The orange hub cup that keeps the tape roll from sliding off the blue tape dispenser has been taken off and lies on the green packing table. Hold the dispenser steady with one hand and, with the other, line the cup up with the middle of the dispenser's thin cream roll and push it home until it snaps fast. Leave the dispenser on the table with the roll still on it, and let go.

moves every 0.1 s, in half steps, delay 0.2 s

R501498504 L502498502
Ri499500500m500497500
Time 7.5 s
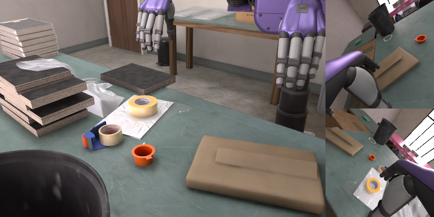C527 R503589594500600499461500408168t526481716i537682718m507683719r478684713l451681680e542462736 L608593493500600500539500592168t526519716i537318718m507317719r478316713l451319680e733526477

Ri496500500m500466497r500482502l500496502
Ri493500499m501423474r501428488l503461511
Ri492500499m503409433r503399448l510407492
Ri494501499m503438427r504419408l513398442
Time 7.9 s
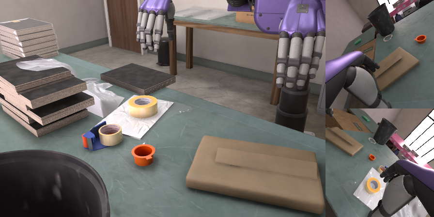C527 R503589594500600500461500408152t526482716i532682718m507638712r478650713l452666686e542462736 L608593493500600500539500592168t526519716i537318718m507317719r478316713l451319680e733526477

Rm503477452r504465429l508440421
Ri499500500r501494469l502487442
Rm500499490r500500495l500501480
Rm500500492r500500496l501500496
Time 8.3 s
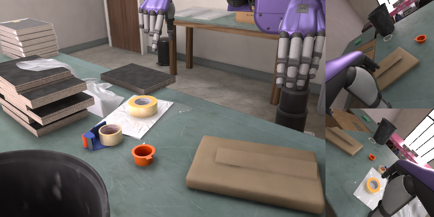C527 R503589594500600500461500408122t526481716i526683717m511576638r482569623l463566612e543462736 L608593493500600500539500592168t526519716i537318718m507317719r478316713l451319680e733526477

Rm500500495l501501497
Rr500500496l501501497 Li498500500m500512500r500503500
Rr500500497 Li495500500m500556489r500534500l501514507
Rr500501497l500501498 Li492500499m502594452r501589476l506562509
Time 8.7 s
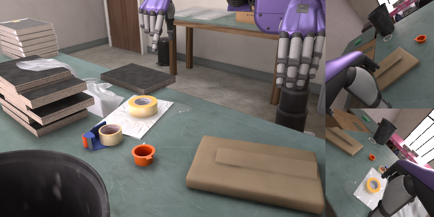C527 R503589594500600500461500408122t526481716i526683717m511576630r483569620l463567607e542462736 L608593493500600500539500592168t526519716i537318718m507318719r478316713l451319680e733526477

Li493500499m503582422r504603424l512604474
Rr500501498 Li495500500m505540436r504564411l511588424
Li498500500m501510469r502518444l506540425
Lm500503488r501501484l500503457
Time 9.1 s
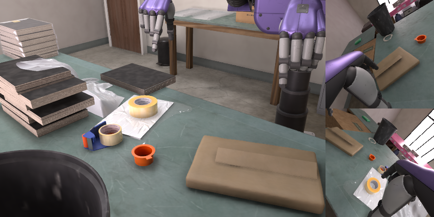C527 R503589594500600500461500408122t526481716i526683717m511576630r483570617l463569604e542462736 L608593493500600500538500592123t526519716i528318717m510421652r481426656l460416669e733526477

Lm500500492r501500496l501499491
Lr501500496l501500497
Lr500500496l501499497
Lr500500497l500499498
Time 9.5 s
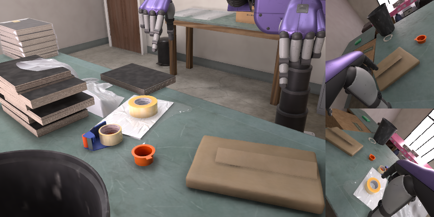C527 R503589594500600500461500408122t526481716i526683717m511576630r483570616l463569604e542462736 L608593493500600500539500592121t526519716i527320718m510424630r483431620l463434608e733526477

Lr500499497l500499498
Ll500499499
Ll500499499
hold
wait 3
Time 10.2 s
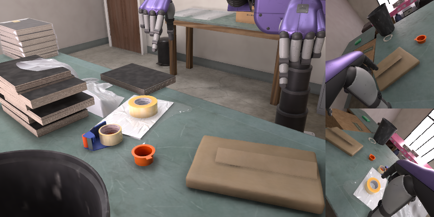C527 R503589594500600500461500408122t526481716i526683717m511576630r483570616l463569604e542462736 L608593493500600500539500592121t526519716i527320718m510424630r483430616l463432604e733526477

hold
hold
hold
hold
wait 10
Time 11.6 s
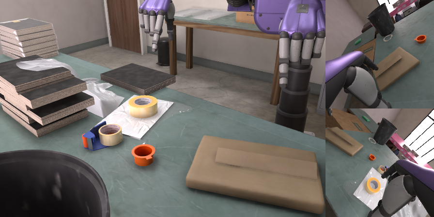C527 R503589594500600500461500408122t526481716i526683717m511576630r483570616l463569604e542462736 L608593493500600500539500592121t526519716i527320718m510424630r483430616l463432604e733526477

R497500495500496502500t500502501i500491502e458500463 L489502502500502502500
R491504484499492506500t500510501i500482502e442514464 L475508501501502504500
R480512467496486511500t500514501i500483501e415540465 L451518499505506507500
R472516454495478515500t500513501i500488500e392568466 L432524495506508511500
R468516447495476517500i500488500e395562455 L424526495506508513500
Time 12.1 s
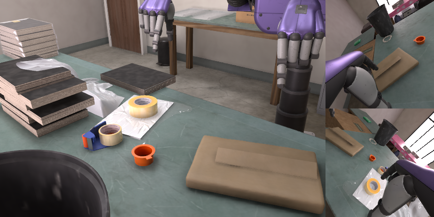C527 R503589592498600499464499407113t526484717i527671719m511576630r483570616l463569604e539464735 L605594493499600500539500592121t526519716i527320718m510424630r483430616l463432604e732527477

R468518447495476517500i500487500 L425528497505508515500
R472516446493476517500t500504498i500488500 L425526495505508517500
R472516447490476518500t500510500i500488500 L425526495506508520500
R467518449490476518500t500512500i500488500 L424526495504508519500e487554502
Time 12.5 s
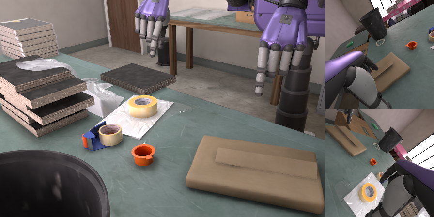C527 R495594580487599496481494402090t527498718i527653719m511576630r483570616l463569604e523475731 L589600492493600506545498589121t526519716i527320718m510424630r483430616l463432604e725534478

R467518449490476518500t500512500i500495500 L425528497504508519500e483552505
R467518449490476518500t500511500i500495500 L425526497504508519500e480556506
R469518449490476518500t500511500i500496500 L424528495504508519500e480560508
R469518449490476518500t500511500 L424528495504508519500e475560511
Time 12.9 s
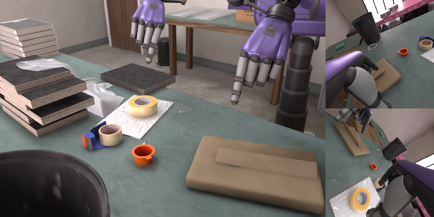C527 R488598567476596489501489401070t527511718i527639719m511576630r483570616l463569604e511482723 L571607491484598512552497585121t526519716i527320718m510424630r483430616l463432604e720542480

R467518449490476518500t500511500 L424526495504506519500e475558513
R469520449491476516500t500505500i500492500m500500498r500501498l500500499 L425526495504506521500e473558515
R469518449491476516500t500501500i499500500m500500499r500501500l501500500 L425528495504506521500e470560518
R467516449488476518500t500505500i500497500r500500499 L424528495504506519500e465558524
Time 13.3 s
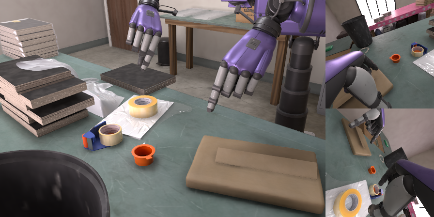C527 R479603553465591479524487404052t527527718i527635719m511576630r483570616l463569604e500492713 L552614490476595520559498581121t526519716i527320718m510424630r483430616l463432604e711553484

R467518451488476518500t500502500i500504500m500500501r500500501l500500501 L424528495504506519500e463536523
R467520453491474516500 L425528495504504519500e465522524
R469520453491474516500e447598459 L426526493504504521500e460532527
R469520459491478516500e451608468 L433528491503502517500
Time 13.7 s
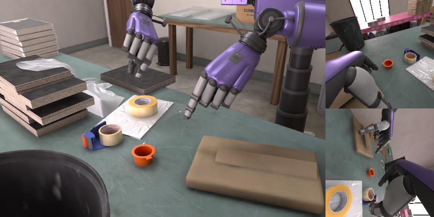C527 R472607542459586470540488409048t527530718i527632719m511576629r483570615l463569604e494497706 L536620490470591527565499576121t526519716i527320718m510424630r483430616l463432604e704558488

R467524469489480514500e460602468 L440532494500500512500
R470524478489482512500e468592477 L448530496498498512500
R478522489492484511500e474584478 L460528496
R480520498494488509500e481566484 L468526496
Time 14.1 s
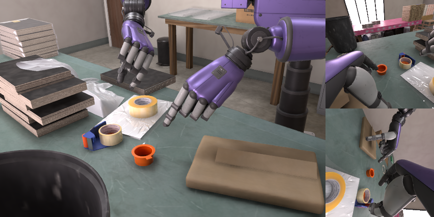C527 R465612531455580460557491418050t527529718i527635719m511576630r483571616l462569605e487513702 L520627488464587533569501573121t526519716i527320718m510424630r483430616l463432604e694562494

R480518500494488509500e483556480 L472524497
R478526506494488509500e486546477 L472526498
R493608547504486499500e487606502 L474528497
R479536514492482511500e489582494 L476530497
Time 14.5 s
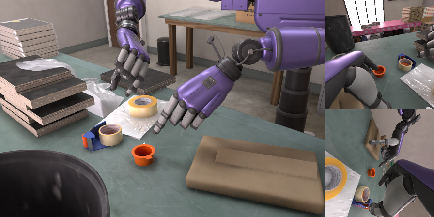C527 R459618526454575452568494427050t527529718i527635719m511576630r483571616l462569605e483530701 L511634487462586532568503573121t526519716i527320718m510424630r483430616l463432604e685567503

R466514508486482518500 L480526498
R469506512489482516500 L489516502
R487526522496486511500 L500504500
R491522516496492507500
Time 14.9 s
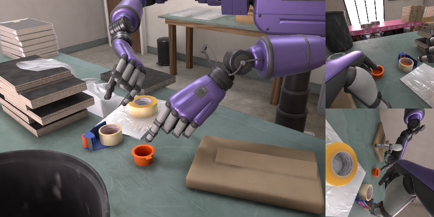C527 R453627527456569443577497436050t527529718i527635719m511576630r483571616l462569605e483547704 L505641486462586532568503573121t526519716i527320718m510424630r483430616l463432604e679570508

R494508511
L504496503
hold
hold
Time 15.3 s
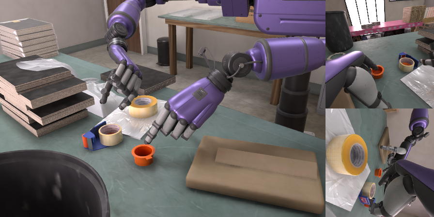C527 R450632528456565438581498441050t527529718i527635719m511576630r483571616l462569605e483548704 L505642485461586531567504574121t526519716i527320718m510424630r483430616l463432604e679571508

hold
hold
R508490512 L505494505
R507490514 L505492505
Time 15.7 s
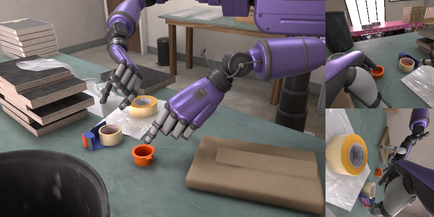C527 R450632528456566439581499441050t527529718i527635719m511576630r483571616l462569605e483547703 L505642485460586531567505574121t526519716i527320718m510424630r483430616l463432604e679571508

R507490514
hold
hold
hold
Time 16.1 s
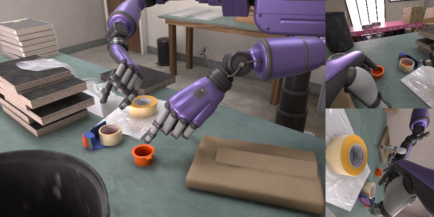C527 R451631528456566439580499441050t527529718i527635719m511576630r483571616l462569605e483548704 L505641486460586531567505574121t526519716i527320718m510424630r483430616l463432604e679570508

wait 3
R504494509
Re490470467 Le482510521
hold
hold
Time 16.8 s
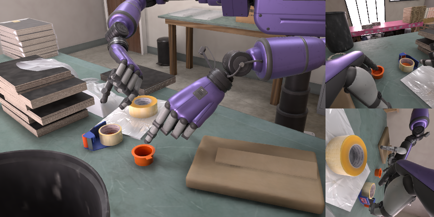C527 R451632528456566439580499441050t527529718i527635719m511576630r483571616l462569605e483548704 L505641486460586531567505574121t526519716i527320718m510424630r483430616l463432604e679570508

R505494505500500502500
Re489474465
R503494505
hold
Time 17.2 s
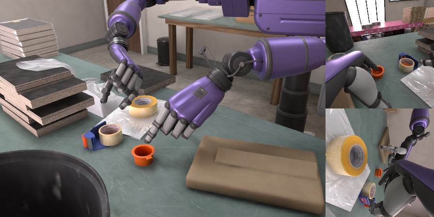C527 R451632528455566439580499441050t527529718i527635719m511576630r483571616l462569605e483548704 L505641486460586531567505574121t526519716i527320718m510424630r483430616l463432604e679571508

L503494505
hold
hold
hold
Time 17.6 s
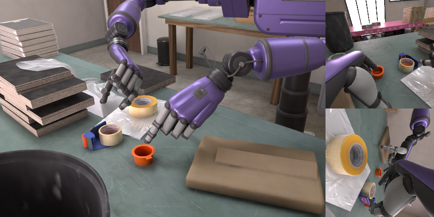C527 R450632528455566439580500441050t527529718i527635719m511576630r483571616l462569605e483549704 L505641486460586531567505574121t526519716i527320718m510424630r483430616l463432604e680571508

hold
hold
R506490511
hold
R504492511
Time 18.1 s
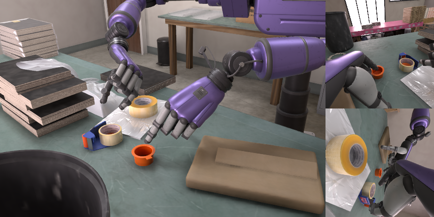C527 R451631528455566439580500441050t527529718i527635719m511576630r483571616l462569605e483549704 L505641486460586531567505574121t526519716i527320718m510424630r483430616l463432604e680571508

R502492511
R500492512
R497490516
R497488516
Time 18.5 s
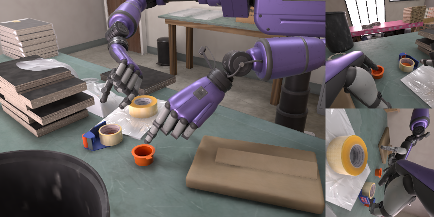C527 R450631529455565439580500441050t527529718i527635719m511576630r483571616l462569605e483550705 L505641486460586531567505574121t526519716i527320718m510424630r483430616l463432604e680571508

R499488516
R497490518500502500500
R496492520
R496492520
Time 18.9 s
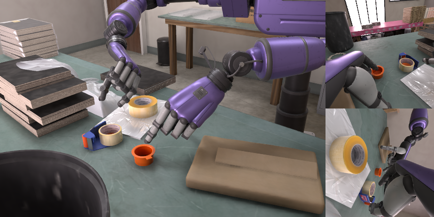C527 R448630532455565439580500440050t527529718i527635719m511576630r483571616l462569605e484553708 L505641486460586531567505574121t526519716i527320718m510424630r483430616l463432604e679571508

R497492518
R497492516e493484482
R497494516500502500500e494492480
R497496516e493492482
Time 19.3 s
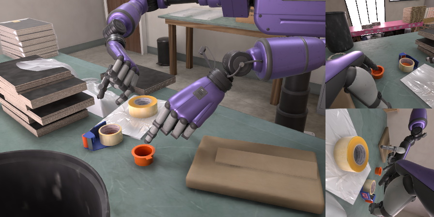C527 R446629534455565439580500440050t527529718i527635719m511576630r483571616l462569605e486556711 L505641486460586531567505574121t526519716i527320718m510424630r483430616l463432604e679571508

R499494514e492488480 L504494503500500500500
R506498513e491486482
R508500510e490486480 L503498505
R507500507500500500500e491492482
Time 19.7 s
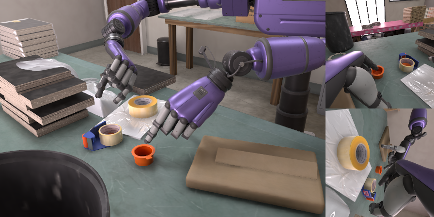C527 R444629537454565440579500439050t527529718i527635719m511576630r483571616l462569605e488566713 L505641486460586531567504574121t526519716i527320718m510424630r483430616l463432604e679571508

R509498506e490496478
R512500502e491502476
R512502500e491506474
R511504498e491510472
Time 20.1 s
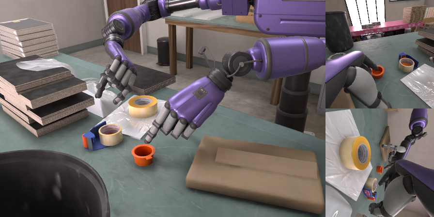C527 R444630538454565440579500439050t527529718i527635719m511576630r483571616l462569605e489572713 L505641486460586531567504574121t526519716i527320718m510424630r483430616l463432604e679571508

R511504496e492518470
R511502496e492522468
R511502494e494526468
R512500492e494528466
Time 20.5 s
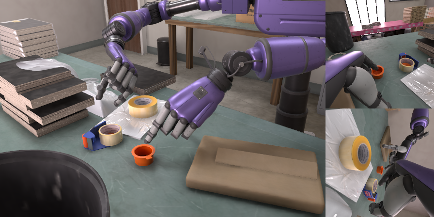C527 R445632536454566440579500439050t527529718i527635719m511576630r483571616l462569605e489577711 L505642486460586531567504574121t526519716i527320718m510424630r483430616l463432604e679571508

R512500492e495528464
R510500492e495528464
R510498492498498500500e495528462
R511500494e495528462
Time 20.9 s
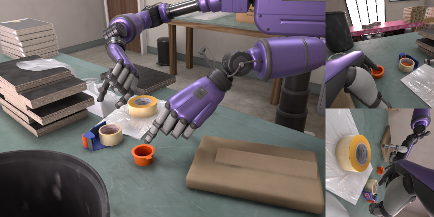C527 R446632533454566440579500439050t527529718i527635719m511576630r483571616l462569605e489580709 L505641486460586531567504574121t526519716i527320718m510424630r483430616l463432604e679571508

R509498494e497532463
R509498496e497532463
R507498495e497530463
R507498497498498500500e497526465
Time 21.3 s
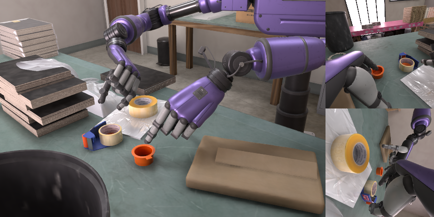C527 R448633529454566440580500440050t527529718i527635719m511576630r483571616l462569605e489584706 L505641486460586531567504574121t526519716i527320718m510424630r483430616l463432604e679571508

R504498501e498524469
R503498505e498522471
Re499522473
hold
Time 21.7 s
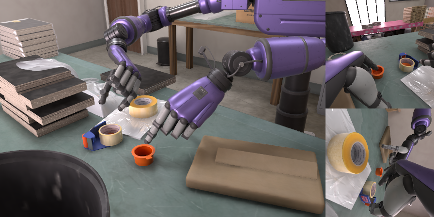C527 R449633528455566439581500441050t527529718i527635719m511576630r483571616l462569605e489585704 L505641486460586531567504574121t526519716i527320718m510424630r483430616l463432604e679571508

hold
R501500506
hold
hold
R501498506t500504500i500497500 L498510500t500497501i500504501
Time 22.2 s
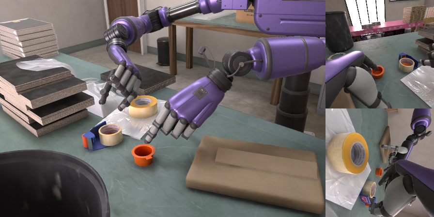C527 R449633527455565439581500441050t527529718i527635719m511576630r483571616l462569605e489586704 L505641486460586531567504574121t526519716i527320718m510424630r483430616l463432604e679571508

R499502504t500513500i500488500 L493526496500500502500t500489501i500512501
R498508502i500488500 L492540498501498504500t500489501i500513500
R496512501t500511500i500488500 L494544499t500488500i500509499
R498510502500500500500t500510500i500488500 L498534500t500488500i500510500
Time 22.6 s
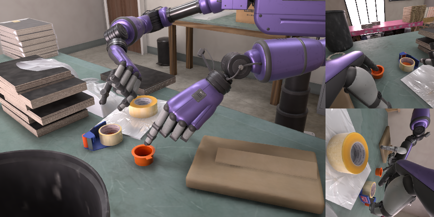C527 R449633527455566439580500441038t527537718i527627720m511576630r483571616l462569605e489587703 L503645485460586532568504574107t527510718i527331720m510424630r483430616l463432604e676574512

R498510502t500511500i500488500 L504522503t500487500i500498500
R498510500t499512500i500487500 L513508509496500501500t500487500
R498510500t499511500i500488500 L524498515492502498500t500499500i500504500m500500499r499500499l500500499
R498512502t500502499i500497499 L536492523489508492500t500498500i500504500m501500500r499500500l501500500
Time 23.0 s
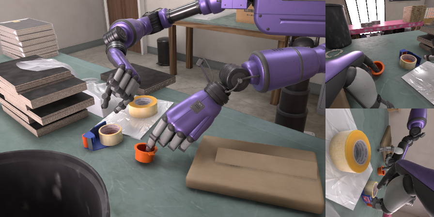C527 R448636526455566439581500441020t527549718i527614720m511576630r483571616l462569605e489588702 L502652484459585532567504574089t527497718i527339720m510424630r483430616l463432604e675577515

R496510501t501505498i501494498m500500497r500500497l501500497 L545492529487514485500t500497500i500511500e509486485
R496510501t500499500i500499500m500500501r500500499l501500500 L552490535483518482500t500496500i500501500r500500499e512476480
R498510500t500503500i501497500m499500499r500500499l501500499 L560492536482520480500t500493500i500505500m500500496r500499496l500500497
R498510500t500505499i500495499m500500495r500501496l500501496 L564490539480522476500t499500500i500501500m499500500r500499500l501500500
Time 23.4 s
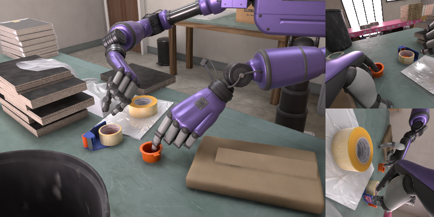C527 R447639525455566439581500441004t527559717i528602718m511576628r483570614l463569603e490591700 L510653488465590525572508569080t527490718i527344719m511424630r482430616l463432604e684574505

R496510499t501508498i501492498m500499494r500500495l501501496 L565492543483524474500t500498500i500505500m499500500r500499500l501500500
R496510499m501500494r500500495l501501496 L562492547483522474500t500502500m500500503r500500502l500500502
R496510499t499495502i499505502m500500505r500500505l500499504 L564494545485520475500t500498500m500500501l500500501e503498496
R496508497t499497501i499504501m500500505r500500504l500499504 L560492545486520477500t500501500e502504498
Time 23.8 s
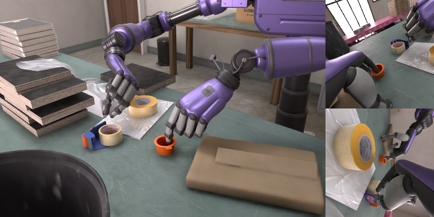C527 R446642523455566439581500441000t527565716i529596717m511576624r483571610l463570599e490593698 L525652495480597513581509558076t526487718i527347720m510424629r483429615l463432604e690567498

R495508497t499497502i499506502m499500506r499500505l500499505 L557496542488518477500
R495506497 L546496538491514482500
R494510499r500500501 L535494529495510485500e495506505
R495508497 L518486514e490510508
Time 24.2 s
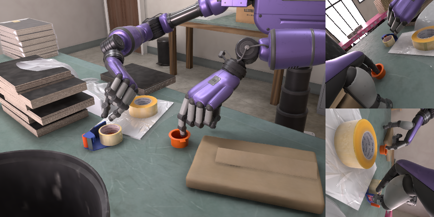C527 R445644522455566439581500441000t526562717i528600719m511576629r483570614l463569603e490595696 L537651503491600502588507548075t526487718i527348720m511424630r483429616l463432604e694566495

R495506495 L502474502
R493508496 L484456491
R493506496 L467442483501502496500
R495506497 L450460476
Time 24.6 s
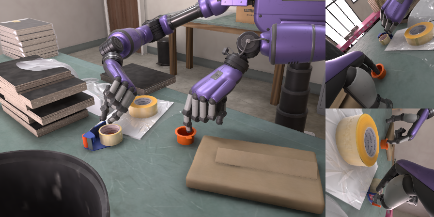C527 R444646520456566439581500441002t526561718i528602720m510576630r483570616l463568605e491598694 L541648506496600499590504544076t526488718i527348720m511424630r483429616l463432604e694565494

R496508497 L438486471
R496508497 L437502469498500502500
R496502499 L446502473e443508550
R500498502 L463498482
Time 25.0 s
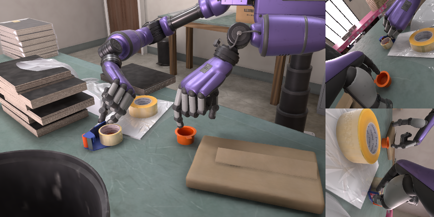C527 R442648518455566439581500441002t526561718i528602720m510576630r483570616l463568605e491600691 L529641499501600502591499542076t526488718i527348720m511424630r483429616l463432604e681561505

L480496490
R502500502 L493498496495498507500
L500500498
hold
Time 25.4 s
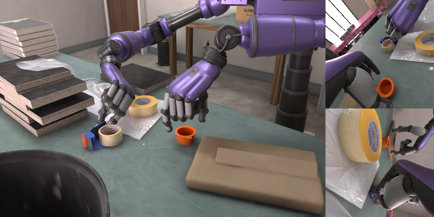C527 R442649518455566439581500441002t526561718i528602720m510576630r483570616l463568605e491600690 L522641496501600502591499542076t526488718i527348720m511424630r483429616l463432604e675560510

hold
Rt500506500i500495500 L503502505t500496500i500504500
Rt500507500i500494500 L503506507t500495500
Rt500507500i500493500 L501514506t500495500i500505500
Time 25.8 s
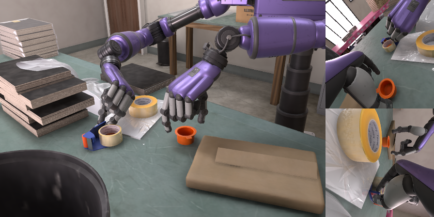C527 R442649517455566439581500441002t526561718i528602720m510576630r483570616l463568605e491600690 L521641495499600500590501543076t526488718i527348720m511424630r483429616l463432604e676560509

Rt500503500 L501518504t500496500i500505500
Rt501504498i501495498m500500499r500500499l501500499 L503520505t500496500i500505500
Rt501508497i501492497m501500495r500501495l501501496 L504518503t500496500i500505500
Rt501510496i502490496m501499494r500500495l501501495 L504512503t500496500i500505500
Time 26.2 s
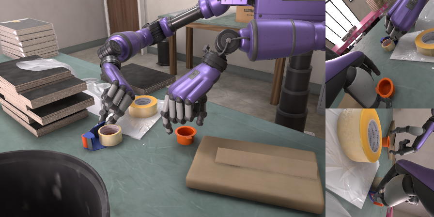C527 R442649518455566439581500441000t526566719i528597721m510576630r483570616l463568605e491600690 L521645496499600500590501543066t526482718i527355720m511424630r483429616l463432604e676563510

Rm500500494r500500495l501501496 L504504503t500496500i500505500
Rm500500494r500500495l501501496 L502500502t500496500i500505500
Ri501491497m500500494r500501495l501501496 Lt500496500i500505500
Rm500500495r499501495l501501496 Lt500496500i500505500
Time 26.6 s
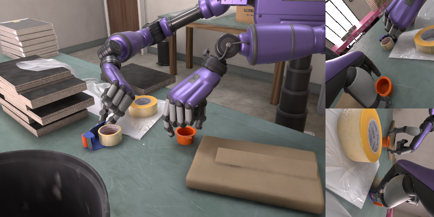C527 R442649518455566439581500441000t526567717i528596720m511576624r483571610l463570600e491600690 L521648496499600500590501543059t527477718i527361720m511424630r483429616l463432604e676564510

Rm500500495r499501495l500501496 Lt500499500i500501500
R501500504m500500495r499501495l500501496 Lt500496500i500504500m500500498r500500498l501500498
Rm500501495r500501495l500501496 Lt500493499i500507499m500501494r500500495l501499495
L504498503t500492499i500508499r500500495
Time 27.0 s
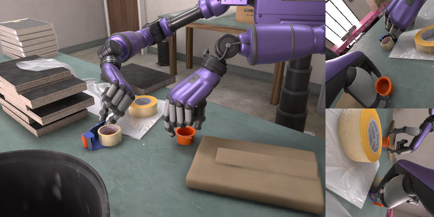C527 R442649518455566439581500441000t526567717i528596720m511576616r483571603l463571593e491601690 L521648496499600500590501543055t527475718i527364720m511424630r483429616l463432604e676564510

Rm500502497r500502498l500501498 Lt500490499i500510499m501500494r500500495l501499496
R499500504 Li501510499m501500494r500499495l501499496
Rm500501498r499503499 Lm500500495r500499495l501499496
Lm500500495r500499495l500499496
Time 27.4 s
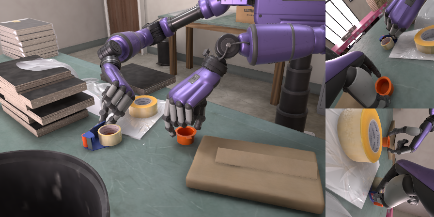C527 R442649518455566439581500441000t526567717i528596720m511579611r483573599l462573590e491601690 L521648496499600500590501543052t526473717i526366719m511424622r483430609l463430598e676564510

Lt501494500i501506500m500500495r500499495l500499496
R502500502 L502498502m500499496r499498497l500499497
R511500496 L502488502m500498499l500500499
R523500488e498512467 L503476505m500499502r499499501l501500501
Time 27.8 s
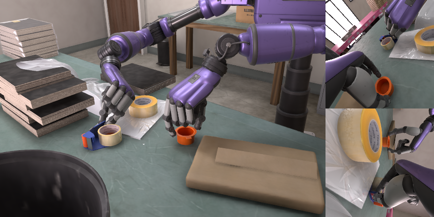C527 R442649518455566439581500441000t526567717i528596720m511579610r482575598l461573589e491601690 L521648496499600500590501543052t526473717i527367719m511424616r483429603l462429593e676564510

R544500472 L504454503t500493499i500506499l501501502
R561500459 L504434501t500494499i500506499
R571500453 L509426498t500494499i500506499m500500499r500499499l501500500e496468501
R558498463 L513444496t499497501i499502501m500501514r500502512l501503510
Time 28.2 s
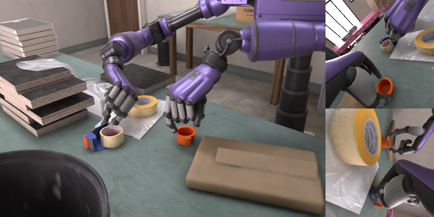C527 R446649514455566439580500441000t526567717i528596720m511579610r482575598l461573589e491601688 L522643496498600500590502543043t527467717i527373719m511423616r482427603l462429594e677562508

R532498482 L509472498t499496501i499501501
L504494503t500494501i500503501
Lt500492500i500505500
Lt500493500i499506500
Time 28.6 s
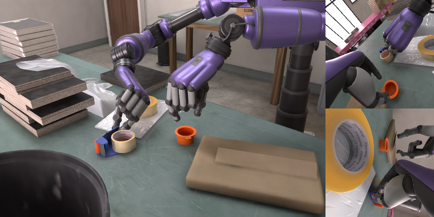C527 R458649505454566441580501440000t526567717i528596720m511579610r482575598l461573589e491603684 L523631495498600500590502543034t526461718i526377720m511424629r482429614l463432603e679555506

R501498504 Lt500494500i499506500
Lt500496500i500506500
R504498503 L504498503t500496500i500507500
Lt500496500i500507500
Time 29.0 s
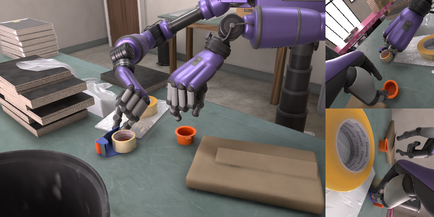C527 R458649506455566439581500441000t526567717i528596720m511579610r482575598l461573589e491603684 L523631495499600500590501543022t526452718i526384720m511424630r482429615l463432604e678555506

R502498502 Lt500496500i500507500
Lt500496500i501507500m499500500
Lt500496500i502507499
Rt502509498r500501499 Lt500496500i502507499
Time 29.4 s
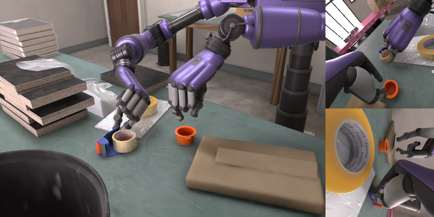C527 R458649506455566439580500441000t526567717i528596720m511579610r482575598l461573589e491603684 L523632495499600500590501543012t526447718i527392720m511424630r482429615l463432604e679555506

Lt500496500i501506500
Lt500496500
Lt500495500i500504500
Lt500495500i500505500
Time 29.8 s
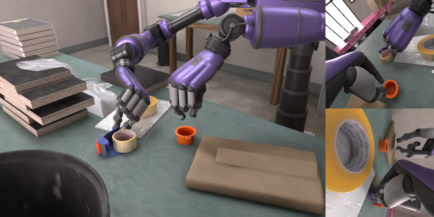C527 R458649506455566439581500441000t526567718i528596720m511579610r483575598l461573589e491603684 L523632495499600500590501543003t526442718i529401720m510424630r482429615l463432604e678555506

Lt500495500i500505500
Lt500495500i500505500
L502498502t499504500i498489500
Lt500514500i498481500
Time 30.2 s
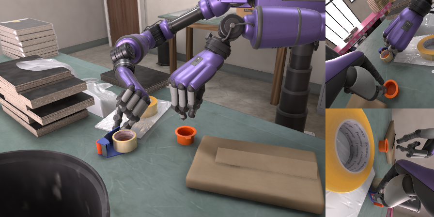C527 R458649506455566439581500441000t526567718i528596720m511579610r483575598l461573589e491603684 L523632495499600500590501543000t527436718i529406720m510424630r482429615l463432604e678555506

L502500502t500522500i498475500
L501502504t500524500i499475500
L501504504t500525500i499475500
L502506502t500525500i499474499
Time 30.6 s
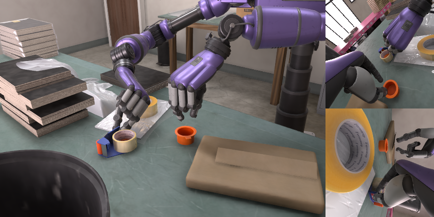C527 R458649506455566439581500441000t526567718i528596720m511579610r483575598l461573589e491603684 L523632495499600500590501543022t526452718i527385720m511424630r482429615l463432604e678556506

Rt503509497 L502506502t500522500i499478499
L502504502
L501504504
L501504504
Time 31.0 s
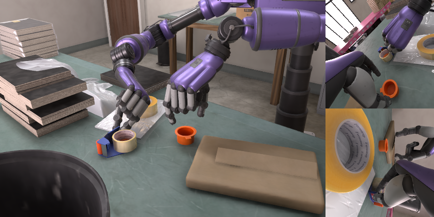C527 R458649505455566439581500441000t526567718i528596720m511579610r483575598l461573589e491603684 L523633495499600500590501543065t526481718i526355719m510424630r482429615l463432604e678556507

L501504504
L502504502
L502506502
L501506504
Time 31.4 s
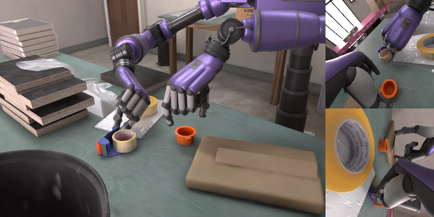C527 R458649505455566439581500441000t526567717i528596720m511579610r483575598l461573589e491603684 L523635495499600500590501543073t526486718i526350719m510424630r482429615l463432604e678557507

L499504504
L499504504
L501504504
L501506504
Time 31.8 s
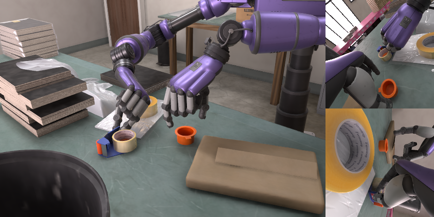C527 R458649506455566439581500441000t526567717i528596720m511579610r483575598l461573589e491603684 L522637495499600500590501543073t526486718i526350719m510424630r482429615l463432604e677558507

L502504502
L502504502
L502504502
L501504504
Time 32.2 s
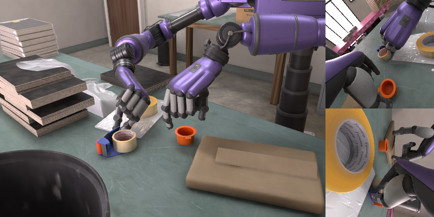C527 R458649506455566439581500441000t526567717i528596720m511579610r483575598l461573589e491603684 L522638496499600500590501543073t526486718i526350719m510424630r482429615l463432604e677559508

L501504504
L501504504
L502504502
L502504502
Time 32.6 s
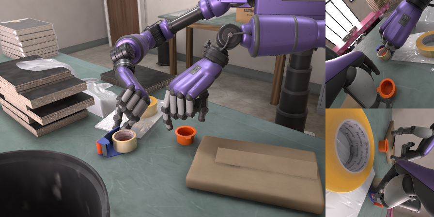C527 R458649506455566439581500441000t526567717i528596720m511579610r483575598l461573589e491603684 L522640496499600500590501543073t526486718i526350719m510424630r482429615l463432604e677560508

L502504502
L501504504
L501504504
L501506504498500500500
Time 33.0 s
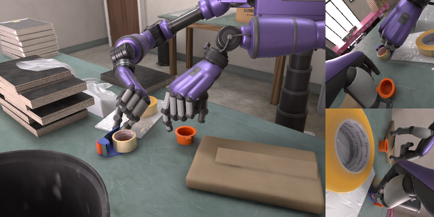C527 R458649506455566439581500441000t526567717i528596720m511579610r483575598l461573589e491603684 L522641496499600500590501543073t526486718i526350719m510424630r482429615l463432604e677561508

L502506502
L502504502
L502502502
hold
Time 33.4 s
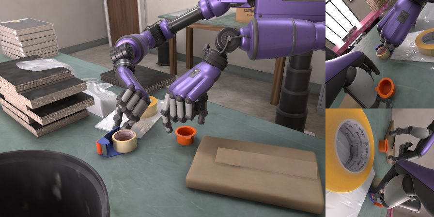C527 R458649506455566439581500441000t526567717i528596720m511579610r483575598l461573589e491603684 L522643496499600499590501543073t526486718i526350719m510424630r482429615l463432604e676562509

hold
L502498502
hold
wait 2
L504506503t500492500i500506500
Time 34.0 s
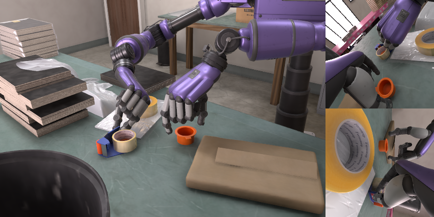C527 R458649506455566439581500441000t526567717i528596720m511579610r483575598l461573589e491603684 L521643496499600499590501543073t526486718i526350719m510424630r482429615l463432604e676562509

L504516503
L504522503i500506500
L502520502t500496500i500505500e491514515
L502510502t500497500i500505500e489510514
Lt500497500i500505500
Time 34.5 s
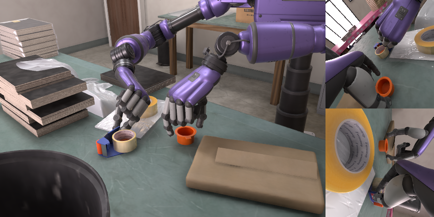C527 R458649505455566439581500441000t526567717i528596720m511579610r483575598l461573589e491603684 L522647496499600499590501543062t526479718i526357719m510424630r482429615l463432604e676564510

Lt500496500i501505500
Lt500496500i501505500
Lt500496500i500505500
Lt500499500i500501500
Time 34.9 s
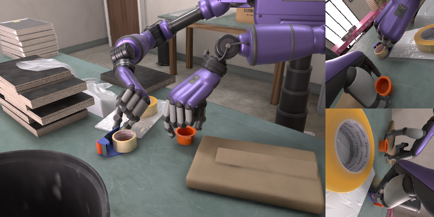C527 R458649506455566439581500441000t526567717i528596720m511579610r483575598l461573589e491603684 L522648496499600499590501543056t526475718i526363719m510424630r482429615l463432604e676564510

Lt500496500i500504500m500500497r500500498l501499498
Lt500492499i500507499m501501494r500500495l501499495
Li501508499r500500495
Rt504510498 Lt501490499i501509499m500500494r500500495l501499496
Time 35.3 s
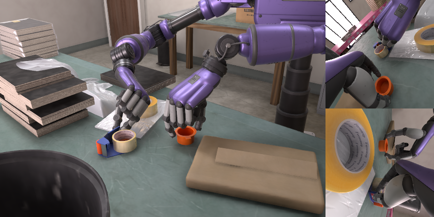C527 R458649506455566439581500441000t526567717i528596720m511579610r483575598l461573589e491603684 L522648496499600499590501543053t526473718i526365719m511424626r482429613l463431601e676564510

Lm500500494r500499495l501499496
Lm500500494r500499495l501499496
Lm500500495r500499495l501499496
Lm500500495r500499495l500499496
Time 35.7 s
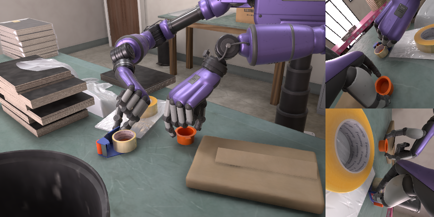C527 R458649506455566439581500441000t527567718i528596720m511579610r483575598l461573589e491603684 L522648496499600499590501543052t526473718i527366719m511425619r483429606l463430596e676564510

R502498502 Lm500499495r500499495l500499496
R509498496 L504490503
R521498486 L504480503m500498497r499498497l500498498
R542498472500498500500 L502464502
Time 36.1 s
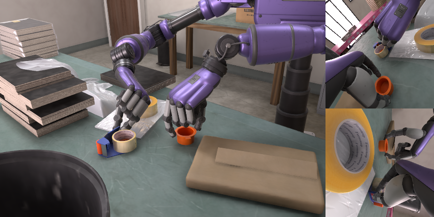C527 R458649505455566439581500441000t527567718i528596720m511579610r483575598l461573589e491603684 L522648496499600499590501543052t526473718i527366719m511424613r483428601l462429591e676564510

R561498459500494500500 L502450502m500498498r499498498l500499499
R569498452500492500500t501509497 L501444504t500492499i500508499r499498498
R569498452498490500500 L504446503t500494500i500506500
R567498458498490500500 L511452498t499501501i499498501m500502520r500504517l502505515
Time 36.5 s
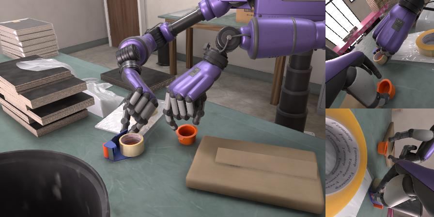C527 R470649496457566438583501444000t528567718i528596720m511579610r483575598l461573589e492607676 L522639496498600499590502543039t527463717i527375718m511421610r482426598l461427589e677559508

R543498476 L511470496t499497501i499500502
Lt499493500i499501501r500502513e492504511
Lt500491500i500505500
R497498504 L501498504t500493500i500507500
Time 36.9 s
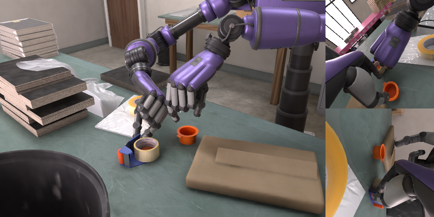C527 R480649490459566437585501447000t528567718i528596720m511579610r483575598l461573589e494610670 L523632495498600499590502543033t526459718i526376720m511424629r482430615l463432604e678556506

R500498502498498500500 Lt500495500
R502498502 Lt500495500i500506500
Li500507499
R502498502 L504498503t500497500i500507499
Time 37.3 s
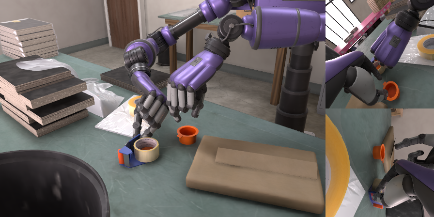C527 R479649490460566436585500448000t528567718i528596720m511579610r483575598l461573589e494610670 L523632495499600499590501543021t526450718i527382720m511424629r482430615l463432604e678556507

Rt500510497 Lt500508500i499495500
Lt500517500i499484500
Lt500523500i499477500
Lt500525500i500475500m499501500
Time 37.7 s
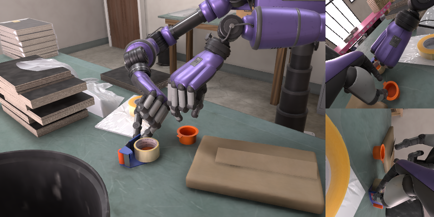C527 R480649490460566436585500448000t528567718i528596720m511579610r483575598l461573589e494610670 L523632495499600499590501543024t526453718i527383719m511423630r482430615l463432604e678556506

Lt500523500i500477500m500501500
hold
hold
hold
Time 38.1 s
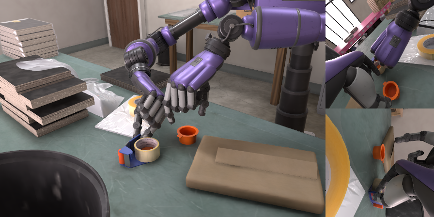C527 R479649490460566436585500448000t528567718i528596720m511579610r483575598l461573589e494610670 L523632495499600499590501543073t526486718i526349719m511424630r482430615l463432604e678556506

hold
hold
Rt499509497
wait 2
R492496511 Lt500495500i500505500
R478498520 Lt500494500i500503500m500500499l500500499
R461498533 L501502504500502500500t500497500i500502500m499500500l501500500
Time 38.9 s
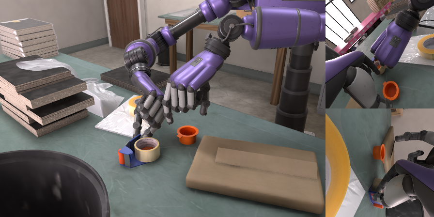C527 R479649490460566436585500448000t528567718i528596720m511579610r483575598l461573589e494610670 L523632495499600499590501543076t526488718i526348719m511424630r482430615l463432604e678556506

R451498539 L503510505500508500500t500498500i500502500
R459498531 L503520505500514500500t500495500i500506500m500500497r500500497l501499498
R476500520 L505528505500518502500t500499500i500502500m501500500r501500500l500499500
R488500510 L505534507502520502500t500502500i500499500r500500501l500500501
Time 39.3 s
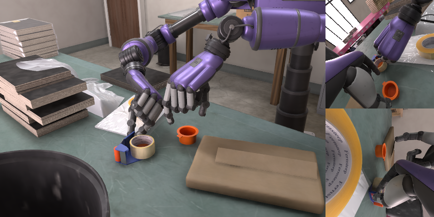C527 R472649496460565435585500448000t527567718i528596720m511579610r483575598l461573589e493608675 L523633495499600499592501540069t526483718i526352719m510424630r482430615l463432604e678557507

L505534505502520502500m500500502
L503528505500520502500
L503524505500516502500
L503516505502510502500
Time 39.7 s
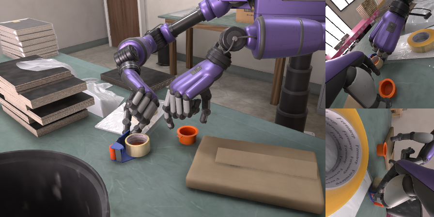C527 R469649498461565435585500448000t527567718i528596720m511579610r483575598l461573589e493607677 L524641496499600500597501526068t526482718i526353719m511424629r483430615l463432604e680563506

L504510503502506500500
hold
hold
hold
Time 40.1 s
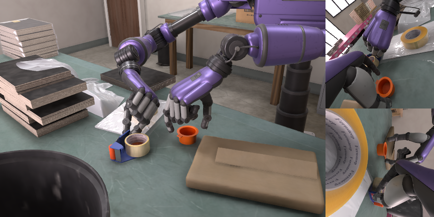C527 R469649498460566436585500448000t527567718i528596720m511579610r483575598l461573589e492607677 L524645496499600500599501515068t526483718i526353719m511424630r482430616l463432605e680567507

hold
hold
hold
hold
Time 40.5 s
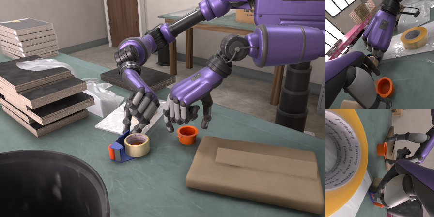C527 R469649498460566436585500448000t527567718i528596720m511579610r483575598l461573589e492607677 L524645496499600500599501516068t526483718i526353719m511424630r482430616l463432604e680567506

R500498502
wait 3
L502504502t500495500i500505500
L502512502
Rt498510497 L504518503t500495500i500505500
L504516503t500496500i500505500
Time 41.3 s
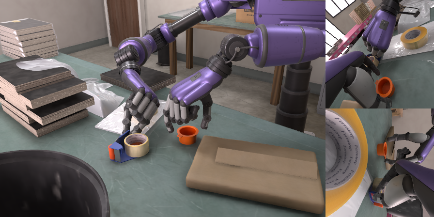C527 R469649498460566436585500448000t527567718i528596720m511579610r483575598l461573589e492607677 L524646496499600500599501516067t526482718i526354719m511424630r482430616l463432604e680567507

Lt500496500i500505500
L502500502t500496500i500505500
Lt500496500i500505500
Lt500498500i500502500r500500499l500500499
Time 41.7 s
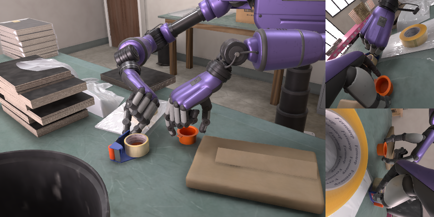C527 R469649498460566436585500448000t527567718i528596720m511579610r483575598l461573589e492607677 L524649496499600500599501516057t526476718i526362719m511424630r482430616l463432605e680569507

Lt501495500i501505500m500500495r500499496l501499496
Lt501494499i501506499m500501494r500500495l501499495
Lt501492499i501507499m500500494r500500495l501499496
Lt500492499i500507499m500500494r500499495l501499496
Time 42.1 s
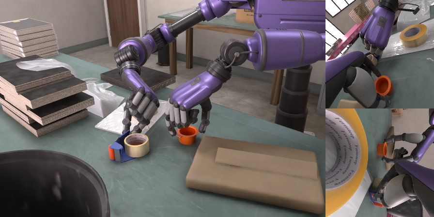C527 R469649498460566436585500448000t526567718i528596720m511579610r483575598l461573589e492607677 L524649496499600500599501516055t526475718i526363720m511424627r483429613l463431602e680569507

Lm500500494r500499495l501499496
Lt500493500m500500495r500499495l501499496
Lm500500495r500499495l500499496
Lm500500495r500499495l500499496
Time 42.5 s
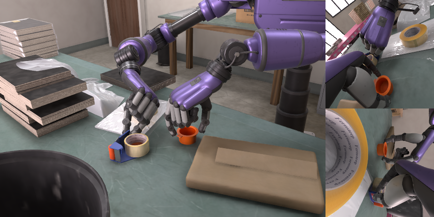C527 R469649498460566436585500448000t526567718i528596720m511579610r483575598l461573589e492607677 L524649496499600500599501516054t526474718i526364719m511424618r483429606l463429595e680569507

Lm500499495r499499495l500499496
L504494503
L504492503m500498497r499498497l500499498e487500512
L502490502
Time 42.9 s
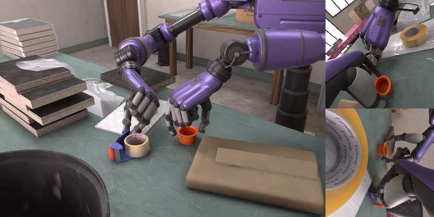C527 R469649498460566436585500448000t526567718i528596720m511579610r483575598l461573589e492607677 L524649496499600500599501516055t526475718i526364719m511423612r483428600l462428591e680569507

L502486502
L503482505m500499500r500498499
L504482503
L502488502
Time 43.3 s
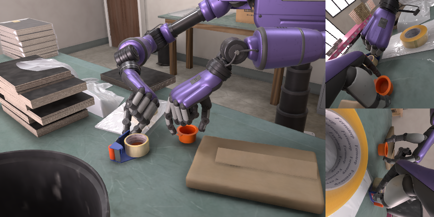C527 R469649498460566436585500448000t526567718i528596720m511579610r483575598l461573589e492607677 L524647496499600500599501516056t526475718i526364719m511422610r482426598l462427589e680567506

hold
hold
hold
L504488503
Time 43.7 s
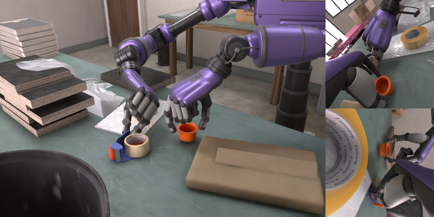C527 R469649498460566436585500448000t526567718i528596720m511579610r483575598l461573589e492607677 L524646496499600500599501516056t526475718i526364719m511421610r483425598l462427589e680566506

L504476503
L504456503498496500500
L504444501500492500500
L515444495500488500500
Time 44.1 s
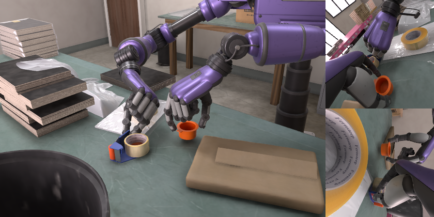C527 R469649498460566436585500448000t526567718i528596720m511579610r483575598l461573589e492607677 L524643496498600500599502516056t526475718i526364719m511421610r483425598l462427589e680566506

R502498502 L529454487500486498500e513476488
R511498494500498500500 L545474478500486498500
R524498484 L552488474500486498500
R545500468500496500500 L557502470503484496500
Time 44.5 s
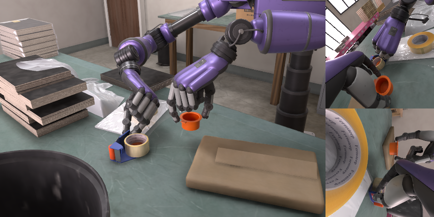C527 R469649497461566436585500448000t526567718i528596720m511579610r483575598l461573589e492607677 L528632494497600499596503526056t526475718i526364719m511421610r483425598l462427589e684559502

R567498458500492502500 L557504470503486496500
R581498463500490502500 L552504476501488496500e526506483
R586496478500492500500 L545504480501488494500e514502491
R584496510498492500500 L531500486501492494500e507506497
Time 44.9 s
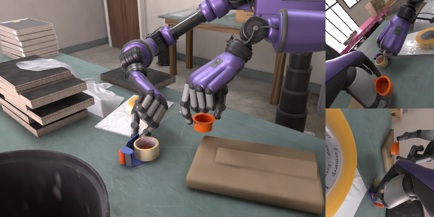C527 R483650489464566434588501453000t525567718i528596720m511579610r483575598l461573589e494611668 L540632487496600499592504539056t526475718i526364719m511421610r483425598l462427589e697558491

R580498540498490500500 L520500492501496494500e497508504
R570496561498488500500t501510497 Le486506509
R560498569498488498500
R552502567500490498500 L502500502
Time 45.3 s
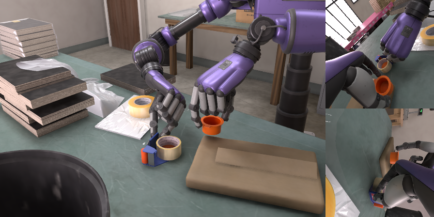C527 R500649494467565432591501458000t525567718i528596720m511579610r483575598l461573589e494610675 L545632485498600499590502543056t526475718i526364719m511421610r483425598l462427589e700557490

R544502558502492498500
R531500541502494498500 Lt499493499i501507500
R517500526502494498500
R507502514
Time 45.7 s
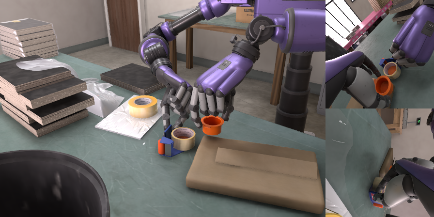C527 R510649506471564429593501463000t525567718i528596720m511579610r483575598l461573589e493606687 L545632485499600499591501543056t526474718i526364719m511421610r483425598l462427589e700557490

hold
hold
hold
hold
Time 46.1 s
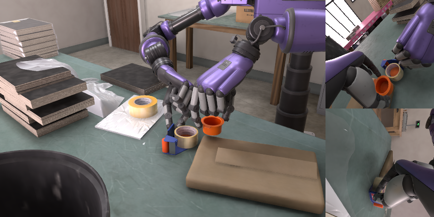C527 R511649507473565429593501464000t526567718i528596720m511579610r483575598l461573589e493605688 L545632485499600499590502543056t525474717i526364720m511421610r483425598l462427589e700557490

hold
hold
L501498504
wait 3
L491498506
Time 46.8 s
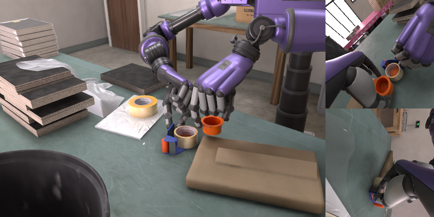C527 R511650507473566430594501465000t526567718i528596720m511579610r483575598l461573589e493605687 L545633485499600499590502543056t525474717i526364720m511421610r483425598l462427589e700557490

L476498509
Rt502510497i501492497 L449498519502502500500
L428498524
L424498526t501493499e416506565
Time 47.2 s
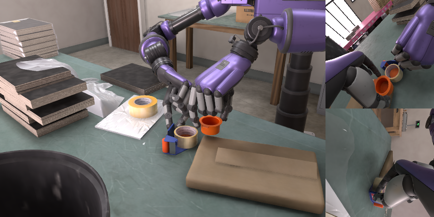C527 R511649507473566430593501464000t526567718i528596720m511579610r483575598l461573589e493605687 L541633486499600500591501542056t525474717i526364720m511421610r483425598l462427589e694558494

L432498525e424504562
L447500518
L463506513496500507500
L482512509
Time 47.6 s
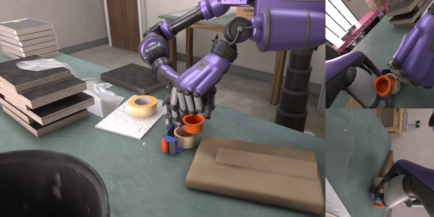C527 R511650507473566430593501464000t526567717i528596719m511579610r483575598l461573589e493605687 L526633491501600502591498541056t526474717i526364720m511421610r483425598l462427589e678557507

L495514505
L502510502
L504510503
L502512502
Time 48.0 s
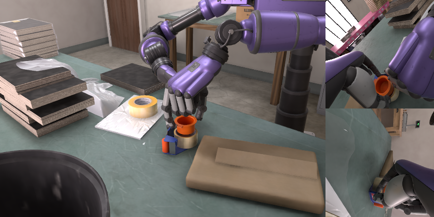C527 R511650507473566430593501465000t526567717i528596719m511579610r483575598l461573589e493605687 L521636492500600501591500541056t526474717i526364720m511421610r483425598l462427589e676558509

L502516502
L501518504
L503520507
L503520507
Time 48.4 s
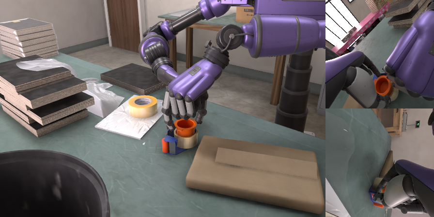C527 R511650507473566430594501465000t526567717i528596719m511579610r483575598l461573589e493605687 L521639492499600501591501541056t526474717i526364720m511421610r483425598l462427589e677561509

L501518504
L502510502
hold
hold
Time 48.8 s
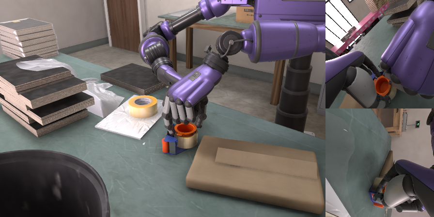C527 R511650507473566430594501465000t526567717i528596719m511579610r483575598l461573589e493605687 L521644492498600501591501541056t526474717i526364720m511421610r483425598l462427589e676564509

Lt501493500
hold
Lt501496500i500504500
L504500503t499500500i500500501l500500501
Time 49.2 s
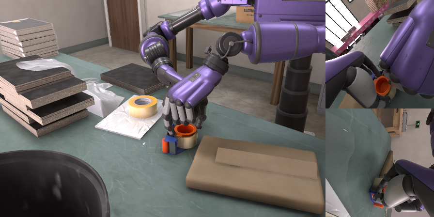C527 R511649507473566430594501465000t526567717i528596719m511579610r483575598l461573589e493605687 L521644492498600501591501541056t526474717i526364720m511421610r483425598l462427589e677564509

Lt499502500i500499500l500500501
Lt499503500i500498500l501500500
L502494502t500502500l501500500
L504490503
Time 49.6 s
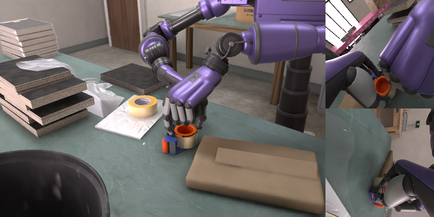C527 R511650507473566430594501465000t526567717i528596719m511579610r483575598l461573589e493605687 L521645492498600501591501541058t526476717i526362720m511421610r483425598l461427590e677564509

L504486503498500500500t501500500i500498500m500502507r500503504l501503504
L504482503m500501510r500504511l500501506e485494513
L502482502498500500500t500499500i500499499m500500510r500501508l501501507
Lm500500510r500501504l501501504
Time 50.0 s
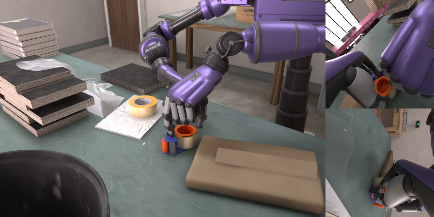C527 R511650507473566430594501465000t526567717i528596719m511579610r483575598l461573589e493605687 L521643492498600500591501541060t526477717i526361720m511422612r483426599l461428591e677563509

L503498505m500501509r500500504l501500503
Ll500500503
Lm500501503r500500504l500500503
Lt500492500i500508500r500501505l501503505
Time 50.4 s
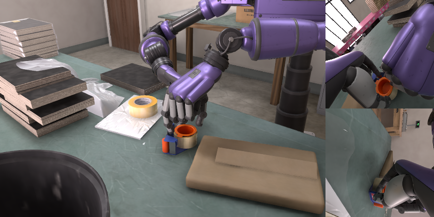C527 R511650507473566430593501465000t526567717i528596719m511579610r483575598l461573589e493605687 L521642492498600500591502541059t526476717i526360719m511423628r483429610l462429598e677561509

Lt500488500i500512500m500500501
Lt500489500i500512500
Lt500490500i500511500l501500501
Lt500492500i500504500
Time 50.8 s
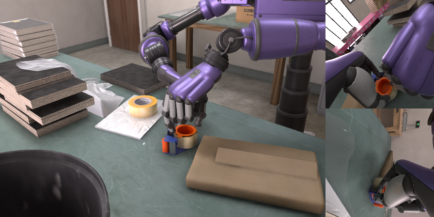C527 R511649507473566430593501465000t526567717i528596719m511579610r483575598l461573589e493605687 L521642492498600500591502541048t526469718i526367719m511424630r483430615l462432604e677561509

Lt500498500i500504500
Rt503510498i501492498 Li500501500
Lt501494499i501509499m500500498r500500498l500499498
Lt501487498i501514498m500501494r500500495l501499495
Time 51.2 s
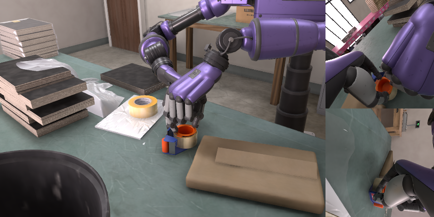C527 R511650507473566430593501465000t526567717i528596719m511579610r483575598l461573589e493605687 L521642492498600500591501541034t526460718i526375719m511424630r483430615l463432604e677561509

Lt501485497i501515497r500500495
Lt501487498i501513498m500500494r500500495l501499496
Lt501489498i501510498m500500494r500499495l501499496
Lt501491499i501508499m500500495r500499495l501499496
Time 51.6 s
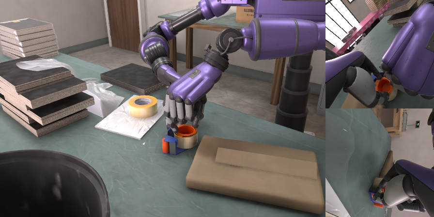C527 R511649507473566430594501465000t527568718i528597720m511579610r483575598l461573589e493605687 L521642492498600500591502541033t526460718i526377720m511425624r483430611l463431600e677561509

Lt501494499i501507499m500500495r500499495l500499496
Lt501495499i501505499m500500495r499499495l500499496
L504502503t501497499i500504499m500498497r499498497
L504510503i500503499m500499501r499498500l500500501
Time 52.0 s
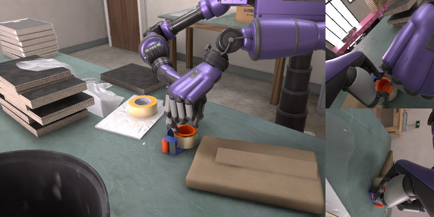C527 R511649507473566430594501465000t527568718i528597720m511579610r483575598l461573589e493605687 L521642492498600500591502541033t526460718i527377720m511424616r483429604l463429594e677561509

L505518505t500496500i500504499m500499504r500499503l501501503
L505528505t501493499i501507499m500500502r500499501l501500501
L505536503t501489499i501512498m500499498r500499498l501500499
L507544504t502487498i502514497m500499495r499499496l500499497
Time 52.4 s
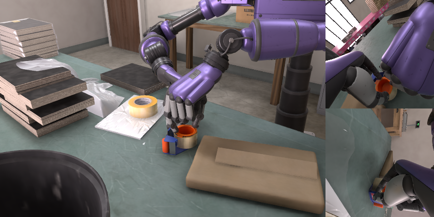C527 R511649507473566430594501465000t527568718i528597720m511579610r483575598l461573589e493605687 L521642492498600500591502541034t525459717i526376719m511423617r483428604l462429595e677562509

L507548504i502515497m500499495r499499496l500499497
Lm500499496r499498497l500499497
Lt503486498i503517497r500498497
Lt503484498i503518497
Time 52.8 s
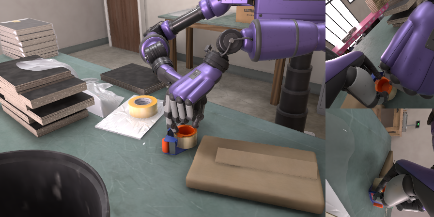C527 R511649507473565429594501465000t527567718i528597720m511579610r483575598l461573589e493605687 L522642492498600499591502541034t525459717i525375719m511422613r482427601l462428592e677562509

Lm500500499l501499499
L506540501
Rt501510497 L504526501
L504514501t502486498
L502500500t502487498i502516498
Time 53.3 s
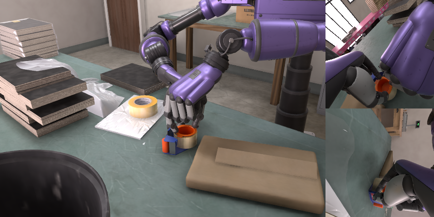C527 R511649507473565429593501465000t527567718i528597720m511579610r483575598l461573589e493606687 L522642492498600499591502541034t525458717i526375719m511421610r483425598l461427589e676562509

L502494500t502488498i502515498
L502492502t501490498i501513498
L502490502t501492499i501509498
L502492502t501494499i501507498
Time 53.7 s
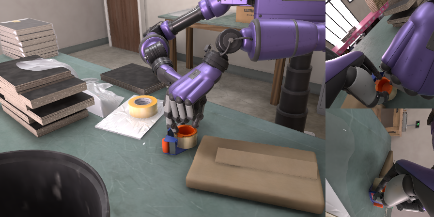C527 R511649507473566430594501465000t527568718i528597720m511579610r483575598l461573589e493605687 L522642492499600500591501541034t526459718i526377720m511421610r483425598l462426589e677562509

Lt501496499i501505499m500500502r500500501l501501501
Lt500497499i500504499m500501504r500501503l501502503
Lt500496499m500501505r500502504l501502504
Lt500497500i501503500m500501505
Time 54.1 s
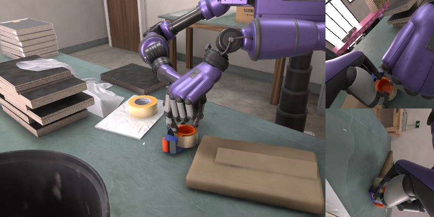C527 R511649507473566429594501465000t527568718i528597720m511579610r483575598l461573589e493605687 L521641492499600500591501541035t527460718i526377719m511421611r483425599l462427590e677562509

L504498503t500502500i501497500m500501508r500503505l501501503
Lt500508500i500491500m500500511r500505507l502504506
Lt500511500i500488500m499498507r500502511l501502510
L501492504i500493500m499501508
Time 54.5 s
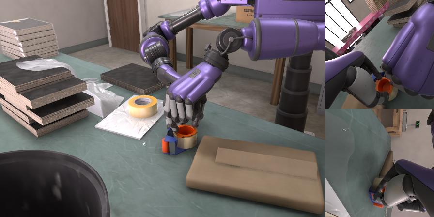C527 R511649507473566430594501465000t527568718i528597720m511579610r483575598l461573589e493605687 L521641492498600500591502541033t527459718i527378719m511423618r483428604l462429594e677562509

L501480504r500499505e485494513
L508460502m500501503l500500502e491482504
Rt500509497i501491497 L522436494
L540432485
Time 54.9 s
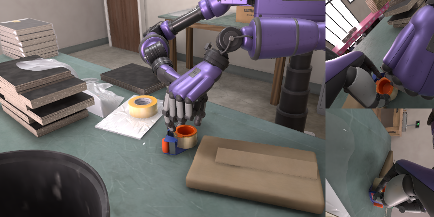C527 R511649507473566430594501465000t527568718i528597720m511579610r483575598l461573589e493605687 L521640492498600500591502541049t527470718i527366719m510424629r483430615l463431603e677561508

L562450474
R496498497 L576470468
R486498487 L582482465e560502455
R471498470500502500500 L578484467e550498463
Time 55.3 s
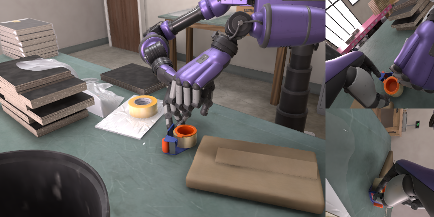C527 R511649507473566429594500465000t527567718i528597720m511579610r483575598l461573589e493605687 L529627489497600498591504541049t527470718i527366719m511424630r483430615l462431605e686554500

R451498448500506500500 L567486470
R441500435500508500500 L553490478
R438498431500510500500 L536494485
R434498442498514500500 L520496492
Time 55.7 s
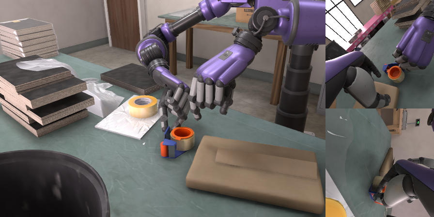C527 R503649498471566430593500463000t526567718i528596720m511579610r483575598l461573589e494610676 L546623481495600498591505541049t527470718i527366719m511424630r483430615l462431605e705553487

R423498458498514502500 L508498500
R415498485497514504500
R415498516498514502500
R417498539496516501500
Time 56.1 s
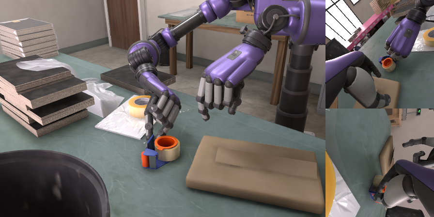C527 R489650487467567433590500456000t526567718i528596720m511579610r483575598l461573589e495612666 L550623480497600499591503541049t527470718i527366719m511424630r483430615l462431605e706553486

R419498551497514504500
R420500555499514504500
R422498554500514502500
R422500554500512502500
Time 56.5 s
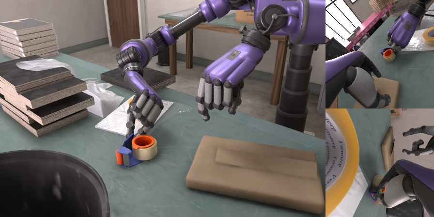C527 R469649494460566436585500447000t526567718i528596720m511579610r483575598l461573589e493608674 L550623480498600500591502541049t527470718i527366719m511424630r483430615l462431605e705553486

R420498553502510502500
R424500552e494488501
R432500546
R448500537
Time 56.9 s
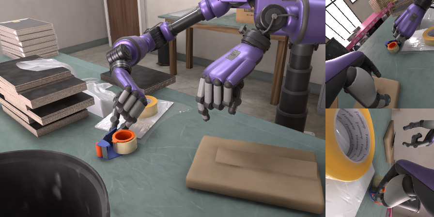C527 R453649504456565438581499442000t526567718i528596720m511579610r483575598l461573589e492605681 L550623480499600500591501541049t527470718i527366719m511424630r483430615l462431605e705553486

R466500526
R483498515
hold
hold
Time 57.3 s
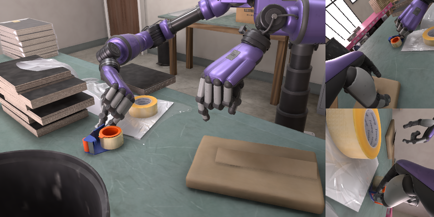C527 R441650512456565438581499441000t526567718i528596720m511579610r483575598l461573589e491603684 L550623480498600500591502541049t527470718i527366719m511424630r483430615l462431605e705553486

R501498504
hold
Rt502510497
Rt502507498i501494498
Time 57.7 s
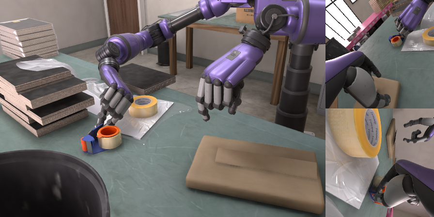C527 R440649512455566440580500441000t526567718i528596720m511579610r483575598l461573589e491602685 L550623479498600500591502541049t527470718i527366719m511424630r483430615l462431605e705553486

Rt500502499i500498499
Rt500499500i500501500l500500501
Rt500498500i500502500l500500501
Rt500497500i500503500l501500500
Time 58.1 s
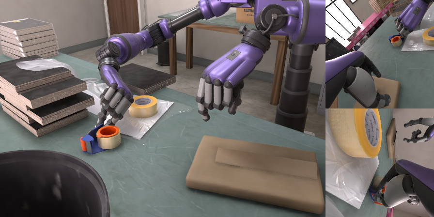C527 R441649512455566440580500441000t526566718i528597720m511579610r483575598l461573589e491602685 L550623479498600500591502541049t527470718i527366719m511424630r483430615l462431605e705553486

Rt500496500i499504500l501500500
Ri499505500m500496506r500496505l501497506
Rm500499506r500495507l500499506
Rm500499512r500497510l501499507
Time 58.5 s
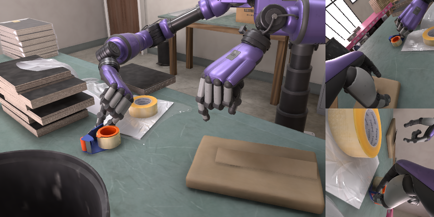C527 R441649512455566440580501441001t526562718i528600720m511579610r483575598l461573590e491602685 L550623479498600500591502541049t527470718i527366719m511424630r483430615l462431605e705553486

Ri500501500m499500508l501500505
Rm499500504r500500504l501499503
Rm499500504r500500504l501500503
R501498504i500499500m499500504l501500503
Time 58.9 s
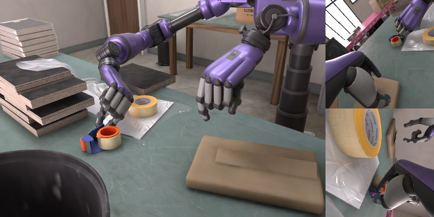C527 R441649512455566440580501441002t526561718i528603720m511576623r483571609l462571599e491602685 L550623479498600500591502541049t527470718i527366719m511424630r483430615l462431605e705553486

R506492509i500499500m499500504r500500504l501500503
R511482518i501500500m499500504r500500504l500499502
R520464531i501500500l500499501
R527452540l501499501
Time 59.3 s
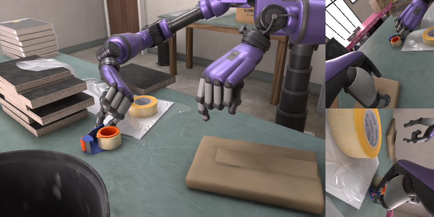C527 R441649513455566440580501440002t526561718i528602720m510576627r483571614l462570602e491601687 L550623479499600500591501541049t527470718i527366719m511424630r483430615l462431605e705553486

R523442537l501499501
R518438532l501499501e489468506
R511442525m500500501e489474496
R508446520e490484488
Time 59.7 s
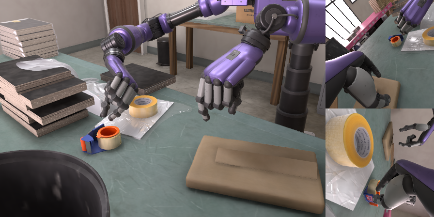C527 R446639519454565439580501440002t526561718i529603720m510576629r483571616l463569604e489594695 L550623480499600500591501541049t527470718i527366719m511424630r483430615l462431605e705553486

R505462515500500498500e494498480
R500478512
R500490510
hold
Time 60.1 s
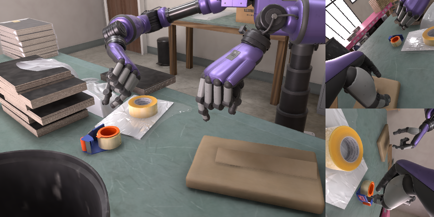C527 R449627523455565439580500440002t526561718i529603720m510576630r483571616l463569604e487584700 L550623479499600500591501541049t527470718i527366719m511424630r483430615l462431605e705553486

hold
Ri499500500
hold
hold
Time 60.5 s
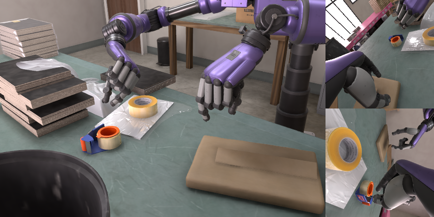C527 R449627523455566439580500440002t526561718i529603720m510576630r483571616l463569604e487584700 L550623479498600500591502541049t527470718i527366719m511424630r483430615l462431605e705553486

hold
R500498508
hold
hold
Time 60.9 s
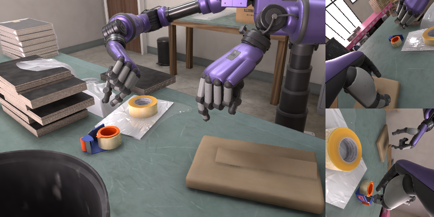C527 R449627523455566439580500440002t526561718i529603720m510576630r483571616l463569604e487584700 L550623479498600500591502541049t527470718i527366719m511424630r483430615l462431605e705553486

hold
hold
hold
hold
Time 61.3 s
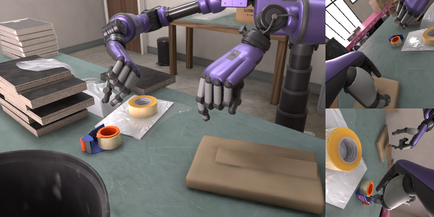C527 R449627523455565439580500440002t526561718i529603720m510576630r483571616l463569604e487584700 L550623479498600500591502541049t527470718i527366719m511424630r483430615l462431605e705553486

done
